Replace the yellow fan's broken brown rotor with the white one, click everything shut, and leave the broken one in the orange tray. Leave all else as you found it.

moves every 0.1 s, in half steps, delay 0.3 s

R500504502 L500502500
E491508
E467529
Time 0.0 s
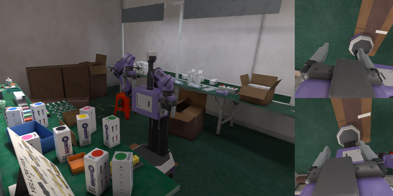C518 R468597609500600500426500567094e437578679 L536622537500600500426500567094e523573620

E433558
E398587
E374608
E364616
E372610
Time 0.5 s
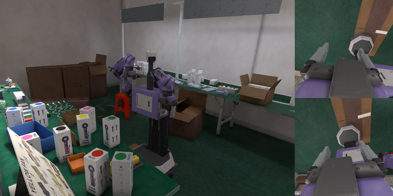C518 R468597609500600500426500567094e437578679 L536622537500600500426500567094e523573620

E395590
E431560
hold
hold
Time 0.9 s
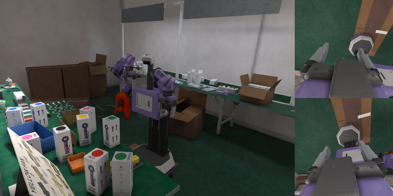C518 R468597609500600500426500567094e437578679 L535622537500600500426500567094e523573620

hold
hold
hold
hold
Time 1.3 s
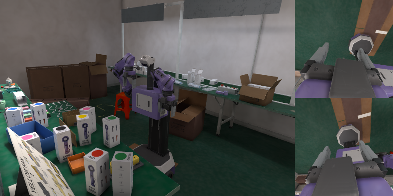C518 R468597609500600500426500567094e437578679 L536622537500600500426500567094e523573620

hold
R500498500 L500498500
R500490500e507484502 L500490500e503486500
R501478501e506470500 L501478501e501472501
R501464501e503456500 L500464503e501458501
R500454503e506448500 L500452503e503450500
R499444501e513442502 L499442501e506446500
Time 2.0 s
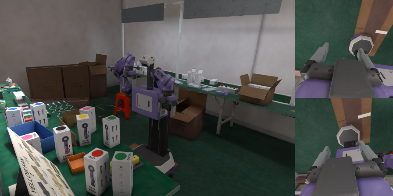C518 R468596609500600500426500567094e438577679 L535622536500600500426500567094e523572620

R499440501e515440502 L500438500e507444499
R501444501e513442502 L500444500e506446500
R501450501e508446500 L500448500e504446499
R500452500e506446500 L500452500e503448500
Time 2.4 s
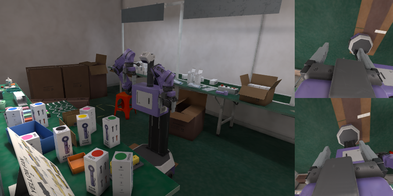C518 R468588609500600500426500567094e438569679 L535613537500600500426500567094e523564620

R499452501e506446500 L500450500e503446500
R499450501e507444502 L500450500e503446500
R500454503e504446502 L501452501e503446500
R500452500e506446500 L501452501e503448500
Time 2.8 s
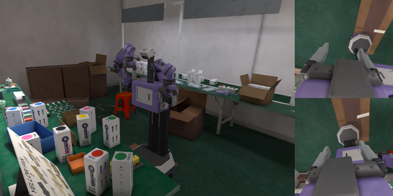C518 R468578609500600500426500567094e439560679 L535603537500600500426500567094e524555620

R500452500e506446500 L500452500e503448500
R500450500e508446500 L499450501e503446500
R500452503e507446502 L499450501e503446500
R500454503e506446500 L500452500e503448500
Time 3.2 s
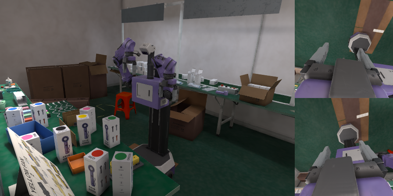C518 R468569609500600500426500567094e438551679 L536594537500600500426500567094e524546620

R500456503e504448502 L500454500e503448500
R500454500e506448500 L500454500e503448500
R500454500e506446500 L500452500e503448500
R500452500e506446500 L500452500e501448501
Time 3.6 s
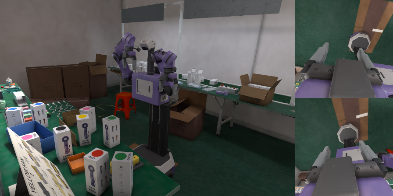C518 R468559609500600500426500567094e439542679 L535585537500600500426500567094e524537620

R500456503e504446502 L501454501e500448500
R500462503e499448501 L500460503e499450501
R500472503e496458501 L499470501e499456501
R500484500e499472501 L499484501e500472500
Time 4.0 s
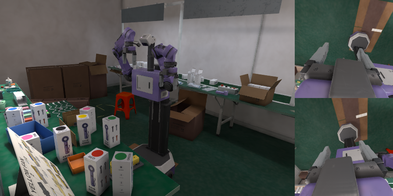C518 R468551609500600500426500567094e439533679 L536576536500600500426500567094e524528620

L500494500
R500502500 L500500500
hold
hold
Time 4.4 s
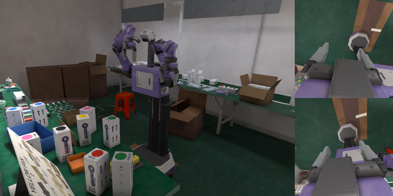C518 R468544609500600500426500567094e437526679 L535570537500600500426500567094e523520620

hold
Le513494502
Le528488504
Le539484505
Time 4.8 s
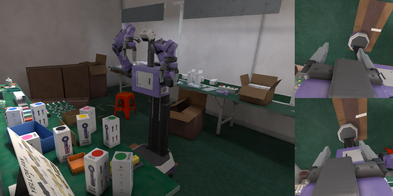C518 R468544609500600500426500567094e437525679 L536570537500600500426500567094e523520620

hold
hold
hold
hold
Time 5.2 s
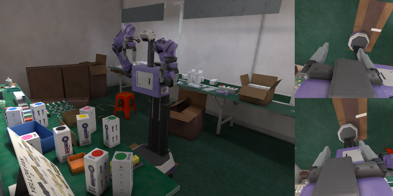C518 R468544609500600500426500567094e437525679 L535570537500600500426500567094e526519620

B500500501
B502500506
B505500516
B509500527
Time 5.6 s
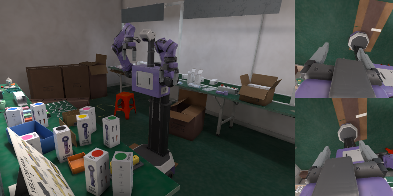C518 R468544609500600500426500567094e437525679 L535570537500600500426500567094e528518620

R500504497 L502504496 B513500537
L503504497 B516501546
B519501555
B521501563
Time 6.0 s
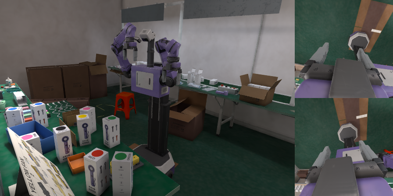C518 R470544605500600500423500564094e436525675 L541570536500600500422500563094e529518619

B524501569
B526502575
R502504499 L502502499 B527502580
B528502583
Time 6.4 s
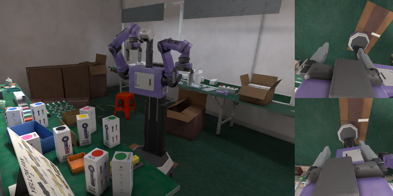C518 R479544592500600500414500550094e434525656 L560570535500600500413500550094e534518616

B529502584
B530502586
B530503587
L475484530 B529503585
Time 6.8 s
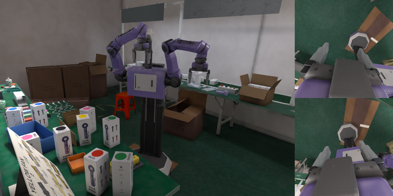C518 R495545574500600500404500530094e436525629 L587570538500600500404500529094e542518612

R458496544 B527502580
R461500537 B525502573
R480516516502498502500 B524502570
B522502565
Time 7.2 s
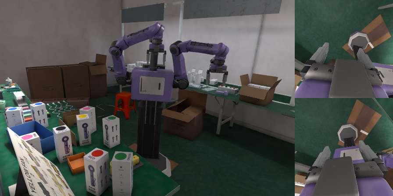C518 R518544560499600500400499505094e436525602 L615572548499600501400499504094e546518615

L511512487 B520502556
B517502548
R495506507 L495500503 B514502539
L476488507 B510501529
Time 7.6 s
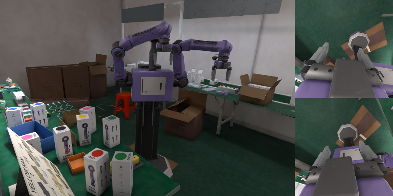C518 R530544557500600500401500485094e447525579 L630569563500600500401500485094e553518614

B506501518
R472518513 B503501509
R489526510502496507500 L493498496 B505501499
R499528510502496509500 B514501486
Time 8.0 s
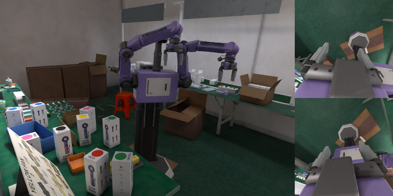C518 R543543553501600500403501476094e455525566 L641571571500600500403500475094e556518614

B527501470
L490502489 B539499453
R481522495 B549498438
L482496486 B557497428
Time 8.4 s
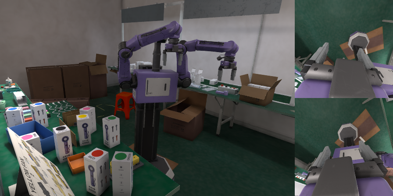C518 R542544551500600500403500476094e456525563 L641570567500600500403500475094e557518612

R495514505 L495498495500502500500 B563496423
R521498507500502500500 B567495417
R544494507 B570494415
B570494418
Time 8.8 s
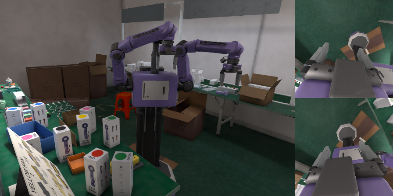C518 R527546525499600501400500491094e452525553 L626569525501600500400501491094e558518587

B567494422
R474504499500500496500 L476494499 B562494429
R455504497 B555495437
L454490494 B546496450
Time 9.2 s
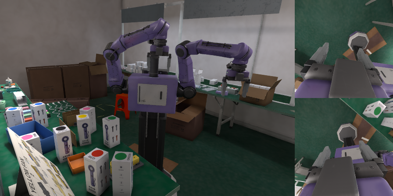C518 R515545496497600500401497514094e446524540 L611571473498600500401498514094e555517547

B535497463
B523497477
L521498518 B511498491
L547502526498498505500
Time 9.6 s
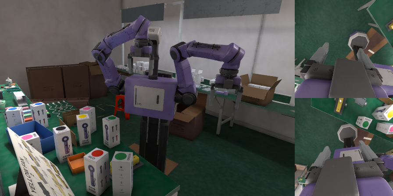C518 R490545475500600501405500531094e427525531 L581571437500600501405500531094e538519518

R568494529
R549498525
R503500509
L468496492
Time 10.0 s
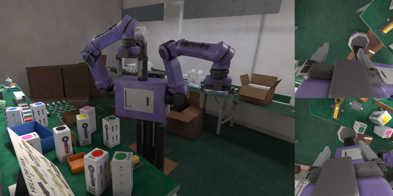C518 R483545471501600501406501534094e429524528 L574570430501600501406501533094e537517510

hold
hold
hold
R492500513 L493492509
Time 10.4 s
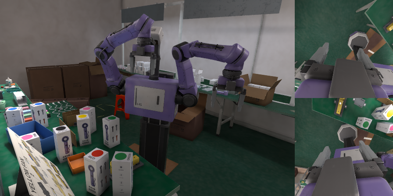C518 R494543475497600499406498534094e427525529 L584571434498600500405498533094e535518511

hold
hold
R573498514 L548512510499500504500 B500500500
R550498516499500504500 L527506511
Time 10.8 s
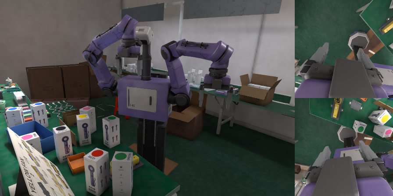C518 R479545472502600501406502534094e425525529 L570569431502600500406502533094e534518511

R508500512
hold
hold
hold
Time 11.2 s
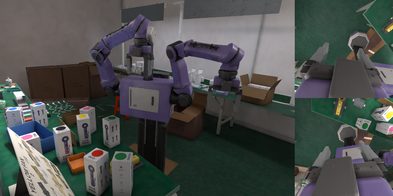C518 R493544474498600500406498534094e432524528 L581571432499600500406499533094e537517510

hold
hold
hold
hold
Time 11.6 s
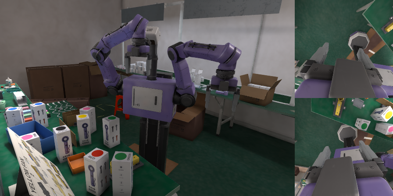C518 R488544473499600500406499534094e426525529 L576570431501600500406501533094e533519511

hold
hold
hold
hold
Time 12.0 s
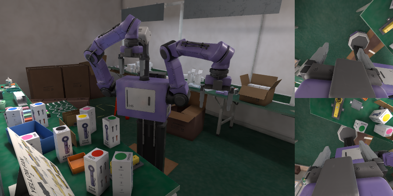C518 R484545472501600501406500534094e430524528 L572569430502600500406502534094e536518510

hold
hold
hold
hold
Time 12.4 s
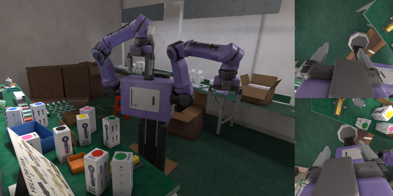C518 R493544474498600500406498534094e432524528 L581571432499600500406499533094e537518510

hold
hold
hold
Le548490474
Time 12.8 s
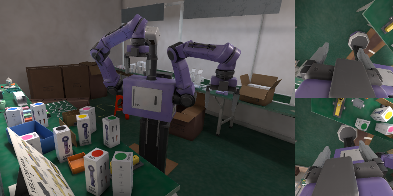C518 R488544473499600500406499534094e426525528 L576570431501600500406501533094e533519511

Le557486482
Le555488487
hold
hold
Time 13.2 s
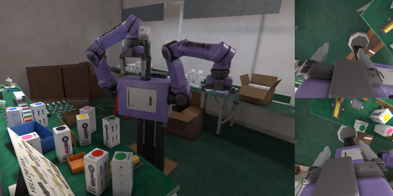C518 R484545472501600501406500534094e429524528 L573570430502600501406502534094e536518511

hold
hold
hold
hold
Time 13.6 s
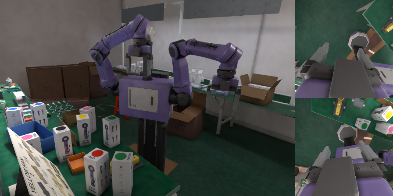C518 R492544474498600500406498534094e433524528 L579570432499600500406499533094e542516513

hold
B500500505
B500500513
B500500524
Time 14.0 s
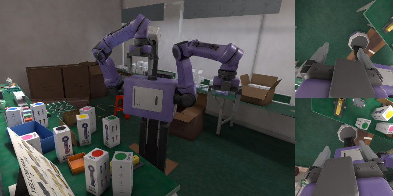C518 R492544474498600500406498534094e427525528 L579571432500600500406500533094e539517513

B500500534
B500500544
R538500516 L533506513 B500500553
L535506516 B500500560
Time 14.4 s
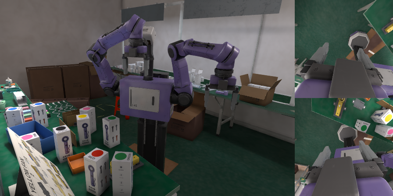C518 R488544471501600501405500530094e428525526 L578570434502600501404502529094e540517514

B500500567
R499502506 L501500508 B500500573
L484496502 B500500578
R474506494 B501500581
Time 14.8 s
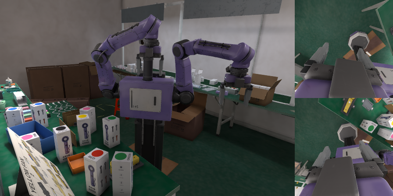C518 R508544472499600500401498515094e440524516 L602570448500600500401500514094e550516520

B501500584
B501500586
B500500587
R481508495 B500500586
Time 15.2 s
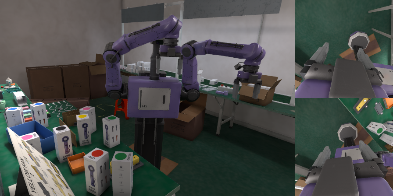C518 R530543476498600499400498493094e447524502 L626571474499600500400499492094e556516530

R491506504 B500500584
B500500582
B500500577
B501500571
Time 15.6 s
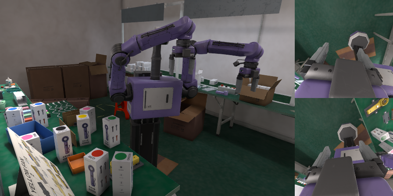C518 R545544479500600501405500469094e461525488 L640570501501600501405501468094e560517542

B501500565
R498502503 B500500556
B500500545
R476504481502500497500 L478490482 B500499535
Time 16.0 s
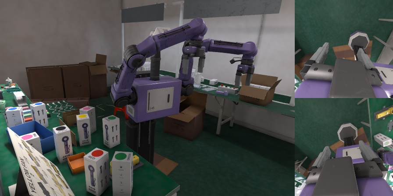C518 R564544494498600499414498449094e483524484 L652571535499600500414499448094e566516557

L485490497 B500499528
R503504512 B500500520
B501500511
L503504503 B507500504
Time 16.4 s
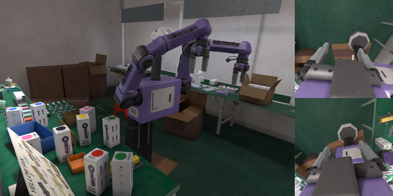C518 R569544498500600500421500439094e493524482 L651569550500600501421501438094e566516565

B520500500
B535500500
R500506490 B549500502
B558500504
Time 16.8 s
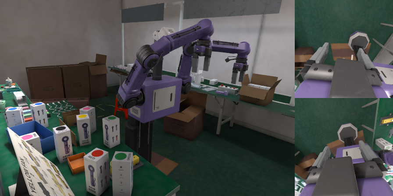C518 R574544502499600499423499437094e497524481 L654570555500600500423500436094e566516567

B562500503
B559500503
B553500502
B542500502
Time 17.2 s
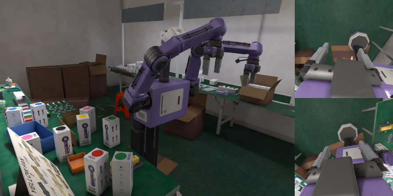C518 R586544484499600499422499437094e508524468 L667570538500600500423500437094e577516553

B527500502
B511500501
R515506489 B502500496
B499500487
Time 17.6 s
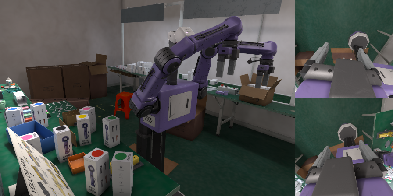C518 R596543471500600499422500437094e523524451 L677569524501600500423501436094e593516535

B499500477
L489494501 B500500469
B500500462
L506504489 B500500456
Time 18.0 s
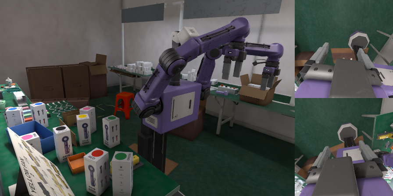C518 R599544467499600500422499438094e526525448 L681570520500600500422500437094e597516532

R502500497500502500500 B500500450
B500500443
B500500437
R496500500 L497498498 B500500431
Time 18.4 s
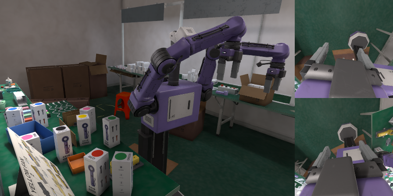C518 R592545459499600500415499447094e518525450 L679571503500600501416500446094e597516526

B500500427
B500500423
B499500419
L497498501 B499500415
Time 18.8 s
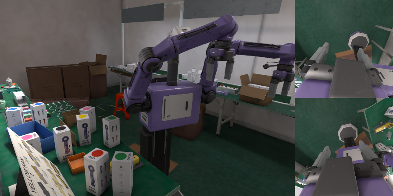C518 R578544451499600499407499464094e504525453 L671570477500600500407500463094e596516514

R496498501 B500500413
B500500412
B500500411
B499500410
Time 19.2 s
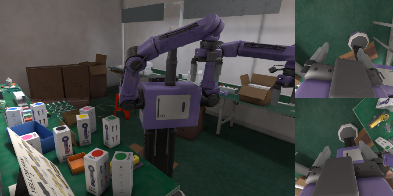C518 R559544443499600500401499487094e488525462 L656570447500600500401500485094e591516501

B500500411
B500500413
R500500502 B500500415
B499500417
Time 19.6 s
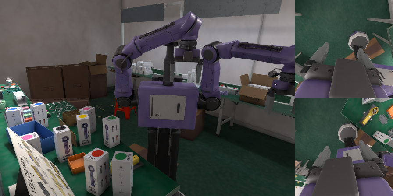C518 R537544438499600500401499512094e473525475 L632570418500600500401500510094e583516487

B499500421
B500500426
B500500431
B500500436
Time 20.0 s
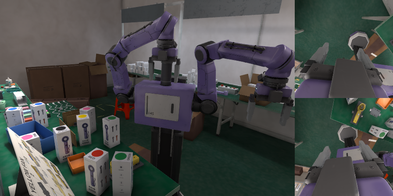C518 R516544440499600500406499535094e462525491 L603570398501600500406500534094e571516476

B500500442
L503500501 B500500448
B500500455
R503500501 B500500463
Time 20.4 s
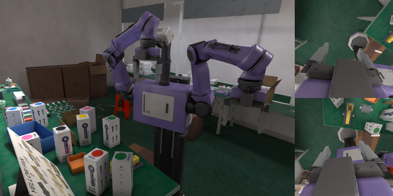C518 R499544445499600500415499553094e457525506 L576570387501600500414500551094e560516470

L503500500 B500500471
L503500500 B499500479
B499500486
R503500500500498500500 L504500502
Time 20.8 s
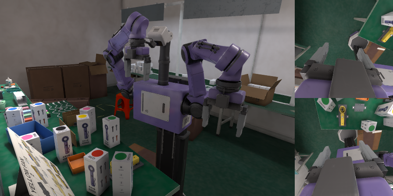C518 R489544450499600500422499563094e454525516 L559570383501600500421501561094e552516467

hold
hold
hold
hold
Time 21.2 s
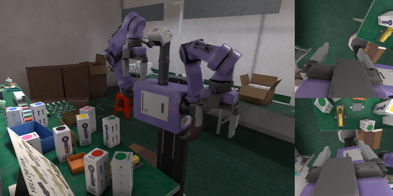C518 R487544452499600500424499565094e454525520 L555570382500600500423500564094e550516466

hold
R490540491497498503482 L485518504496512508460e493500511
R481582477495496504500 L470540507492526515460e485502520
R472616469493494504500 L455554511489536522460e478504526
R469620466491492505500 L449556511488538523460e476506525
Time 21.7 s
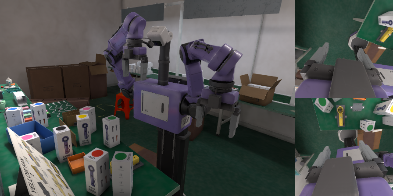C518 R487544452499600500424499565094e454525520 L555570382500600500423500564094e550516466

R470618467491492505500 L451556512486538524468e480506519
R473618468491492505500 L456556513486538524500e484504516
R474618469491494505500 L457556515488538523500e488504510
R473618468491494505500 L456554516489538525500e494502505
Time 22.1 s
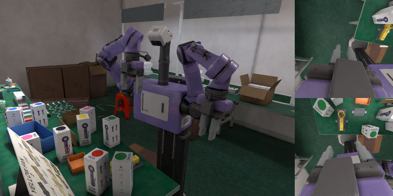C518 R483561447497600497422500562076e443531517 L549578384489599496436496577014e547517470

R470618467492494506500 L452554517488538523500e495502504
R470618467492492506500 L454550520488538523500e498500501
R472618469491492505500 L457548523488536523500e500500500
R473618468491492505500 L456546529489536525500e503498495
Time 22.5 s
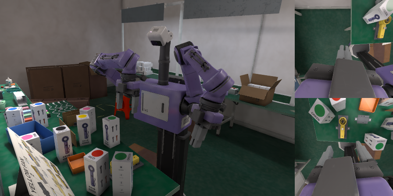C518 R479582441494599491419500559076e434540514 L541588386474596493456495590004e545518472

R473618468491492505500 L453548534490536526500e506498492
R473620468492494506500 L448552543492538525500e509498490
R473620468491494505500 L439558558496536527500e511498488
R474612469491494505500 L432562575502534527500e511496485
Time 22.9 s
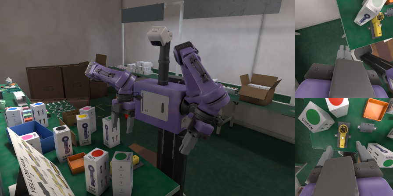C518 R474603436491599486416500555076e428550511 L533597390459591493478497597004e544518472

R481578480493494504500 L426560590506532529500e511496485
L427558600506532529500e512498483
L429554606506532529500e513498479
L432550606507532528500e513500469
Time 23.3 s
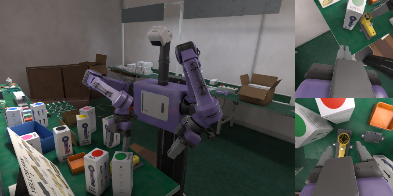C518 R469624430489598481414500551076e425560507 L522607399444583502500498600004e546517470

L432548606507532528500e510504458
L432550606507532528500e502510446
L432550606507532528500e494516437
L433550607507532528500e484524428
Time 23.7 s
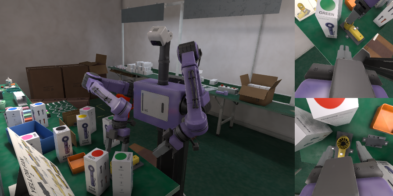C518 R468628429488597479413500550076e424562507 L510617417433572516520496598004e548517467

R500500500 L433548607507532528500e472534422
L438544601507530528500e463540424
L457530570505522519500
L478516536
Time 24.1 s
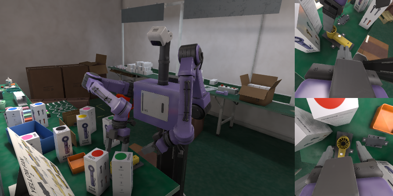C518 R468628429488597479413500550076e424562507 L498626436426559533539497592004e547519457

hold
L500500503
hold
R500504500 L497502497
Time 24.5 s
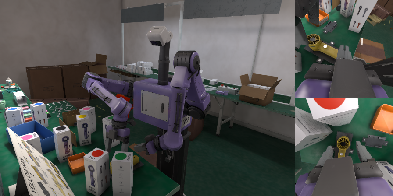C518 R467628428488597479413500550076e424562507 L489632449425549545551500586004e542525447

R500526497 L493514488
R503548495 L487528482
R503560495 L486536480
R501558494 L489538483
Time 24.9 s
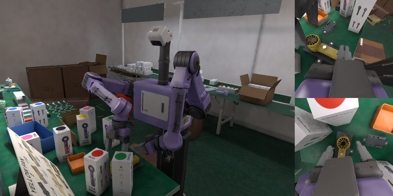C518 R468628429488597479413500550076e424562507 L489632449425549545552500586004e542525447

R499552498 L494534489
R500546500 L497528497
R501532502 L502520499
hold
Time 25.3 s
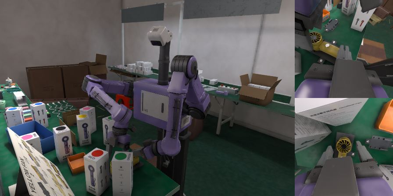C518 R468637428488597479413500550076e425567505 L487637446425549546552500585004e538529441

hold
L497520497499498496500
hold
hold
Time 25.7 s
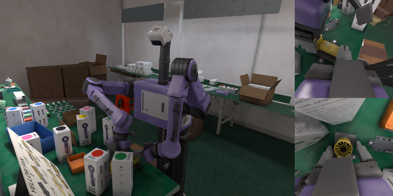C518 R468643428488597479413500550076e424570504 L487639446424547546552501585004e538532438

hold
hold
R498502494
R496502493
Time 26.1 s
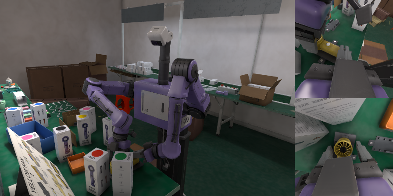C518 R468643428488597479413500550076e424570504 L487638446424546546552501586004e538532437

R496502493
hold
hold
R497502497500500500493 L499516498
R499500498 L499512498
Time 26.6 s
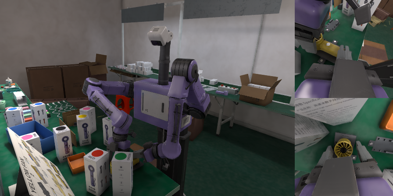C518 R468643428488597479413500550076e425570503 L487638446424546546552501586004e538532437

R499500498500500500493
hold
R499500498500500500493
hold
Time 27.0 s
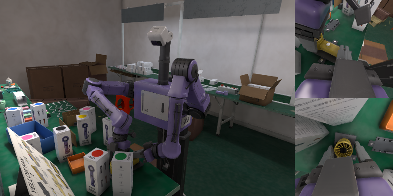C518 R468644428488597479413500550063e425570503 L487638446424546545552501586004e538532438

R499502498500500500493
hold
R499502498502500499493
hold
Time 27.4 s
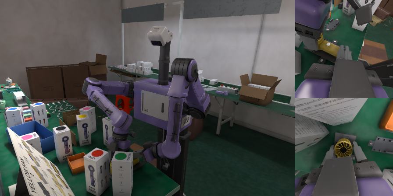C518 R468643428488597478413500550050e424570504 L487638446424547545552501586004e538531438

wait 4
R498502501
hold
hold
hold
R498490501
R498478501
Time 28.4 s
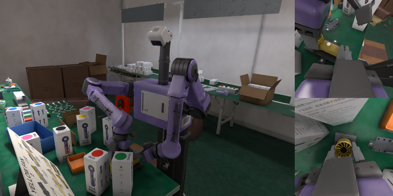C518 R468643428488597478413500550050e424570504 L487638446424547545552501586004e538531438

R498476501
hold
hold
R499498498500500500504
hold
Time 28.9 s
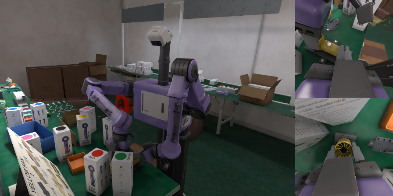C518 R468642428489597479413500550050e424569504 L487638445424547545552501586004e538531438

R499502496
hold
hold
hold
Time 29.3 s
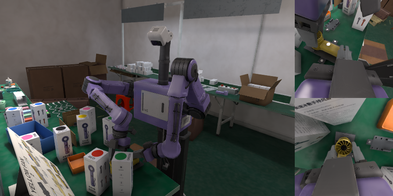C518 R468640428488597479413501550050e424568504 L487638446424547545552501586004e538531438

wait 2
R497504497500500500514
R497506497
R497510497
R499514498
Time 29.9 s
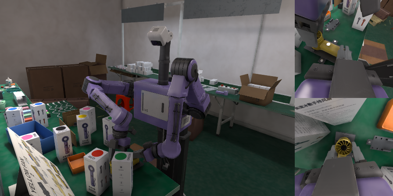C518 R468640428488597479413500550049e425568504 L487638446424547545552501586004e538531438

R499518498
R499518498
R499514498
hold
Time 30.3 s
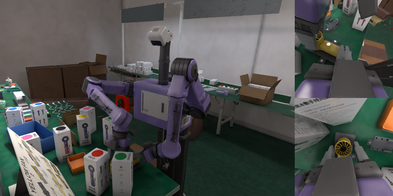C518 R468641428488597479413500550063e424568504 L487638446424547545552501586004e538531438

hold
hold
R500502497500500500493
hold
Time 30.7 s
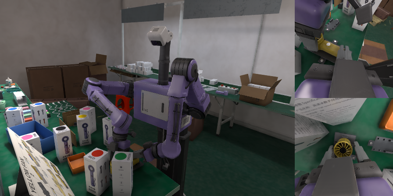C518 R468643428488597479413500550063e424569504 L487638446424547545552501586004e538531438

R500502497500500500493
hold
R500502497500500500493
hold
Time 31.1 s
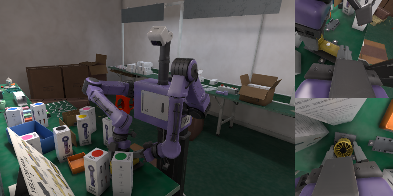C518 R468643428488597479413500550051e424570504 L487638446424547545552501586004e538531438

R499502498500500500493
R499502498500500500504
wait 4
R497466497
R497436503
R496428532
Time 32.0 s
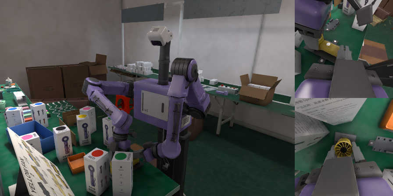C518 R468643428488597478413501550049e425569504 L487638446424547545552501586004e538531438

R496450571e468472550
R496480605
R494500622503500500500 L498512501
R496522623
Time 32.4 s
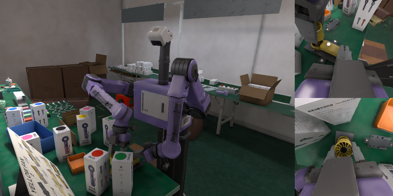C518 R468634431488597478413501550049e424565506 L487638446424547545552501586004e538531438

R498542611
R500568575
R499584540
R499576511
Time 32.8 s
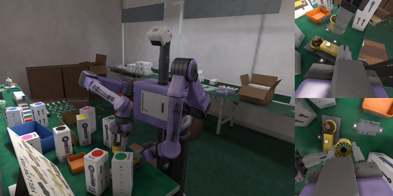C518 R468634452488597478413500550049e416562518 L487638446424547545552501586004e538531438

R500554500
R500528497
hold
hold
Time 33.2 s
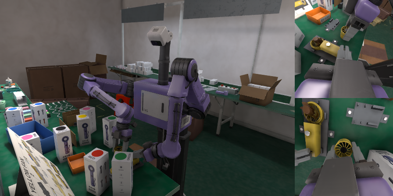C518 R468647459488597479413500550049e412567521 L487638446424547545552501586004e538531438

hold
hold
R497502497500500500510
hold
hold
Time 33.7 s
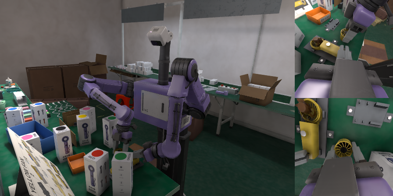C518 R468649459488597479413500550049e412569520 L487638446424547545552501586004e538531438

hold
R500478497
R500438497e500476516
R500412474
R499420439498498501500
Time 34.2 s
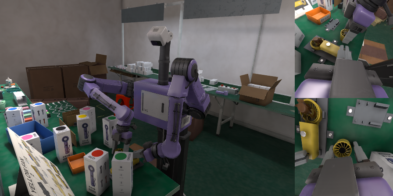C518 R468649459488597479413500550059e412569520 L487638446424547545552501586004e538531438

R497446399497498503500
R496470373495496504500
R497486368494496502500
R496500370494496502500
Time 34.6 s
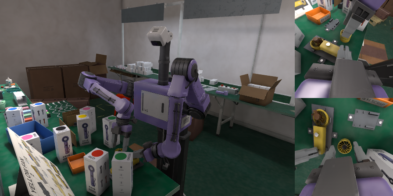C518 R468637455488597478413500550059e414564521 L487638446424547545552501586004e538531438

R498520398
R496544436
R498550473
R498534491
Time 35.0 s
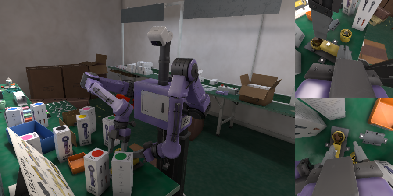C518 R467633434487596476412500548059e421563510 L487638446424547545552501586004e538531438

hold
R499504498
hold
hold
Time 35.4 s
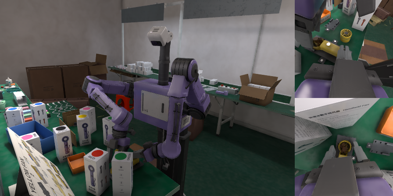C518 R467639426486596475412500547059e425567504 L487638446424547545552501586004e538531438

R499508498500500500460
R499512498500500500460 L500514500
R499512498500500500462
hold
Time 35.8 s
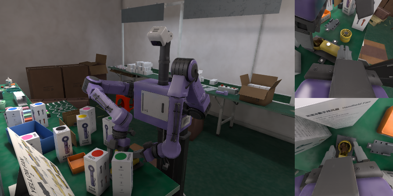C518 R467640426486596474412500547054e425568504 L487638446424547545552501586004e538531438

L499516498
hold
hold
hold
hold
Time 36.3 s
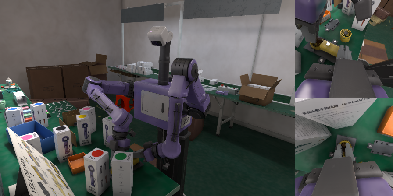C518 R467640426486596474412500547014e425568504 L487638446424547545552501586004e538532438

R499500498
R499494498
R499488498
R499476498
R497448500
R492432506
R472426529
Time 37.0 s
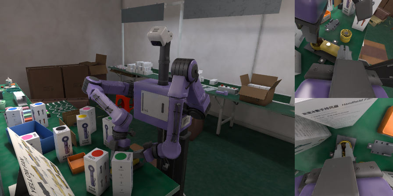C518 R467640426486596474412500547014e425568504 L487638445424546545552501586004e538532438

R454438548e459472563
R457464546
R474484525
hold
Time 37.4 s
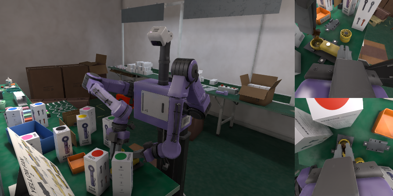C518 R466630427486596474412500547014e424562508 L487638446424546545552501586004e538532438

hold
hold
hold
hold
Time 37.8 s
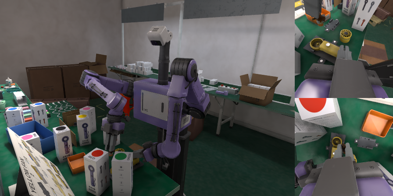C518 R460625434486596474412500547014e419560514 L487638446424547545552501586004e538532438

hold
R497502497
hold
hold
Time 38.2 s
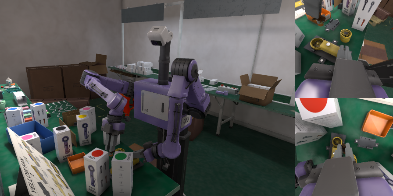C518 R461625434486596474412500547014e419560514 L487638446424546545552501586004e538532438

hold
R521480503493488501500
R543456508487476503500 L499510498
R563438513481466505500 L500484497e503482532
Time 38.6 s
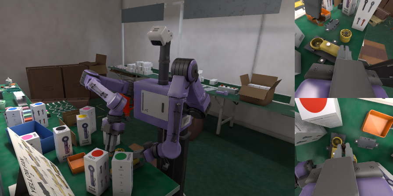C518 R461625434486596474412500547014e419560514 L487638446424546545552501586004e538532438

R567434515480464504500 L501454494499502496500e520462549
R568434516480464504500 L506424485501512504500e536456543
R571432519480464504500 L516412476502524512500
R571432519480466504500 L529414463503534519500
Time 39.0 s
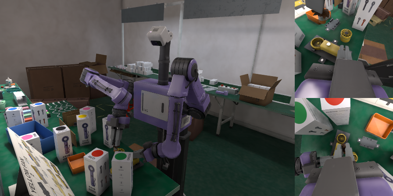C518 R468617435488593465406501535014e419558517 L487637445424547545551500586004e538531439

R571434516480464504500 L534418453505540522500
R570434515480466504500 L537420448505542525500e552504462
R565438516483466504500 L537420448505544525500e549510459
R546456514487476503500 L537420451505542525500e549514456
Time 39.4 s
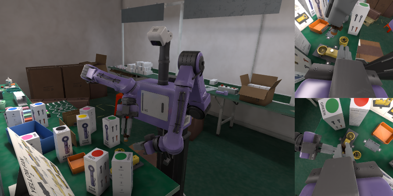C518 R480605438495587452401502513014e419553520 L490622441428542556563504578004e546525444

L537424454505540522500e551516455
L526448465504528515500
hold
L502494496
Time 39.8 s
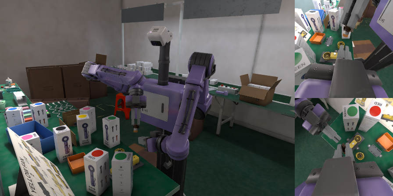C518 R490595441503582443400500495014e421550521 L496608432440531574579512560004e555525437

hold
R501500502
hold
hold
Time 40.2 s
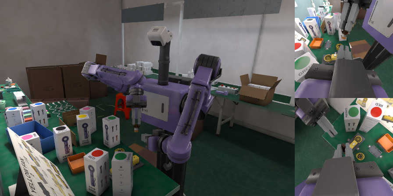C518 R490595441503582443400500495014e420550521 L499603428446527580584515552004e559527433

hold
hold
hold
L495500509500500500532
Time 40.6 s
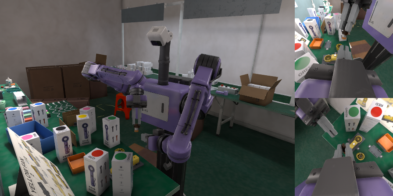C518 R491595441503582443400500495014e421550521 L499603428446527580584515552004e560527433

L490500516
L485502523
L484502524
L484502524
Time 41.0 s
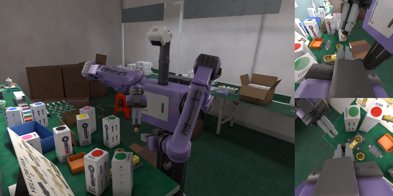C518 R491595441503582443400500495014e421550521 L498603429446527580584515552022e559527433

L484502524
L482504525
L480506529e482496513
L479506531e480496514
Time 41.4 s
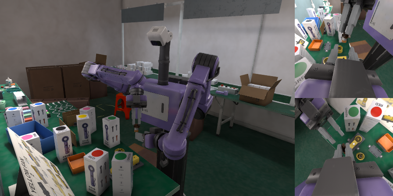C518 R491595441503582443400500495014e421550521 L495603433446527580584515552036e558526435

L477508532e479496512
L479510531e482498510
L480510529
L488506520
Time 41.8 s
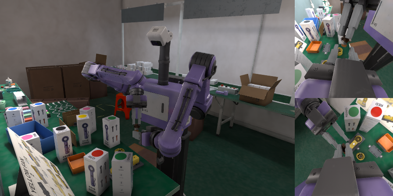C518 R491595441503582443400500495014e421550521 L492604438446527580584515552036e556526437

L493502511
hold
L500500500
hold
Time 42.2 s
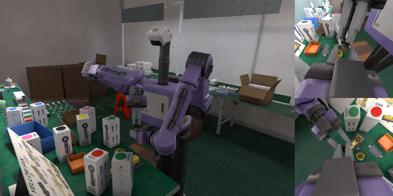C518 R491595441503582443400500495014e421550521 L489606443446527580584515552036e553525438

L500500500500500500464
L500500500
hold
hold
hold
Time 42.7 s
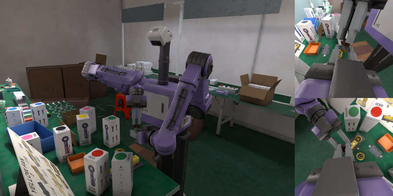C518 R491595441503582443400500495014e421550521 L489606443446527580584515552017e553525438

hold
R500494503
R498488504
R499482506
R501478507
R501476507
R500470510
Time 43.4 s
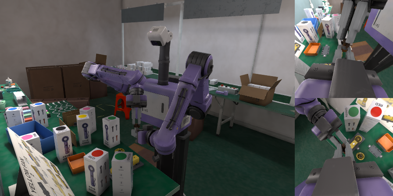C518 R491595441503582443400500495014e421550521 L489606443446526580584515552016e553525438

R500458513
R500442518
R501424523
R499434524
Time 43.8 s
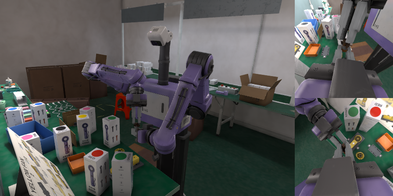C518 R491594442503582443400500495014e421549522 L488605444446525580584516552016e553525438

R499458514
hold
hold
hold
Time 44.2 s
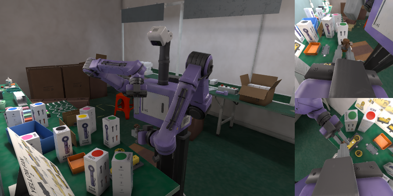C518 R490582445503582443400500495000e421546526 L489606443446527580584515552016e553525438

R500516497508492504528
R500530497519484507500
R501542494527480511500
R499544493529478513500
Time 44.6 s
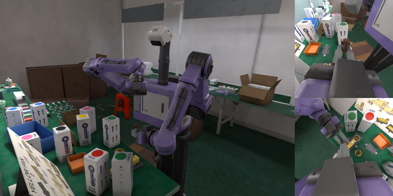C518 R490581446503582443400500495003e421545527 L489606443446527580584515552016e553525438

R502544493527478514500
R502542496525480511500
R502536496518486509500
R502532493
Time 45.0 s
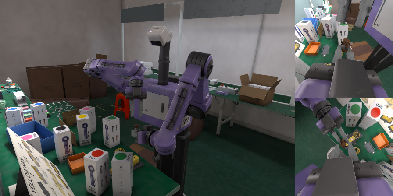C518 R490588445504590457402495482028e423545522 L489606443446527580584515552016e553525438

R501526492
R502524493
R502516496
hold
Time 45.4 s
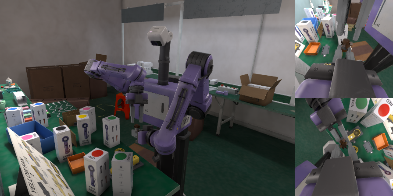C518 R491595443502594466404493474028e426546518 L489606443446527580584515552016e553525438

hold
hold
R499500498502500499472
R497500500
hold
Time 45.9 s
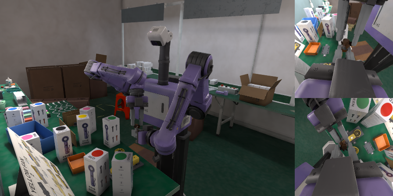C518 R491597443502594466404493474028e426547516 L489606443446527580584515552016e553525438

hold
hold
hold
hold
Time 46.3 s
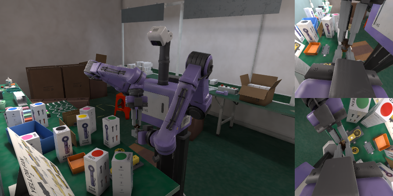C518 R490597443502594466404493474013e426547516 L489606443446527580584515552016e553525438

R500498500500498497500
R498494501502498493500
R500490503502496490500
R500488503501496489500
R500490503501496492500
R500490503501498494500
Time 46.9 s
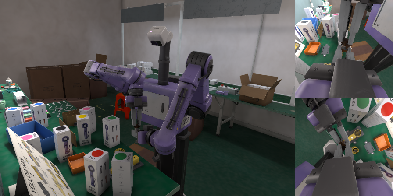C518 R490597443504594467404495473013e425547516 L489606443446527579584515552016e553525438

hold
R501492502
hold
hold
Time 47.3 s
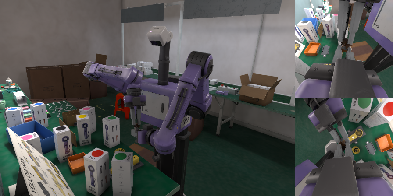C518 R490596443508594468404499472013e424549517 L489605443446527580584515552016e553525438

R500488503501498494500
R499484506
R499484506501498494500
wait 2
R501486502500500497500
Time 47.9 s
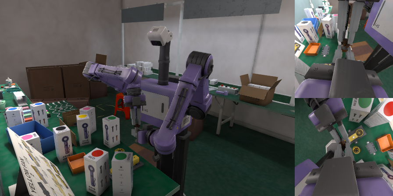C518 R490596443510594469404500471013e423550517 L489605443446526580584515552016e553525438

hold
hold
R498482504
R497478505499498496500
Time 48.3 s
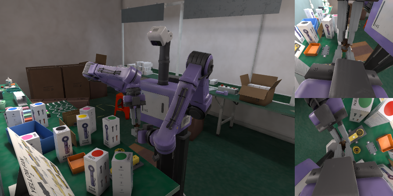C518 R490596443511594469404501471013e423550517 L489605443446526580584515552016e553525438

hold
hold
hold
hold
R495476504e506478516
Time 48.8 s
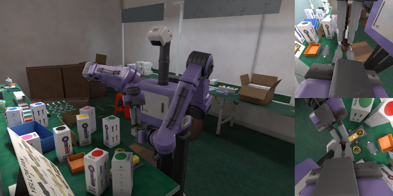C518 R490596443512594469404502470013e423550518 L488605443446526580584515552016e553525438

R494472505e510464525
Re510464525
hold
R495474504
hold
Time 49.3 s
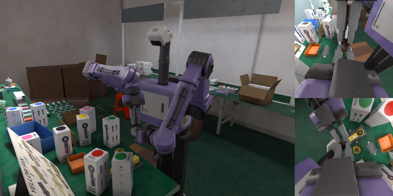C518 R490595443513594470405503470013e423548519 L488604443446526580584515552016e553525438

hold
R494474502497502500500e504482515
R493472504e507476520
Re507476520 L506514495
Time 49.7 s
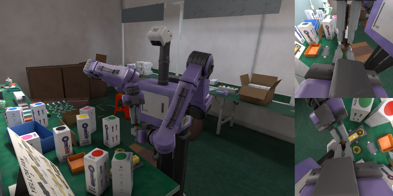C518 R490595443513594470405503470013e424546520 L488604444445525580584515552016e554525438

hold
R494474502497502500500
hold
hold
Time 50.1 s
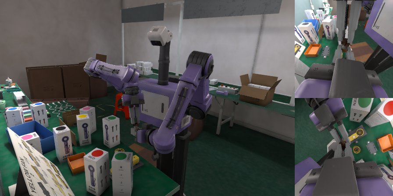C518 R489595444513594469404503471013e425544521 L488604444445525580584515553016e554525438

R499486498497502505500
R503498497496504511500
R506508495494506515500
R508512494493506516500
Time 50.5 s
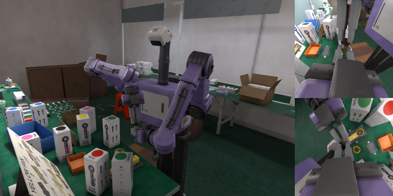C518 R489595444513594469404504471013e425544522 L488604443445525580584515553016e554525438

R506510495
hold
hold
hold
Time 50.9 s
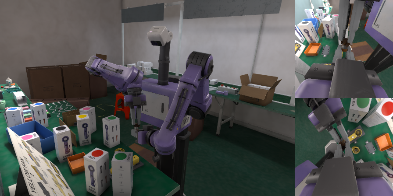C518 R490596443506594467404497474013e428542520 L489606443445526580584516552016e553525438

R499506498498500501510
R502508499500500503508
R500508500
R500506500
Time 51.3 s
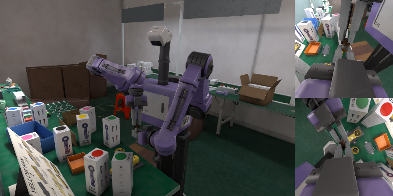C518 R490597443503594466404494474013e429541520 L489606443446527580584516552016e553525438

hold
hold
R500506500500500500480
hold
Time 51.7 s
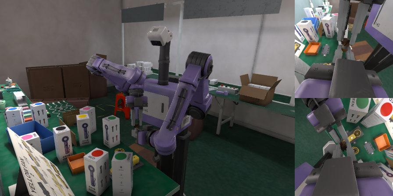C518 R491597443502594466404493474021e429541520 L489606443446527579584515552016e553525438

R500506500
hold
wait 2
L498498501502500499510
L498498501502500499508
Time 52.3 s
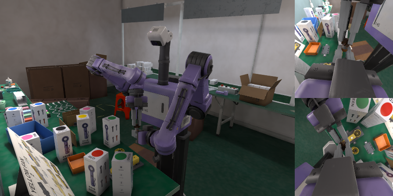C518 R491597443503594466404493474013e429541520 L489606443446527579584515552016e553525438

hold
hold
hold
hold
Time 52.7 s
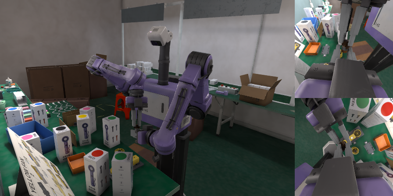C518 R491598443502594466404493474013e429541520 L489606443446527580584515552024e553525438

L503500500500500500476
hold
hold
hold
R500492503
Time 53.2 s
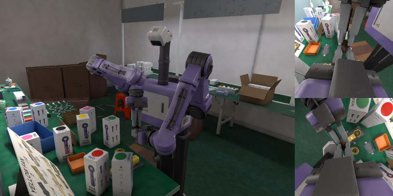C518 R491598443502594466404493474013e429541520 L489606443446527580584515552016e553525438

R499484506
R499476508
R499472508 L502502499
R500470510
R500468510
hold
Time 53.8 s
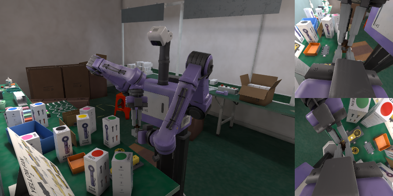C518 R490597443502594466404493474013e429541520 L489605443446527580584515552016e553525438

R501472507
hold
hold
R501472507
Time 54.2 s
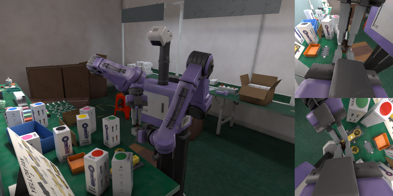C518 R490596444502594466404493474014e429540520 L489604444446526580584515552016e554525439

R501470507
hold
R501472507
hold
hold
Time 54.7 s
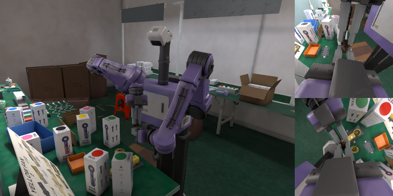C518 R490596444502594466404493474013e429540521 L489604444446525580584515552016e554525438

R501488502
R500500497
R501514494
R501522492
R500528490
R500534490
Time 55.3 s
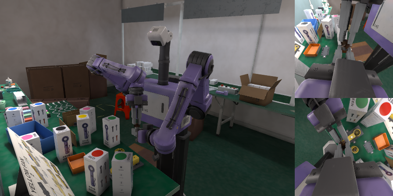C518 R490596443503594466404493474012e429540520 L489605444446526580584515552016e553525438

R500536490
R500536490
R498534491
hold
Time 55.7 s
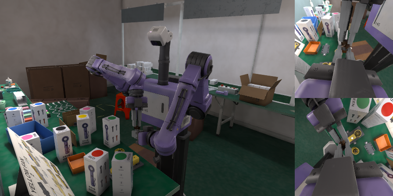C518 R491598442503594466404494474012e428542519 L489607442446528579584514552016e552525438

hold
L498482510504502505500
hold
R499530493
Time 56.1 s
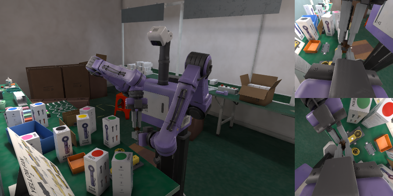C518 R491599442503594465404494474012e428542519 L489608442446529579584514553016e552526438

R498534491
R500538490
hold
hold
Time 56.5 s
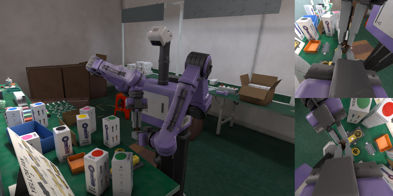C518 R491599442503594465404494474012e428542519 L489608442445529579584514553016e552526438

hold
hold
R499518498
R497506503
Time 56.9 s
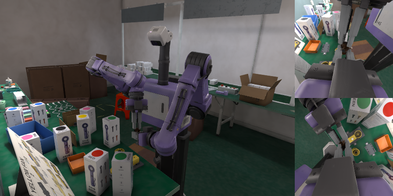C518 R491600441503594465404494475012e429542518 L489608442445529579584514553016e552525438

R497496505
R498492507
R499494506
R500496503
L502498499
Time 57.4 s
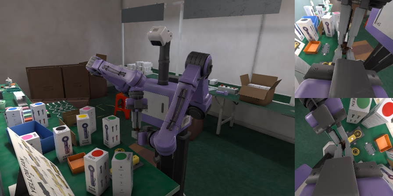C518 R491599442503594465404493474012e429542519 L489607443445528579584514553016e552525438

hold
hold
R500500503500500500518
hold
hold
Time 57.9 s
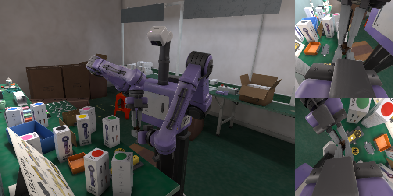C518 R491598442502594465404493474012e429541519 L489606443446527579584515552016e553525438

R500500500
R500486503
R499462511
R500454513501506494500 L506504498503496495500
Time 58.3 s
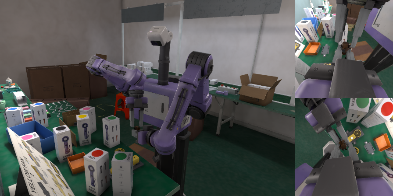C518 R491598443502594465404493475030e429541519 L489606443446527580584515552016e553525438

R505468509501518486500 L513512494509490482500
R507494499505530478500 L521520491515484472500
R508512491505536475500 L525524487520482465500
R507522486505536472500 L527526485520482465500e497502497
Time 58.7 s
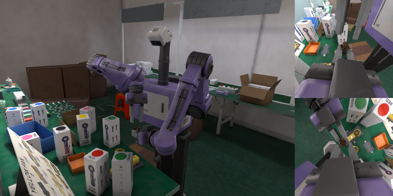C518 R490593444503594465403495476030e429540521 L489606443445527579584513553016e553525438

R508524485505536472500 L525526487520482465500e494502499
R508524488505536472500 L525526490520482465500e493502501
R508524488505538472500 L525526490520480465500e496502498
R507524486505538472500 L527526488520480465500e496502498
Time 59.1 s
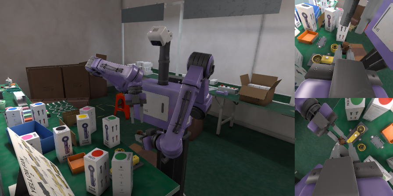C518 R492595443511594467401510497030e427542520 L494611440443529576578490562016e554526437

R508524485504536473500 L527526485520480465500
R507528484504534476500 L525526487520482465500
R507536484503530479500 L524526488520482465500
R506542482505526481500 L522528489520482465500
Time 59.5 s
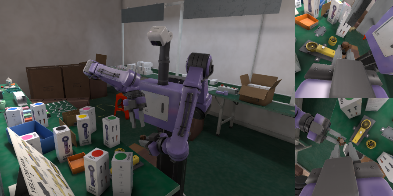C518 R493599440519592467406527520030e424547519 L498615438440532573565467568016e553526437

R505544481503524482500 L521530488520482465500e485508494
R503544479503524482500 L520530486520482465500
R503544479503524482500 L517532486519482463500
R503544482503524482500 L515532487519480463500
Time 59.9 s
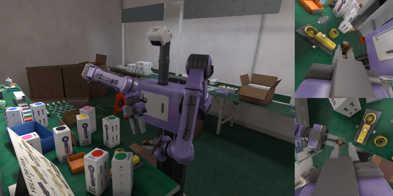C518 R495605437525590465415538537030e422552517 L502620436439536571548445569016e552527436

R503544482503524482500 L514532486519480463500
R505544481503524482500 L514534486520480465500e480514488
R505544481503524482500 L511534485520482465500e477518488
R506544479503524482500 L508536485519482466500e477520488
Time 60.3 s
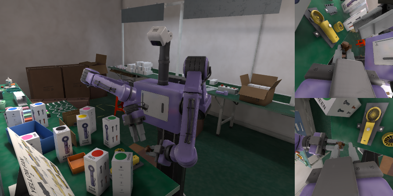C518 R495613434529588463426545550030e421557514 L505626434440541568526429566016e549529435

R506544479502524483500 L507536484519482466500e480520488
R507542481501520486500 L508536485520480465500e480520485
R509540482 L508536485520480465500e480520485
R510540484 L508536488520480465500e480522485
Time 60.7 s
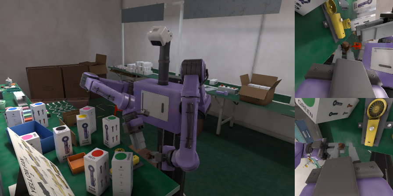C518 R496621430533586460440552561030e420563512 L507632431441545567503418558016e546532432

R512538483 L507538489520482465500
R512538483 L505540491515484472500
R513538484 L504544492509492482500
R513538484 L502540496
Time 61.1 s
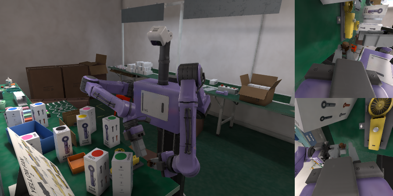C518 R498628427534584458447554565030e420568509 L509638429443549566478414546016e543535430

R516536484
R511530485
hold
L501500502
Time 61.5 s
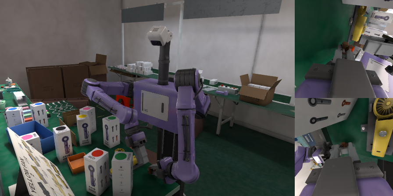C518 R500635424534584458447554565030e422571505 L509645427445551566467414539016e540540426

hold
hold
hold
hold
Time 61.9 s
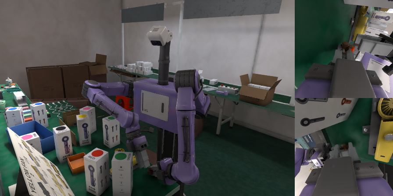C518 R501638422534584458447554565030e424573503 L509646427445552566467414540016e540541426

hold
R501498502
R504498502
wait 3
R502510496 L500502500
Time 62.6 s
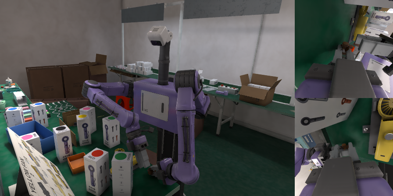C518 R501638423534584458447554565030e424573503 L509646427445552566467414540016e540541426

R504522489 L500504500
R507532484 L500508500
R509534482 L500508500
R508532485 L500508500
R508528488 L500508500
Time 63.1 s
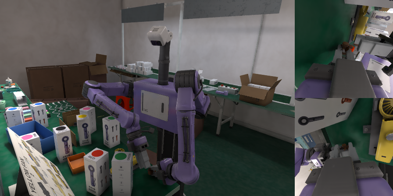C518 R502639422534584458447554565030e425573502 L509646427445552566467414540016e540541425

R508522491
R508520491
hold
hold
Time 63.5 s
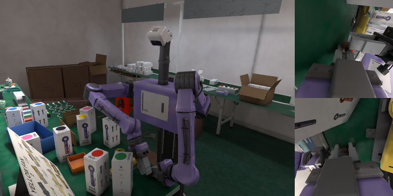C518 R503645419534584458447554565030e427577499 L509647427445551566467414540016e540542425

R500502497
hold
hold
R500500500
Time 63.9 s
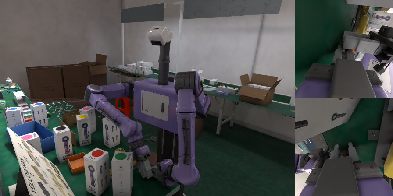C518 R505647418534584458447554565030e428578498 L510647427445551566468414539016e540542424

hold
R500502500500500500489
R503504497
R506506498
R507508499
R506506501
hold
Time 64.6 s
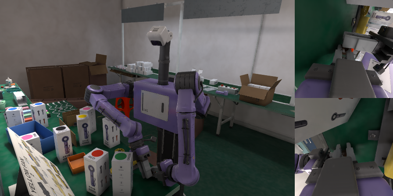C518 R505648418534584458447554565019e429579498 L510647427445551566468414539016e540542424

hold
R506504498
R507506496
R509510495
R507514496
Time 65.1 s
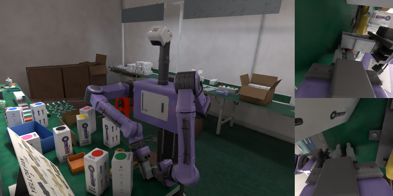C518 R505648418534584458447554565019e429579497 L510647427445551566468414540016e540542424

R508520494
R508524494
hold
hold
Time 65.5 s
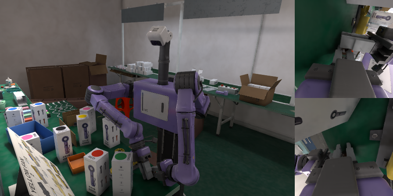C518 R506649418534584458447554565019e430579497 L510647427445551566467414540016e540542424

R506526495502500499481
hold
R506526495
hold
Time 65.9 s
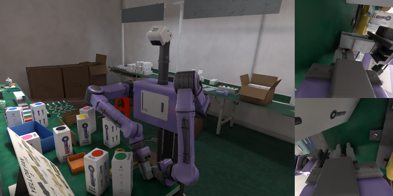C518 R506649418534584458447554565019e430579497 L509647428445552566467414540016e540543424

hold
hold
hold
R506526498 L500504497498500501510
R503526497 L499502498498500501505
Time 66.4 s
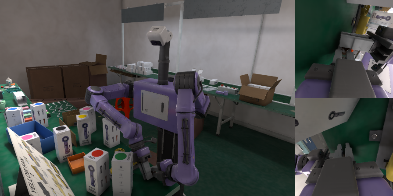C518 R506649418535584458447555565013e429580497 L509647428445551566467414539016e540543424

R503528497 L502508496
R502530499 Le489500509
R500530500 L502506499
R498532501 L503506500
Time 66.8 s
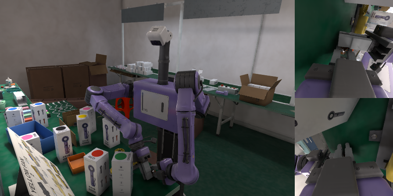C518 R505649418536583457447556564013e429580497 L509647428445551566468414539020e540542424

L505506503499500498500
R497534503 L508506504
L509506505
hold
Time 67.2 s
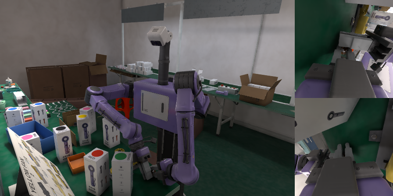C518 R505649418536583457448556564013e428581498 L509647428445551566468414539020e539542425

hold
L510504502
L513502500
L514502498
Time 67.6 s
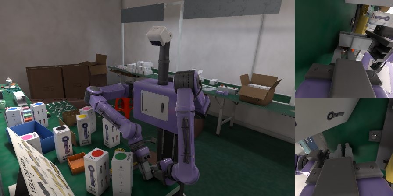C518 R505649418537582457448557564013e428581498 L509647428444551565468414540020e539542425

L517502496
hold
L509504498
L497504500
L493506504
hold
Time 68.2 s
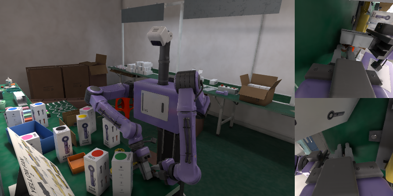C518 R505649418536583456447556563012e428580498 L512647428444551566467414539021e540542425

L493506504
hold
hold
L491504502
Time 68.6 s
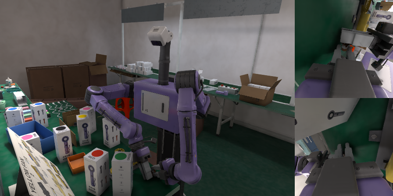C518 R505649418535583457447556564012e428580498 L512647428445552566467414540021e540542425

L491502502
hold
hold
hold
L496506495500500500479
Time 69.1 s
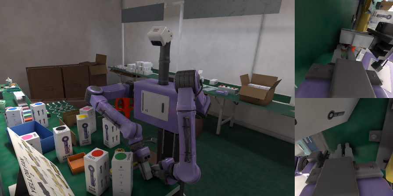C518 R505649418536583457447556564012e428580498 L511647429445552566467414540021e539542426

L496510495
hold
hold
L496506495
hold
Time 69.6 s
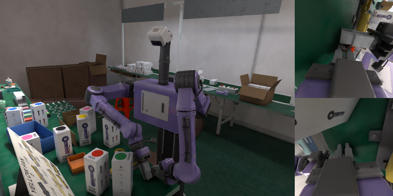C518 R505649418536583457447556564012e428580498 L511647429445552566467414540016e539542425

hold
R496534501 L499506498502498499500
R494534499 L504506502
L507506505
R493534498 L511506507
R492536496 L513506510
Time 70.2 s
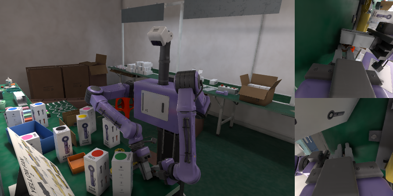C518 R505649418535583456447556563012e428580498 L511647429445552566468414540016e540542425

R489536496 L516506513
L517506514
hold
hold
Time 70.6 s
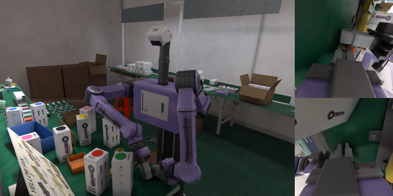C518 R505649418536583457447556563012e429580498 L511647429444552564467414540016e540542425

L519508513
hold
L520510515
L523510518e488504502
R486536496 L524510519
L525510518
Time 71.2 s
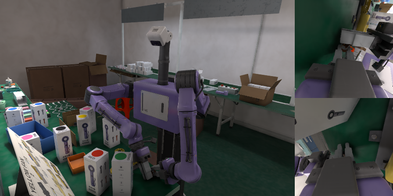C518 R506649418536583457446556563012e428580498 L511647429443552564467414540016e541541425

hold
L524510516
hold
hold
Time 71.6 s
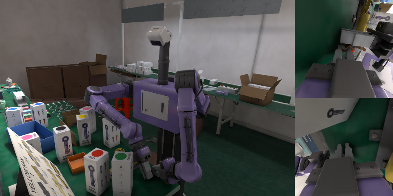C518 R506649418537583457446557563012e428580498 L512647429442551563467414540016e540541425

hold
R491526495 L497504497
R493514498 L497496497
R494500499504504505500 L500488500
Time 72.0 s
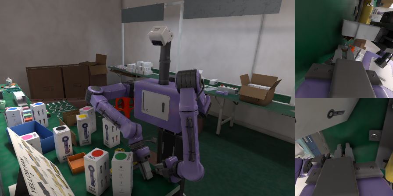C518 R506649418536583457447556563014e428581498 L515647432444551565468414539016e540542425

R493482504502504506500 L501480502
R487452513500502510500 L507474505
R479420525499502511500 L508474506
R465408537500504516500 L507482505
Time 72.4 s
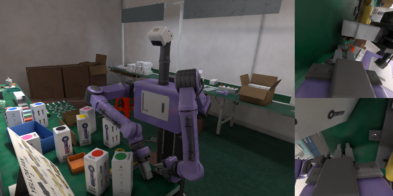C518 R505649418535584458447555565014e428580498 L515647432445551566467414539016e540540426

R449412542500506518500
R425426547500506526500
R403440552502508530500 L500502500
R387452558501508536500
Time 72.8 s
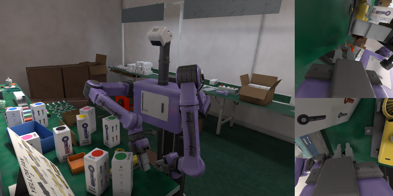C518 R502638421529586457445552566014e427570501 L516642433445552566467414540016e542537429

R379460561502510537500
R375466560501510538500
R373472554502512537500
R368482542501512538500
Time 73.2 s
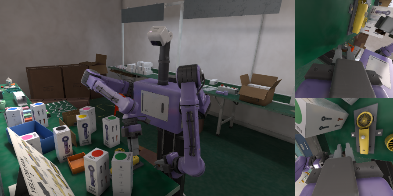C518 R487626430513589456440542568014e422557512 L516642433445551566467414539016e542537429

R365492532502512540500
R366504517502510540500
R369514505502510537500
R371526492501510536500
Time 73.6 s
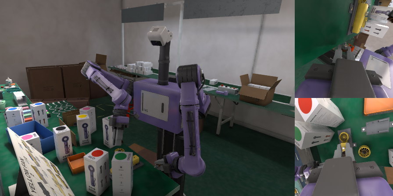C518 R465621440490589456437528572014e419548526 L516642433445551566467414539016e542537429

R372532484501510536500
R374536480501510536500
R384534479500508534500
R419524487499506524500
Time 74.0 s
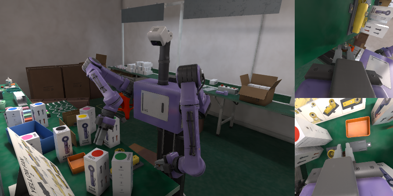C518 R442623441468585458436514576014e419545531 L516642433445552566467414539016e542537429

hold
hold
hold
hold
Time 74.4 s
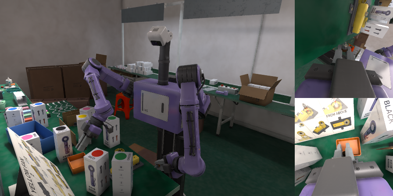C518 R423628438451577460439501579014e420546527 L516642433445552566467414539016e542537429

hold
hold
R499502498
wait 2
R500502500
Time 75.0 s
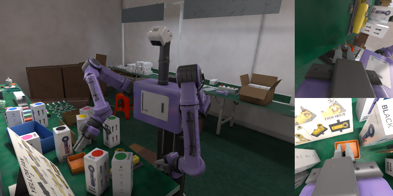C518 R421629438449576460439501579014e420546527 L516642433445552566467414539016e542537429

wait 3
R492532496500504500500
R485564492500508500500
R485586492
R489582493
R496564498
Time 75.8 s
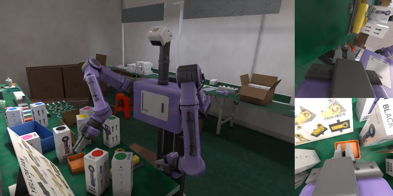C518 R421630437449576461440501580014e420546526 L516642433445552566467414539016e542537429

R498542501
R501520502
hold
hold
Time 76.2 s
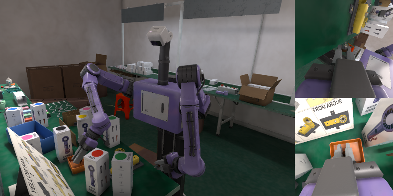C518 R419644436448576462442500581014e419553519 L516642433445552566467414539016e542537429

hold
R500504500
R500502500
hold
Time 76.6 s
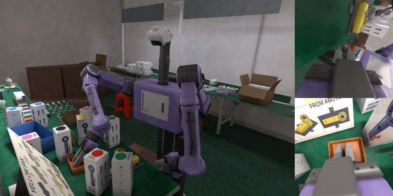C518 R419646436447576462442501581014e419554519 L516642433445552566467414539016e542537429

hold
R500500500
hold
hold
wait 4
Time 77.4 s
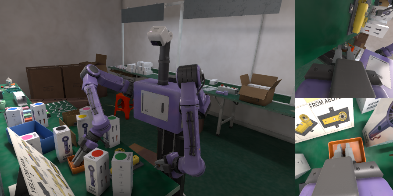C518 R419646436448576462442501581014e419554519 L516642433445552566467414539016e542537429

hold
R500500500500500500515
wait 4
R500490500 L496492501494504508500
R497476500 L488478502483508517500
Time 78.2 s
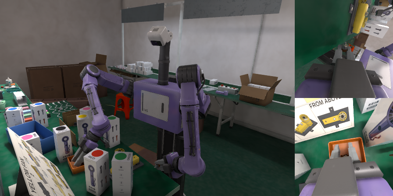C518 R419646436448576462442500581029e419554519 L516642433445552566467414539016e542537429

R496450498 L481466503473512527500
R497424500 L478460505469512531500e512464537
R514408501502496496500 L477462506467514532500
R535408505502492490500 L477464506467514532500
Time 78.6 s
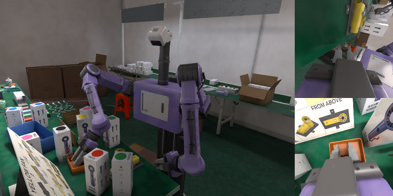C518 R418644436448576462442500581029e419553519 L515640433444552564473415545016e543535430

R561418511505486481500 L474468506467514532500
R585428515505480472500 L471470506470512533500
R602434519509474467500 L470472507470512533500e510482525
R609438521509472464500 L468474508470512533500
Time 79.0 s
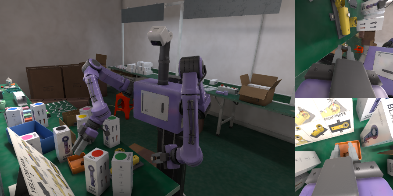C518 R422628436451578461440502580029e420547525 L511634434439553559494423563016e545529436

R610444520509472464500 L465478508467514532500
R611452517507474465500 L462482508467514532500
R607462513507476468500 L461486509467514532500
R599474506507478471500 L459490510469512531500e498496507
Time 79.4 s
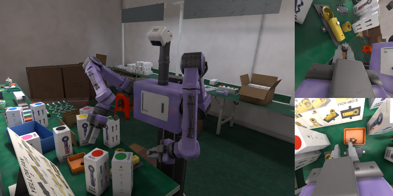C518 R439617440473587460430511570029e419543534 L505629435433550554513437576016e547526441

R591484503507480474500 L458490512469512531500e494498505
R587492501508480475500 L458492512469512531500e491502502
R587496501506482476500 L456492513467514532500e495504497
R588498500506482476500 L456494513468514534500e492506494
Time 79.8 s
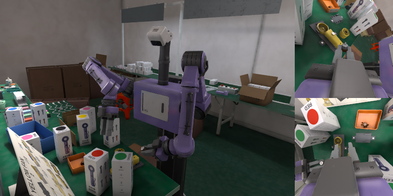C518 R457610442495592461423522560029e418544535 L498627437427547550531457585016e548524442

R587500498505482475500 L458492512468514534500
R587500498505482475500 L458492512470512533500
R567498499505486481500 L466492510475510526500
R538498499 L480496507
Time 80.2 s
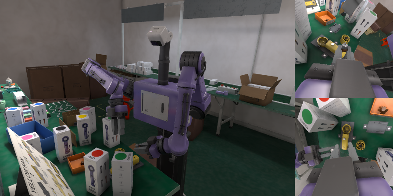C518 R472609442512593465421530553029e418546531 L491625439423542548544482588016e547525442

L494498502494502505500
R503500500 L500500500
L500500500
hold
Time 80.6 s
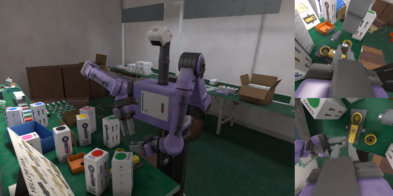C518 R483609442524592469420537548029e419550525 L485624441420537547550500586016e546526441

R501512494500498500500
R505532488
R507544484498498501500
R510544484
R508534488
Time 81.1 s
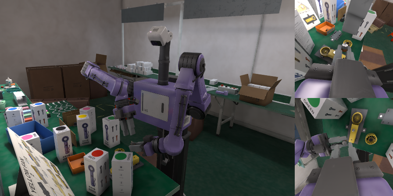C518 R483609442525592469420537547029e419550525 L485624441420537547550500586016e546526441

R509528492
R506520498
R504510499
hold
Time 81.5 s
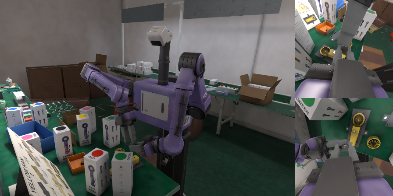C518 R484617439525592469420537547029e419552521 L485624440420537547550500586016e546526441

hold
hold
hold
hold
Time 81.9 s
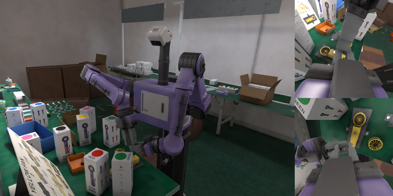C518 R485619438524592469420537546029e420553520 L485624441420537547550500586016e546526441

R500498500
hold
hold
hold
R500500500500500500471
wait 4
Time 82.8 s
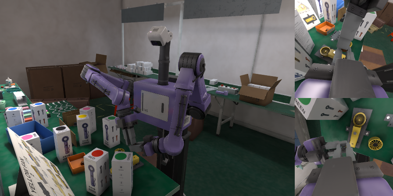C518 R485619438524592469420537547016e420553520 L485624440420537546550500587016e546526441

hold
R498500501 L500500500500500500518
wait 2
R500500500
hold
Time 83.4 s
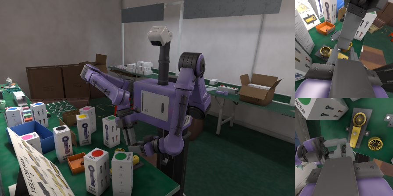C518 R485619438524592469420537546016e420553520 L485624440420537546550500587034e546526441

hold
L504498499
L522496489
L540494480499500498500
L554500481496500495500e512492505
R496500495501498502500 L555506494495502491500e501490517
R472502482506490513500 L546518514491504486500e486488533
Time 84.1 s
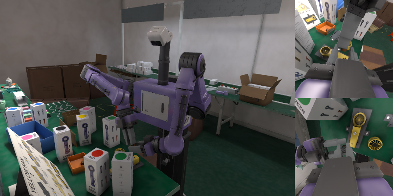C518 R485619439525592469420537546016e419553520 L486624440420537546550500586034e546526441

R449506467510482525500 L531522528490504482500e479488541
R435516456514476535500 L518520524
R438530453516476538500
R444548455516476538500 L504504502499500498500
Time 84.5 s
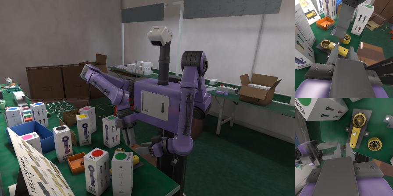C518 R484619438523593470418535545016e420553519 L495625438422542546551500586034e548524443

R453558459514478535500
R466562471509484526500
R479554484504490515500 L498498501
R491536495
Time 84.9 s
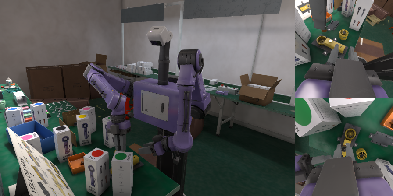C518 R473624430506598482407513535016e428551510 L498627441425548545552500586034e545523447

hold
hold
hold
R500502500
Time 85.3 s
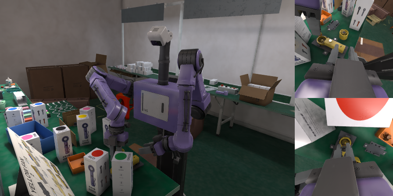C518 R468633426496599486404500528016e432554504 L498627441425548545551500586034e545523447

R498514501
R497528500
R496538501
R497540500
R498534501
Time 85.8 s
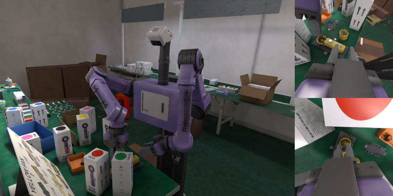C518 R468634426496599486404500528016e432555504 L498627441425548545552500586034e546523447

R500526500
R500520503
R500518500
R500516500
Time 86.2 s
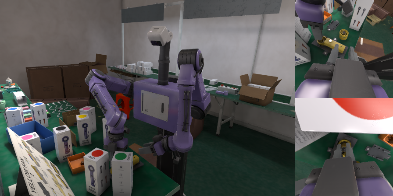C518 R468641426496599486404500528016e431558502 L498627441425548545552500586034e546523447

R500516500
hold
hold
hold
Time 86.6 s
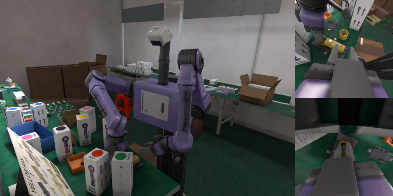C518 R468644426496599486404500528016e431559502 L498627441425548545552500586034e546523447

R500518500
R500526500
hold
hold
hold
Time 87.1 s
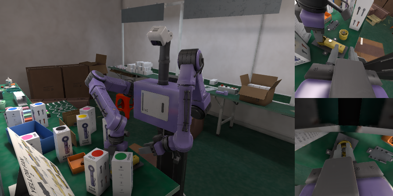C518 R468645426496599485404500528016e431560502 L498627441425548545552500586034e545523447

R500512500
R500502500
R500498500
hold
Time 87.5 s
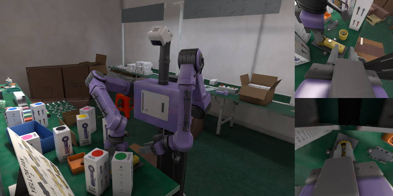C518 R468645426496599485404500528016e431560501 L498627442425548545552501586034e545523447

hold
hold
R500498500500500500510
R500498500500500500506
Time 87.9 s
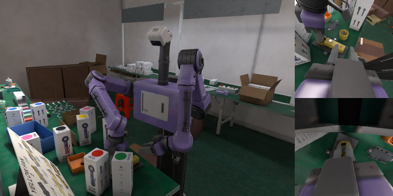C518 R468645426496599486404500528016e431560502 L498627441425548545552500586034e546523447

hold
hold
R501482502
R503450503
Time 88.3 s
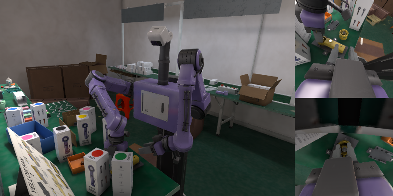C518 R468645426496599486404500528022e431560502 L498627441425548545552500586034e546523447

R501418507498504501500
R499402514497508503500
R492398528494516505500
R485396541492528509500
R475396552489538512500e502424568
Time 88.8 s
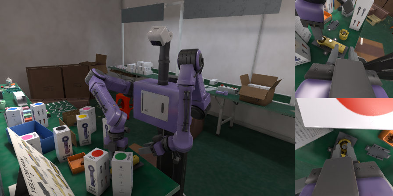C518 R468638426496599486404500528022e431556504 L498627441425548545552500586034e546523447

R468400558487542513500
R455408556487542513500
R438420551489542515500
R414436543492542512500
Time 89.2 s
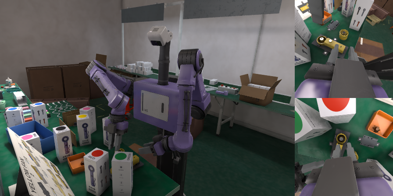C518 R466619432489598482409498542022e431545513 L498627441425548545552500586034e546523447

R390452537495540512500
R372468528498538510500
R364480524498536510500
R362486521498536510500
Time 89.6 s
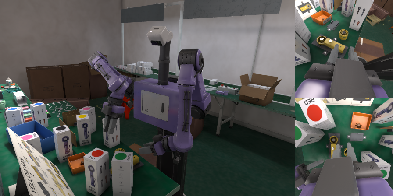C518 R456605441476595479423495563022e430535526 L498627441425548545552500586034e545523447

R359488521498536510500
R361488527498536510500
R363490536498536510500
R370492551498536510500
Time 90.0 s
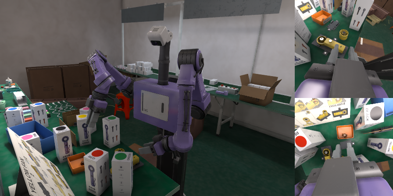C518 R433600446467593483439493579022e427535534 L498627441425548545552500586034e546523447

R376494567501536507500
R386496582501534504500
R395498593503532503500
R404500601503532503500
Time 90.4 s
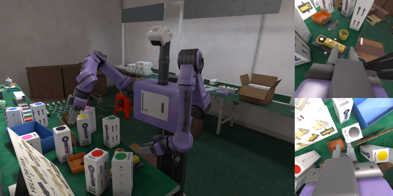C518 R410598452459591489458492590022e424536540 L498627441425548545552500586034e546523447

R409500607504532502500
R413500608503532500500
R415500610503532500500
R415502610503532500500
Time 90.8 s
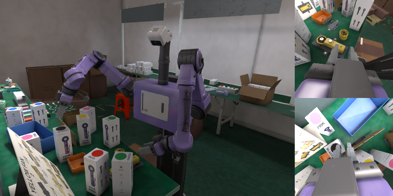C518 R391597467456590498476491597022e421537551 L498627441425548545552500586034e546523447

R413502611504532502500
R417504613504532502500
R423504616504532502500
R429508621503530500500
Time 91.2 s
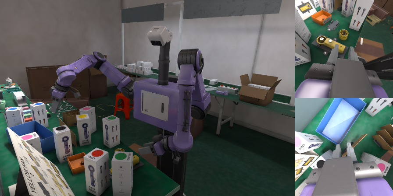C518 R376597485457590507495490599022e419540563 L498627441425548545552500586034e545523447

R436510623500528500500
R443514625499526498500e491562577
R450516625499524498500e472618585
R456520625499524498500
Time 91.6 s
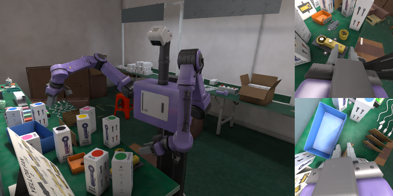C518 R362598505459590516514488598022e419543573 L498627441425548545552500586034e545523447

R458522628499526498500
R461524631499526498500
R464524632499526498500
R467524626499524498500e510608528
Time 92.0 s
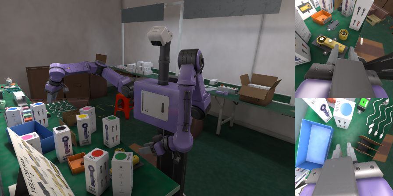C518 R354600527463591520527490596022e416560587 L498627441425548545552500586034e546523447

R469522616499524498500e515564524
R471520610499522498500e520532527
R470518611499522498500e521512529
R468520618499522498500e522512526
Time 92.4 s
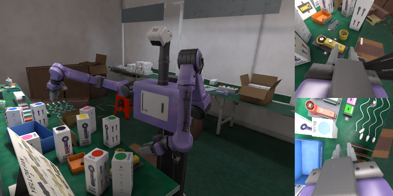C518 R347604549467592523541492591022e415586595 L498627441425548545552500586034e546523447

R464526623499524498500e519508523
R463534624499524498500
R463542619496520498500
R464548613494516499500
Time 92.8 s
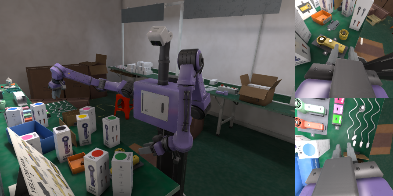C518 R342607568471593525553493585022e419591600 L498627441425548545552500586034e546523447

R465554605494514499500
R465558602496514501500
R464562598496514501500
R464562598493514501500
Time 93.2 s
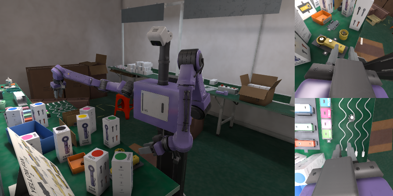C518 R335614589476594525563495578022e422593602 L498627441425548545552500586034e546523447

R463564596493514501500
R464564595493512501500
R473548574496510501500
R485524544
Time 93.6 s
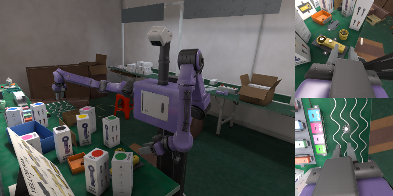C518 R329625606479595524569498572022e421594602 L498627441425548545552500586034e546523447

hold
hold
hold
R493520498500500500506
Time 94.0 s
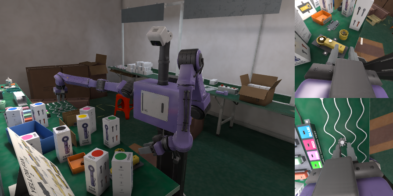C518 R324634620481596521574500568022e418591598 L498627441425548545552500586034e546523447

R487540497497500497500
R484552500
R483548501496500498500
R488532502
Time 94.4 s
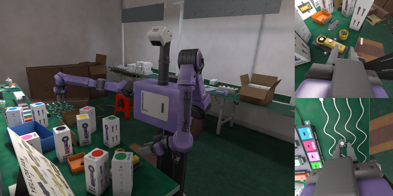C518 R324634620480596521574500567024e418590598 L498627441425548545552500586034e546523447

R491514502
hold
hold
hold
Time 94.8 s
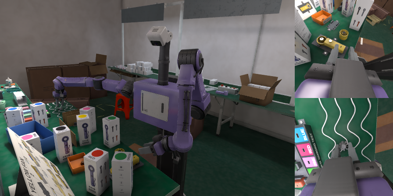C518 R321643620482596520574500568028e413585592 L498627441425548545552500586034e546523447

R500508500
R498518501
R498524501
R498522501
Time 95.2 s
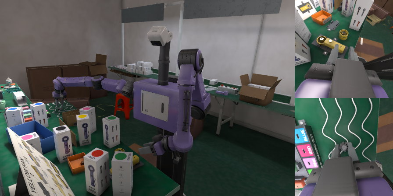C518 R321643620482596519574500568028e413584591 L498627441425548545552500586034e546523447

R500514500
hold
hold
hold
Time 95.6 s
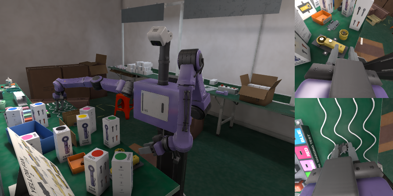C518 R321647620482596519574500568028e412585589 L498627441425548545552500586034e546523447

hold
hold
R502502499
hold
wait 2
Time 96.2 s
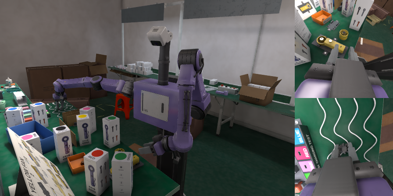C518 R321648620482596519574500568028e412585589 L498627441425548545552500586034e546523447

R500500500499500498492
hold
R500498500502498499492
hold
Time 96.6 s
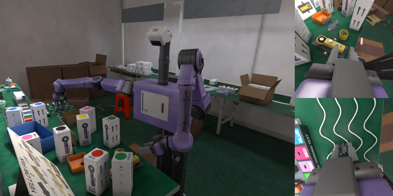C518 R321648620482596519574500568028e412585590 L498627441425548545552500586034e546523447

R500500500500500500494
hold
R500500500500500500494
hold
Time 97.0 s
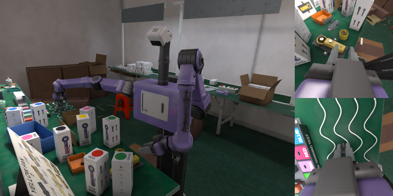C518 R321648620482597519573500568015e411585589 L498627441425548545552500586034e546523447

R500496500
R502486499
R503470497
R506448495
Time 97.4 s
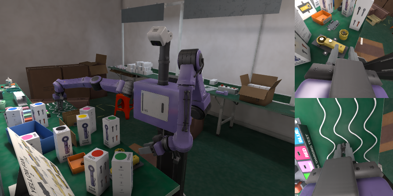C518 R321648620483597519573500568014e411585588 L498627441425548545552500586034e546523447

R506432495
R506446495
R503470497
hold
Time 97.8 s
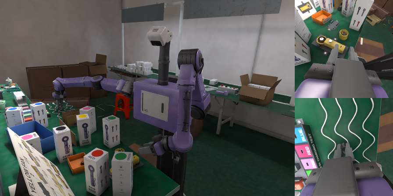C518 R321644620482597519573500568014e413584591 L498627441425548545552500586034e546523447

hold
hold
hold
hold
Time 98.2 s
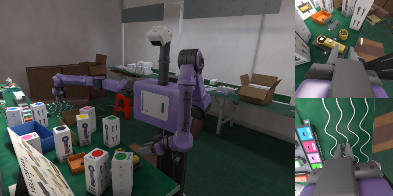C518 R322637619482597519573500568014e414584593 L498627441425548545552500586034e546523447

R502500499
hold
hold
R502500499
hold
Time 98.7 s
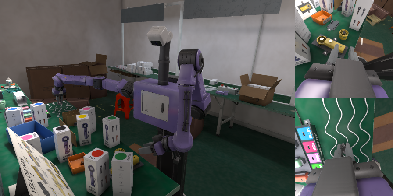C518 R322637619482597519573500568014e414584593 L498627441425548545552500586034e546523447

hold
hold
R508490485498498501500
R513476471498498504500
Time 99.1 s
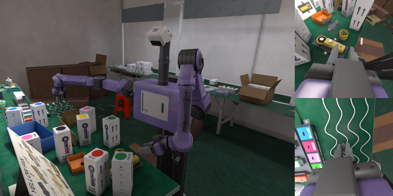C518 R322637619482597519573500568014e414585593 L498627441425548545552500586034e546523447

R514462460498498507500
R515456462501500507500
R520448452501498507500e525528524
R526434434499496511500e526522528
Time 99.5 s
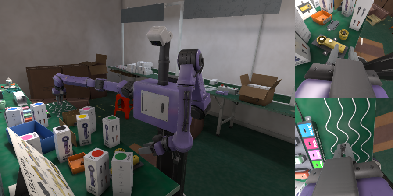C518 R323635616481596518572502569014e416589596 L498627441425548545552500586034e546523447

R532418416499496514500e527518527
R534414404498496517500e519512520
R537418394499492514500
R536430387497486513500
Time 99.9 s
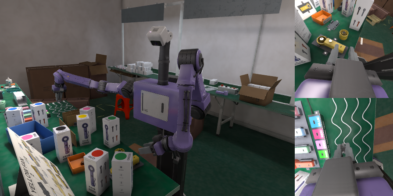C518 R326625606474595518571506570014e420595601 L498627441425548545552500586034e546523447

R535442380498480510500
R534454373498474507500
R533462368498470507500
R534470365499468506500
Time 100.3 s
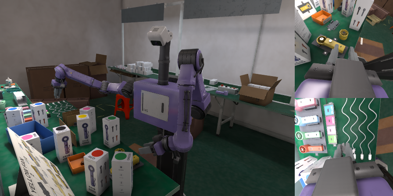C518 R333611588465592516567513573014e423597604 L498627441425548545552500586034e546523447

R534476363499468506500
R533478361499468506500
R533478361498468507500
R532478364498468507500
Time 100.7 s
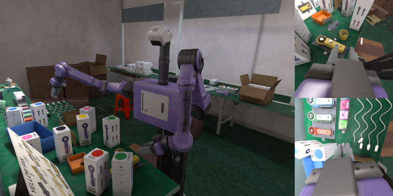C518 R338604566458590509553516583014e422595603 L498627441425548545552500586034e546523447

R534480363497468505500
R534478363498468504500
R540480363498468507500
R545482366498468507500
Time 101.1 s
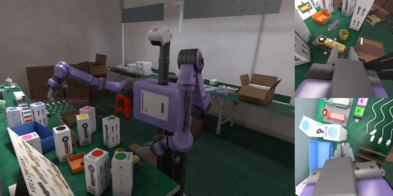C518 R344600542453588501536518592014e419590599 L498627441425548545552500586034e546523447

R555486369499466506500
R563488372500466503500
R574492376500466500500
R583496384500466500500
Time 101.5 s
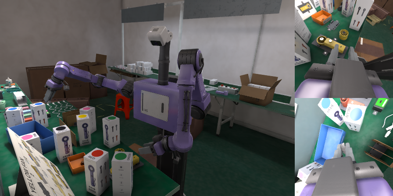C518 R351596519450586492518520596014e415582594 L498627441425548545552500586034e546523447

R590498389500466500500
R595500392500466500500
R596502394500468497500
R596502394500468497500
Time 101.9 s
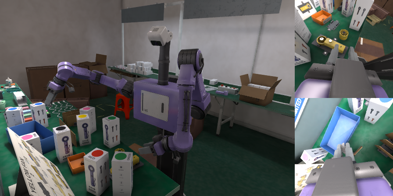C518 R363595498452586482498519598014e411573586 L498627441425548545552500586034e546523447

R596502394500468497500
R598502393502466499500
R601502396502466499500
R603504399502466499500
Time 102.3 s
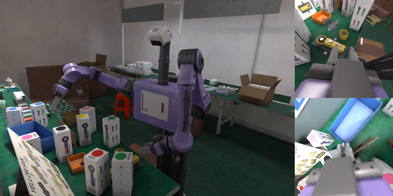C518 R380595480456586474479518596014e410565578 L498627441425548545552500586034e546523447

R608506408502466499500
R616508417503466497500
R623512429507466496500
R630514441511466494500
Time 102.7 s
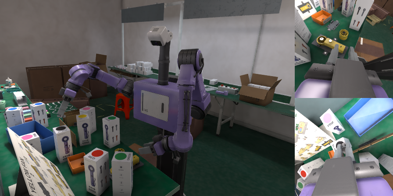C518 R397595462461586467461517590014e409558565 L498627441425548545552500586034e546523447

R633518454513466494500
R637518464516466494500
R638520471516466494500
R640520475516466494500
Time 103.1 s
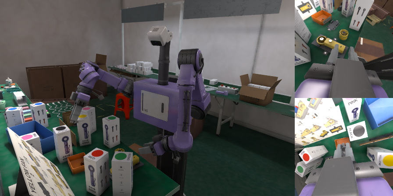C518 R418596450470588464444514581014e410552552 L498627441425548545552500586034e546523447

R637524474516466494500e526492419
R632532468516466494500
R618548457515466496500
R593562443513466497500
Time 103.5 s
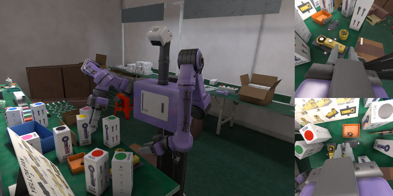C518 R442600445479592468429508570014e414548539 L498627441425548545552500586034e546523447

R570576434512466498500
R549586428510468500500
R535590432507472502500
R522592445504478502500
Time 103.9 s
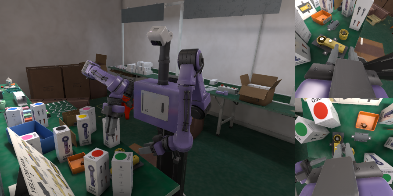C518 R462608438486595473416503554014e420549523 L498627441425548545552500586034e546523447

R513576466503486500500
R504548483
R501520494500498500500
hold
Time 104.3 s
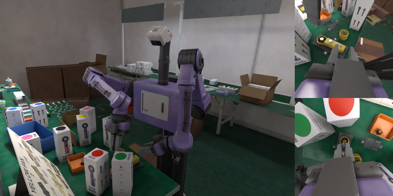C518 R468623427490596476408500540014e426555509 L498627441425548545552500586034e546523447

hold
hold
R496524501
R493546501
R493562501
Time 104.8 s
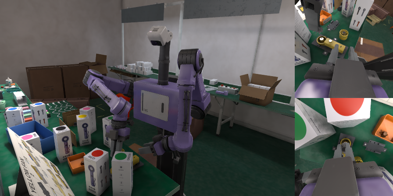C518 R468627426490596476408500538014e426559507 L498627441425548545552500586034e546523447

R496556501
R500544500
R501534502
R500526500
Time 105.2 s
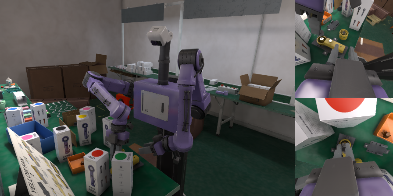C518 R467633426490597476408500539014e426561506 L498627441425548545552500586034e546523447

R500526500
R500528500
hold
hold
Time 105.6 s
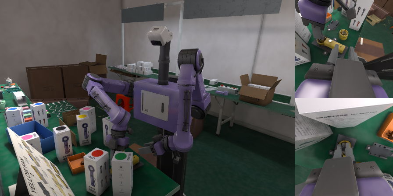C518 R467639425490596475408500538014e425564505 L498627442425548545552500586034e545523447

R500520500
R500512500
R500510500
hold
hold
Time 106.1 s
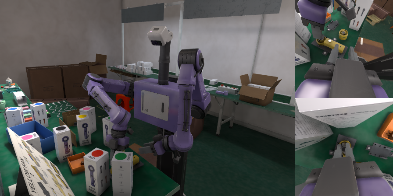C518 R467639425490596474408500538014e425564505 L498627442425548545552501586034e545523447

hold
R499510498
hold
R500510497
hold
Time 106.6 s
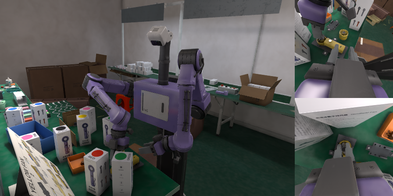C518 R467639425490596475408500538014e425564505 L498627442425548545552500586034e546523447

R503510497
R503510500
R504510502
R503510503
R501510504
R498510504
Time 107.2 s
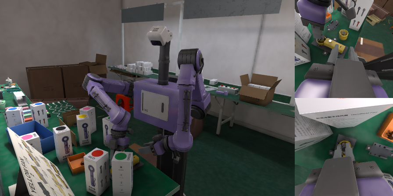C518 R467639425490596475408500539014e426564505 L498627442425548545552500586034e546523447

R497510503
hold
R498510501
R500510500
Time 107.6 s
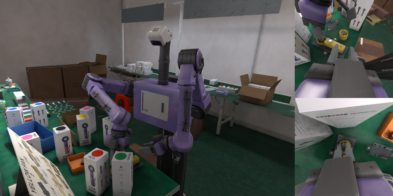C518 R467639425490596475408500538014e425564505 L498627441425548545552500586034e546523447

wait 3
R499510498
R496510495
R499510496
R502510496
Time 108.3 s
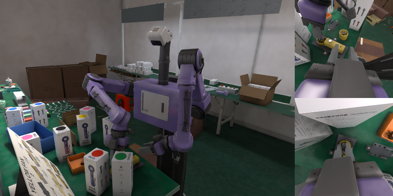C518 R467639425490596475408500538014e425564505 L498627442425548545552500586034e546523447

R505510496
R507510499
R505510503
R504510505
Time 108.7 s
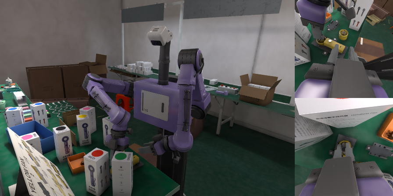C518 R467639425490596476408500539014e426564505 L498627442425548545552500586034e546523447

R501510507
R498510507
R495510504
R494510502
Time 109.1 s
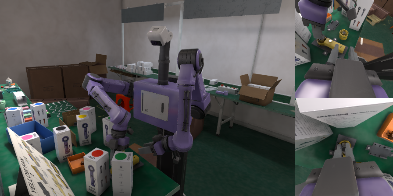C518 R467639425489596475408500539014e426564505 L498627441425548545552500586034e545523447

R497510500
R500510500
hold
hold
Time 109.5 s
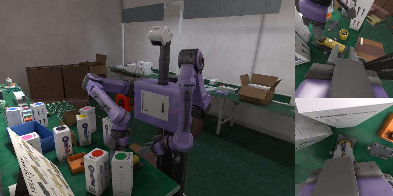C518 R467639426490596475408501538014e425564505 L498627441425548545551500586034e546523447

hold
R501504502
R501498502
R503496503
R501494504
hold
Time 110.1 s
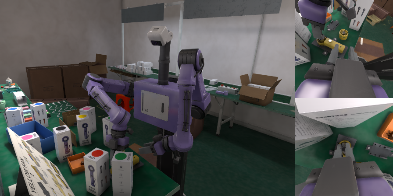C518 R467639425490596475408500538014e425564505 L498627441425548545552500586034e546523447

hold
hold
hold
hold
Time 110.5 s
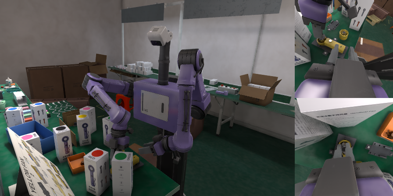C518 R467638426490596476408500538014e425563505 L498627441425548545552500586034e546523447

R502502499
R503504500
R503508500
R500510500
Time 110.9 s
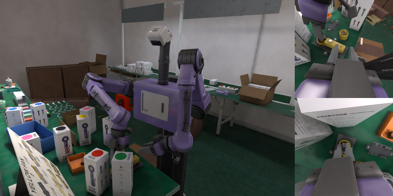C518 R467638426490596476408500538014e425563505 L498627441425548545552500586034e546523447

R500512500
R500512500
hold
hold
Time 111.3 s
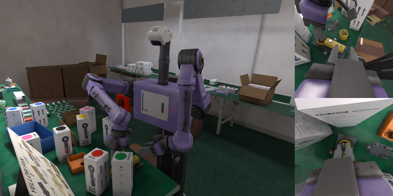C518 R468639426490596476408500538014e426564505 L498627441425548545552500586034e546523447

hold
R500506500
R500512500
R500520500
R499524498
R499526498
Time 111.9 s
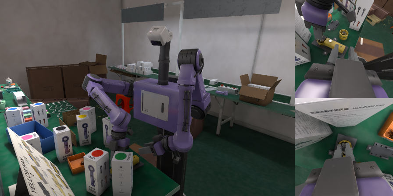C518 R468640426490596476408500539014e425564505 L498627441425548545552500586034e546523447

hold
hold
R499530498
R499534498
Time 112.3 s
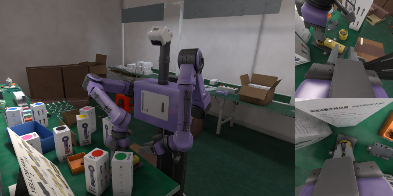C518 R468640426490596475408500539014e426565504 L498627442425548545552501586034e545523447

R499536498
hold
hold
R499540498
R499542498
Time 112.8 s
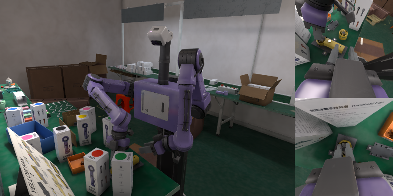C518 R468640426490596474408500539014e426565504 L498627442425548545552501586034e545523447

R499544498
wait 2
R499544496
R499546496
R499548496
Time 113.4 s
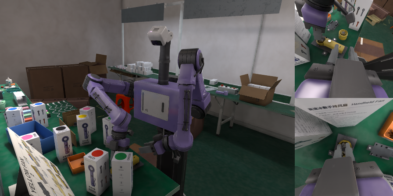C518 R468641426489596474408500539014e426565504 L498627442425548545552501586034e545523447

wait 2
R499536498
R499524498
R500512500
R500500500
R500498500
hold
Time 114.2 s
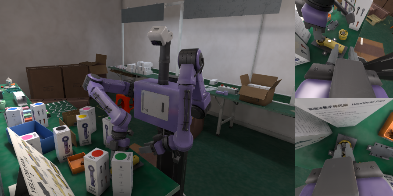C518 R468641426489596474408500539014e426565504 L498627442425548545552501586034e546523447

hold
R502498499500500500510
hold
hold
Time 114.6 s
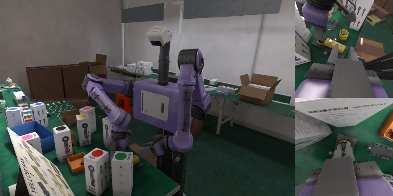C518 R468641426490597476408500538014e425564505 L498627441425548545552500586034e546523447

hold
R498496501
R500468503
R499438508
R501430538500504500500
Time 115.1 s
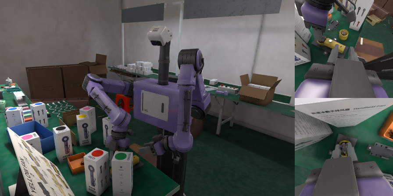C518 R468640426490597476408500538024e426564504 L498627441425548545552500586034e546523447

R502448574500508500500
R503476607502514499500e462478563
R503496625502516499500
R503508632504516499500
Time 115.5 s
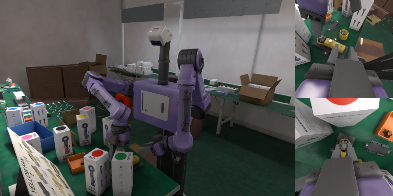C518 R468632428490596476408500539024e425560507 L498627441425548545552500586034e546523447

R502512628504516499500
R502510590
R501506546
hold
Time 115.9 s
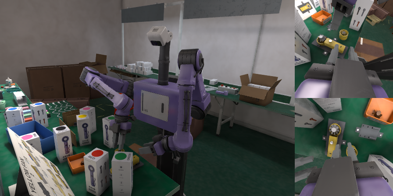C518 R468629447489597477411501546024e418556519 L498627441425548545552500586034e546523447

hold
R500502500
R501502502500500500540
R500510503500500500540
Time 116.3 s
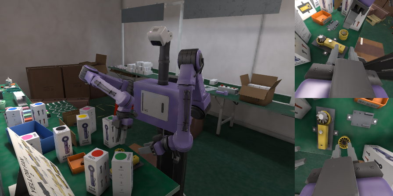C518 R468630459488597478414500551024e415555525 L498627441425548545552500586034e546523447

R500520500500500500532
R500528500
R499530498
R500534500
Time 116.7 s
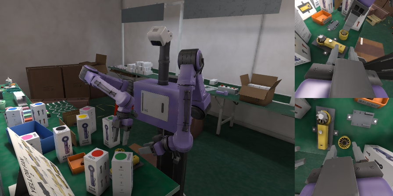C518 R468631459488597479414500551064e415556525 L498627441425548545552500586034e546523447

R500538500
R500548500
R500558500
R500556500
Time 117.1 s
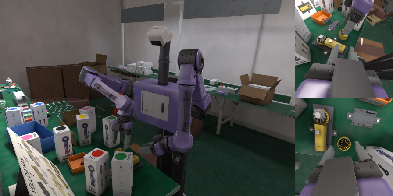C518 R468636459488597479414500551068e415558523 L498627441425548545552500586034e546523447

R500546500
R500528500
hold
hold
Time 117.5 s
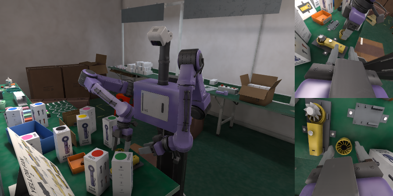C518 R468645459488597479414500551068e415562520 L498627441425548545552500586034e546523447

hold
R502500499500500500494
hold
R502500499500500500494
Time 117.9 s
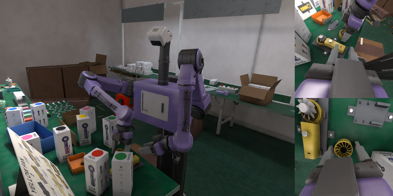C518 R468649459488597479414500551068e415563519 L498627441425548545552500586034e546523447

hold
R501500502500500500494
hold
R500500500500500500494
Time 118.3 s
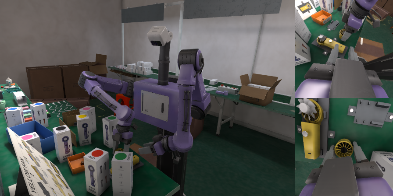C518 R469649458488597479414500551056e415563519 L498627441425548545552500586034e546523447

hold
hold
hold
R500466500
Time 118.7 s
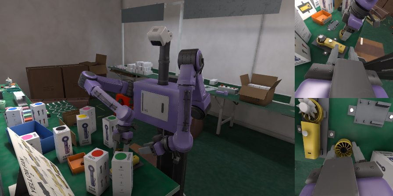C518 R469649459488597479414500551050e415563519 L498627441425548545552500586034e546523447

R502432496e500474518
R501410479
R500416456
R499440423
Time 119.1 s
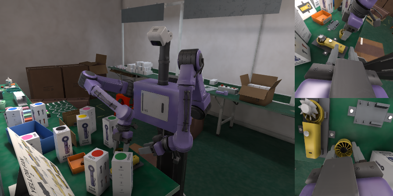C518 R469646458488597479414500551050e415563519 L498627441425548545552500586034e546523447

R498464398 L494502502
R498484385 L463510521
R498492385 L434518539e470510507
R497512406 L438516538
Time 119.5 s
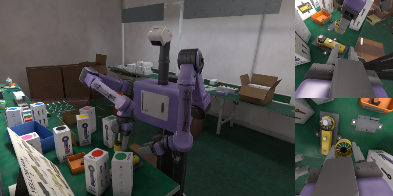C518 R468633450488597479414500551050e417557520 L498627442425548545552500586034e546523447

R497528430
R496530461
R500516482 L500500500
hold
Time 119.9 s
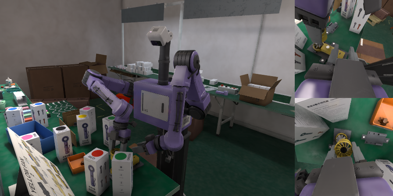C518 R468632431488597480414500551050e425559508 L489630447425548545552500586034e542524448

hold
hold
hold
hold
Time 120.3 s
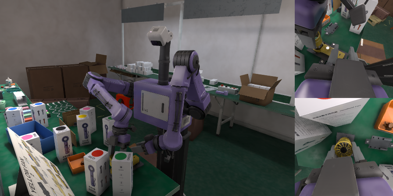C518 R468635427488597479414500551050e426562505 L488630447425548545552500586034e541524448

R500514500500500500490 L497514497500500500472
R500528500 L492528494
R500538500 L491538492
R500536500 L490538491
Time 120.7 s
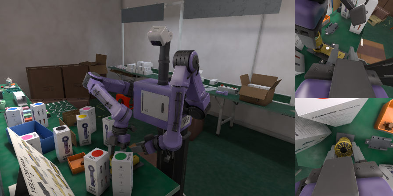C518 R468635428488597479414500551050e426562505 L488630447425548545552500586034e541524448

R501530502 L494534492
R503524503 L497528497
R501516502 L500524500
R500508500 L501520502
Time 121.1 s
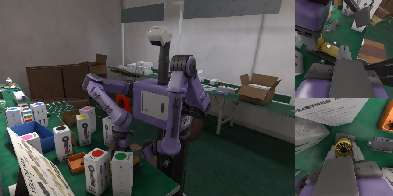C518 R468642427488597479414500551049e426564504 L487636445425548545552500586002e538528443

L500518500e486512496
hold
hold
L499518498
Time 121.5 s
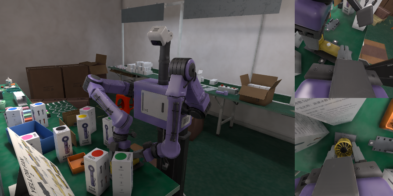C518 R468643428488597478414500551049e426565503 L487639446424547545552501585002e536531440

hold
R497502497
hold
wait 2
R497502497500500500511
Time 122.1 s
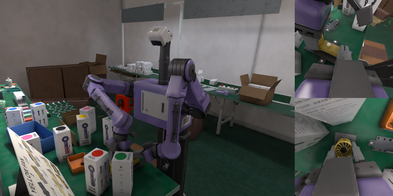C518 R468643428488597478414500551049e426566503 L487639446424546546552501585002e536532439

hold
R499500496
R499476496 L499516498
R498448494500498500500 L499514498
R497432487498488501500 L499512498
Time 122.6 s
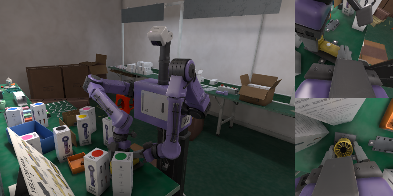C518 R468644428488597478414500551060e426566503 L487639446424546546552501585002e536532439

R496438480498474501500
R498460478498474501500
hold
R499496493500494500500
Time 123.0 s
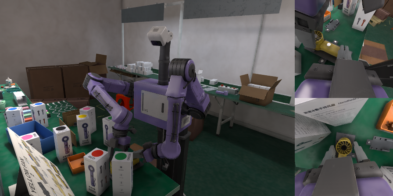C518 R468637427488597478413500549060e426562505 L486639445424546546552501586002e536532439

hold
hold
hold
hold
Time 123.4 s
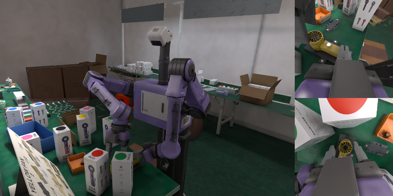C518 R468631425490597476408500539060e427560505 L486639445424547545552501586002e536532440

R497502497
R495504497
hold
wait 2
R499508498500500500473
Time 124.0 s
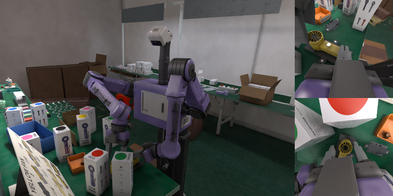C518 R468632425490597476408500538060e427560505 L486639445424547545552501586002e536532440

R499512498
R499518498
R497518500
R497520500
R497522500
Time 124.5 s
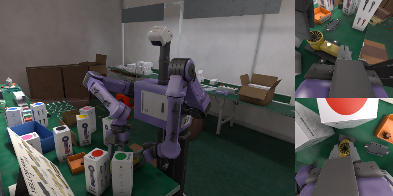C518 R467632425490596476408500538033e426561505 L486639445424547545552501586002e536532440

R499524498
R499526498
R500534500
R500540500
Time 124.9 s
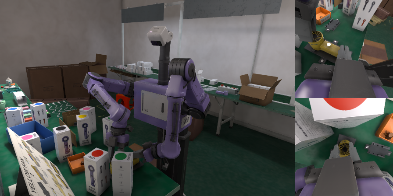C518 R467636425490596476408500538033e426562505 L486639445424547545552501586002e536532440

R500542500
hold
hold
R499520498
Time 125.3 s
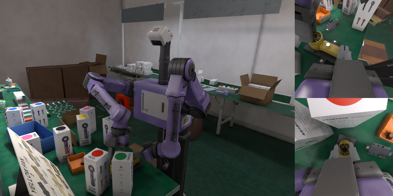C518 R467636425489596474408500538033e426563505 L487638446424547545552501586002e536532440

R500500497 L498508494
R500478497 L499490496
R502460496 L499470498
R500460497 L500466503
R503476503
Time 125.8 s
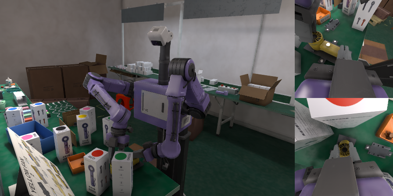C518 R467636425489596475408500538033e426563505 L487639446424547545552501586002e536532440

hold
hold
hold
hold
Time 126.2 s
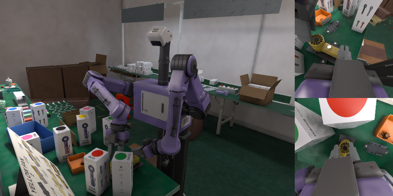C518 R468631425490597476408500538033e427560506 L487634446425548545552500586002e539528444

hold
R503498503
R501500502
hold
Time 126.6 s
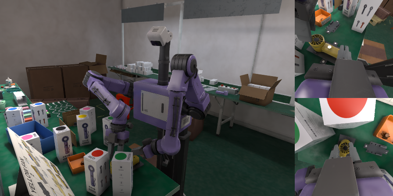C518 R467631425490597476408500538033e427560506 L486634445425548545552500586002e539528444

hold
L500500500
hold
R497496505500500500537 L503496495499500498540
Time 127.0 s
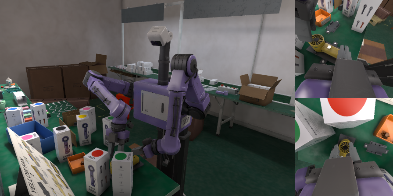C518 R468630425490597476408500538033e427560506 L486634445425548545552500586002e539528444

R479480525 L517478473491500486540e504474549
R460458549 L535456448484500472540e510456590
R444442567 L547438432476500462528
R439436577 L552430425475500458500e532458604
R438438575 L554430421475500458500e535470586
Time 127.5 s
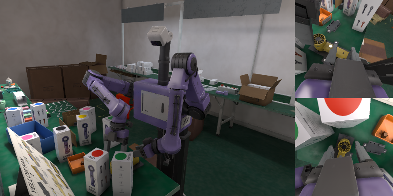C518 R466629427490597476408500538070e426559507 L488632443427552544552500586042e539526446

R443444569 L553434422477500460500e513484578
R460462546 L538456445483500473500e495496556
L518476472e487502531
R494496508
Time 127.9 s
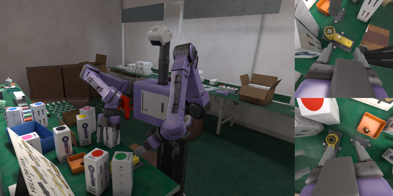C518 R455618440490596475408500538070e418554522 L497620430443574535552500586070e544519464

L500500497
hold
hold
hold
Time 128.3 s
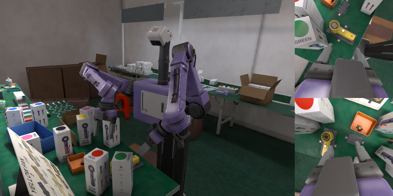C518 R451614444490596476408500538070e415552530 L500616425449581530552500586070e543518471

hold
L498502501
L500502500
hold
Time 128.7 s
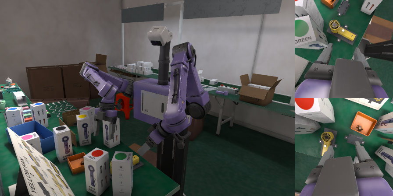C518 R452614444490597476408500538070e415552530 L501616425449581530552500586070e543518471

hold
hold
hold
hold
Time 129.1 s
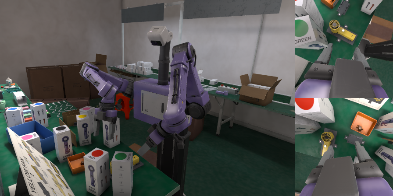C518 R452614444490597476408500538070e415552530 L501616425449581530552500586070e543518471

hold
hold
hold
hold
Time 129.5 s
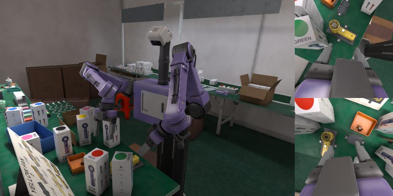C518 R452614444490597476408500538070e415552530 L501616425449581530552500586070e543518471

hold
hold
hold
hold
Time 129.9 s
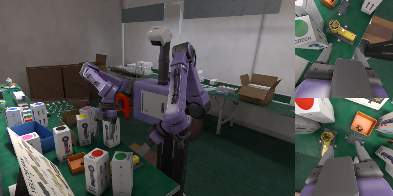C518 R452614444490597476408500538070e415552529 L501616425449581530552500586070e543518471

done
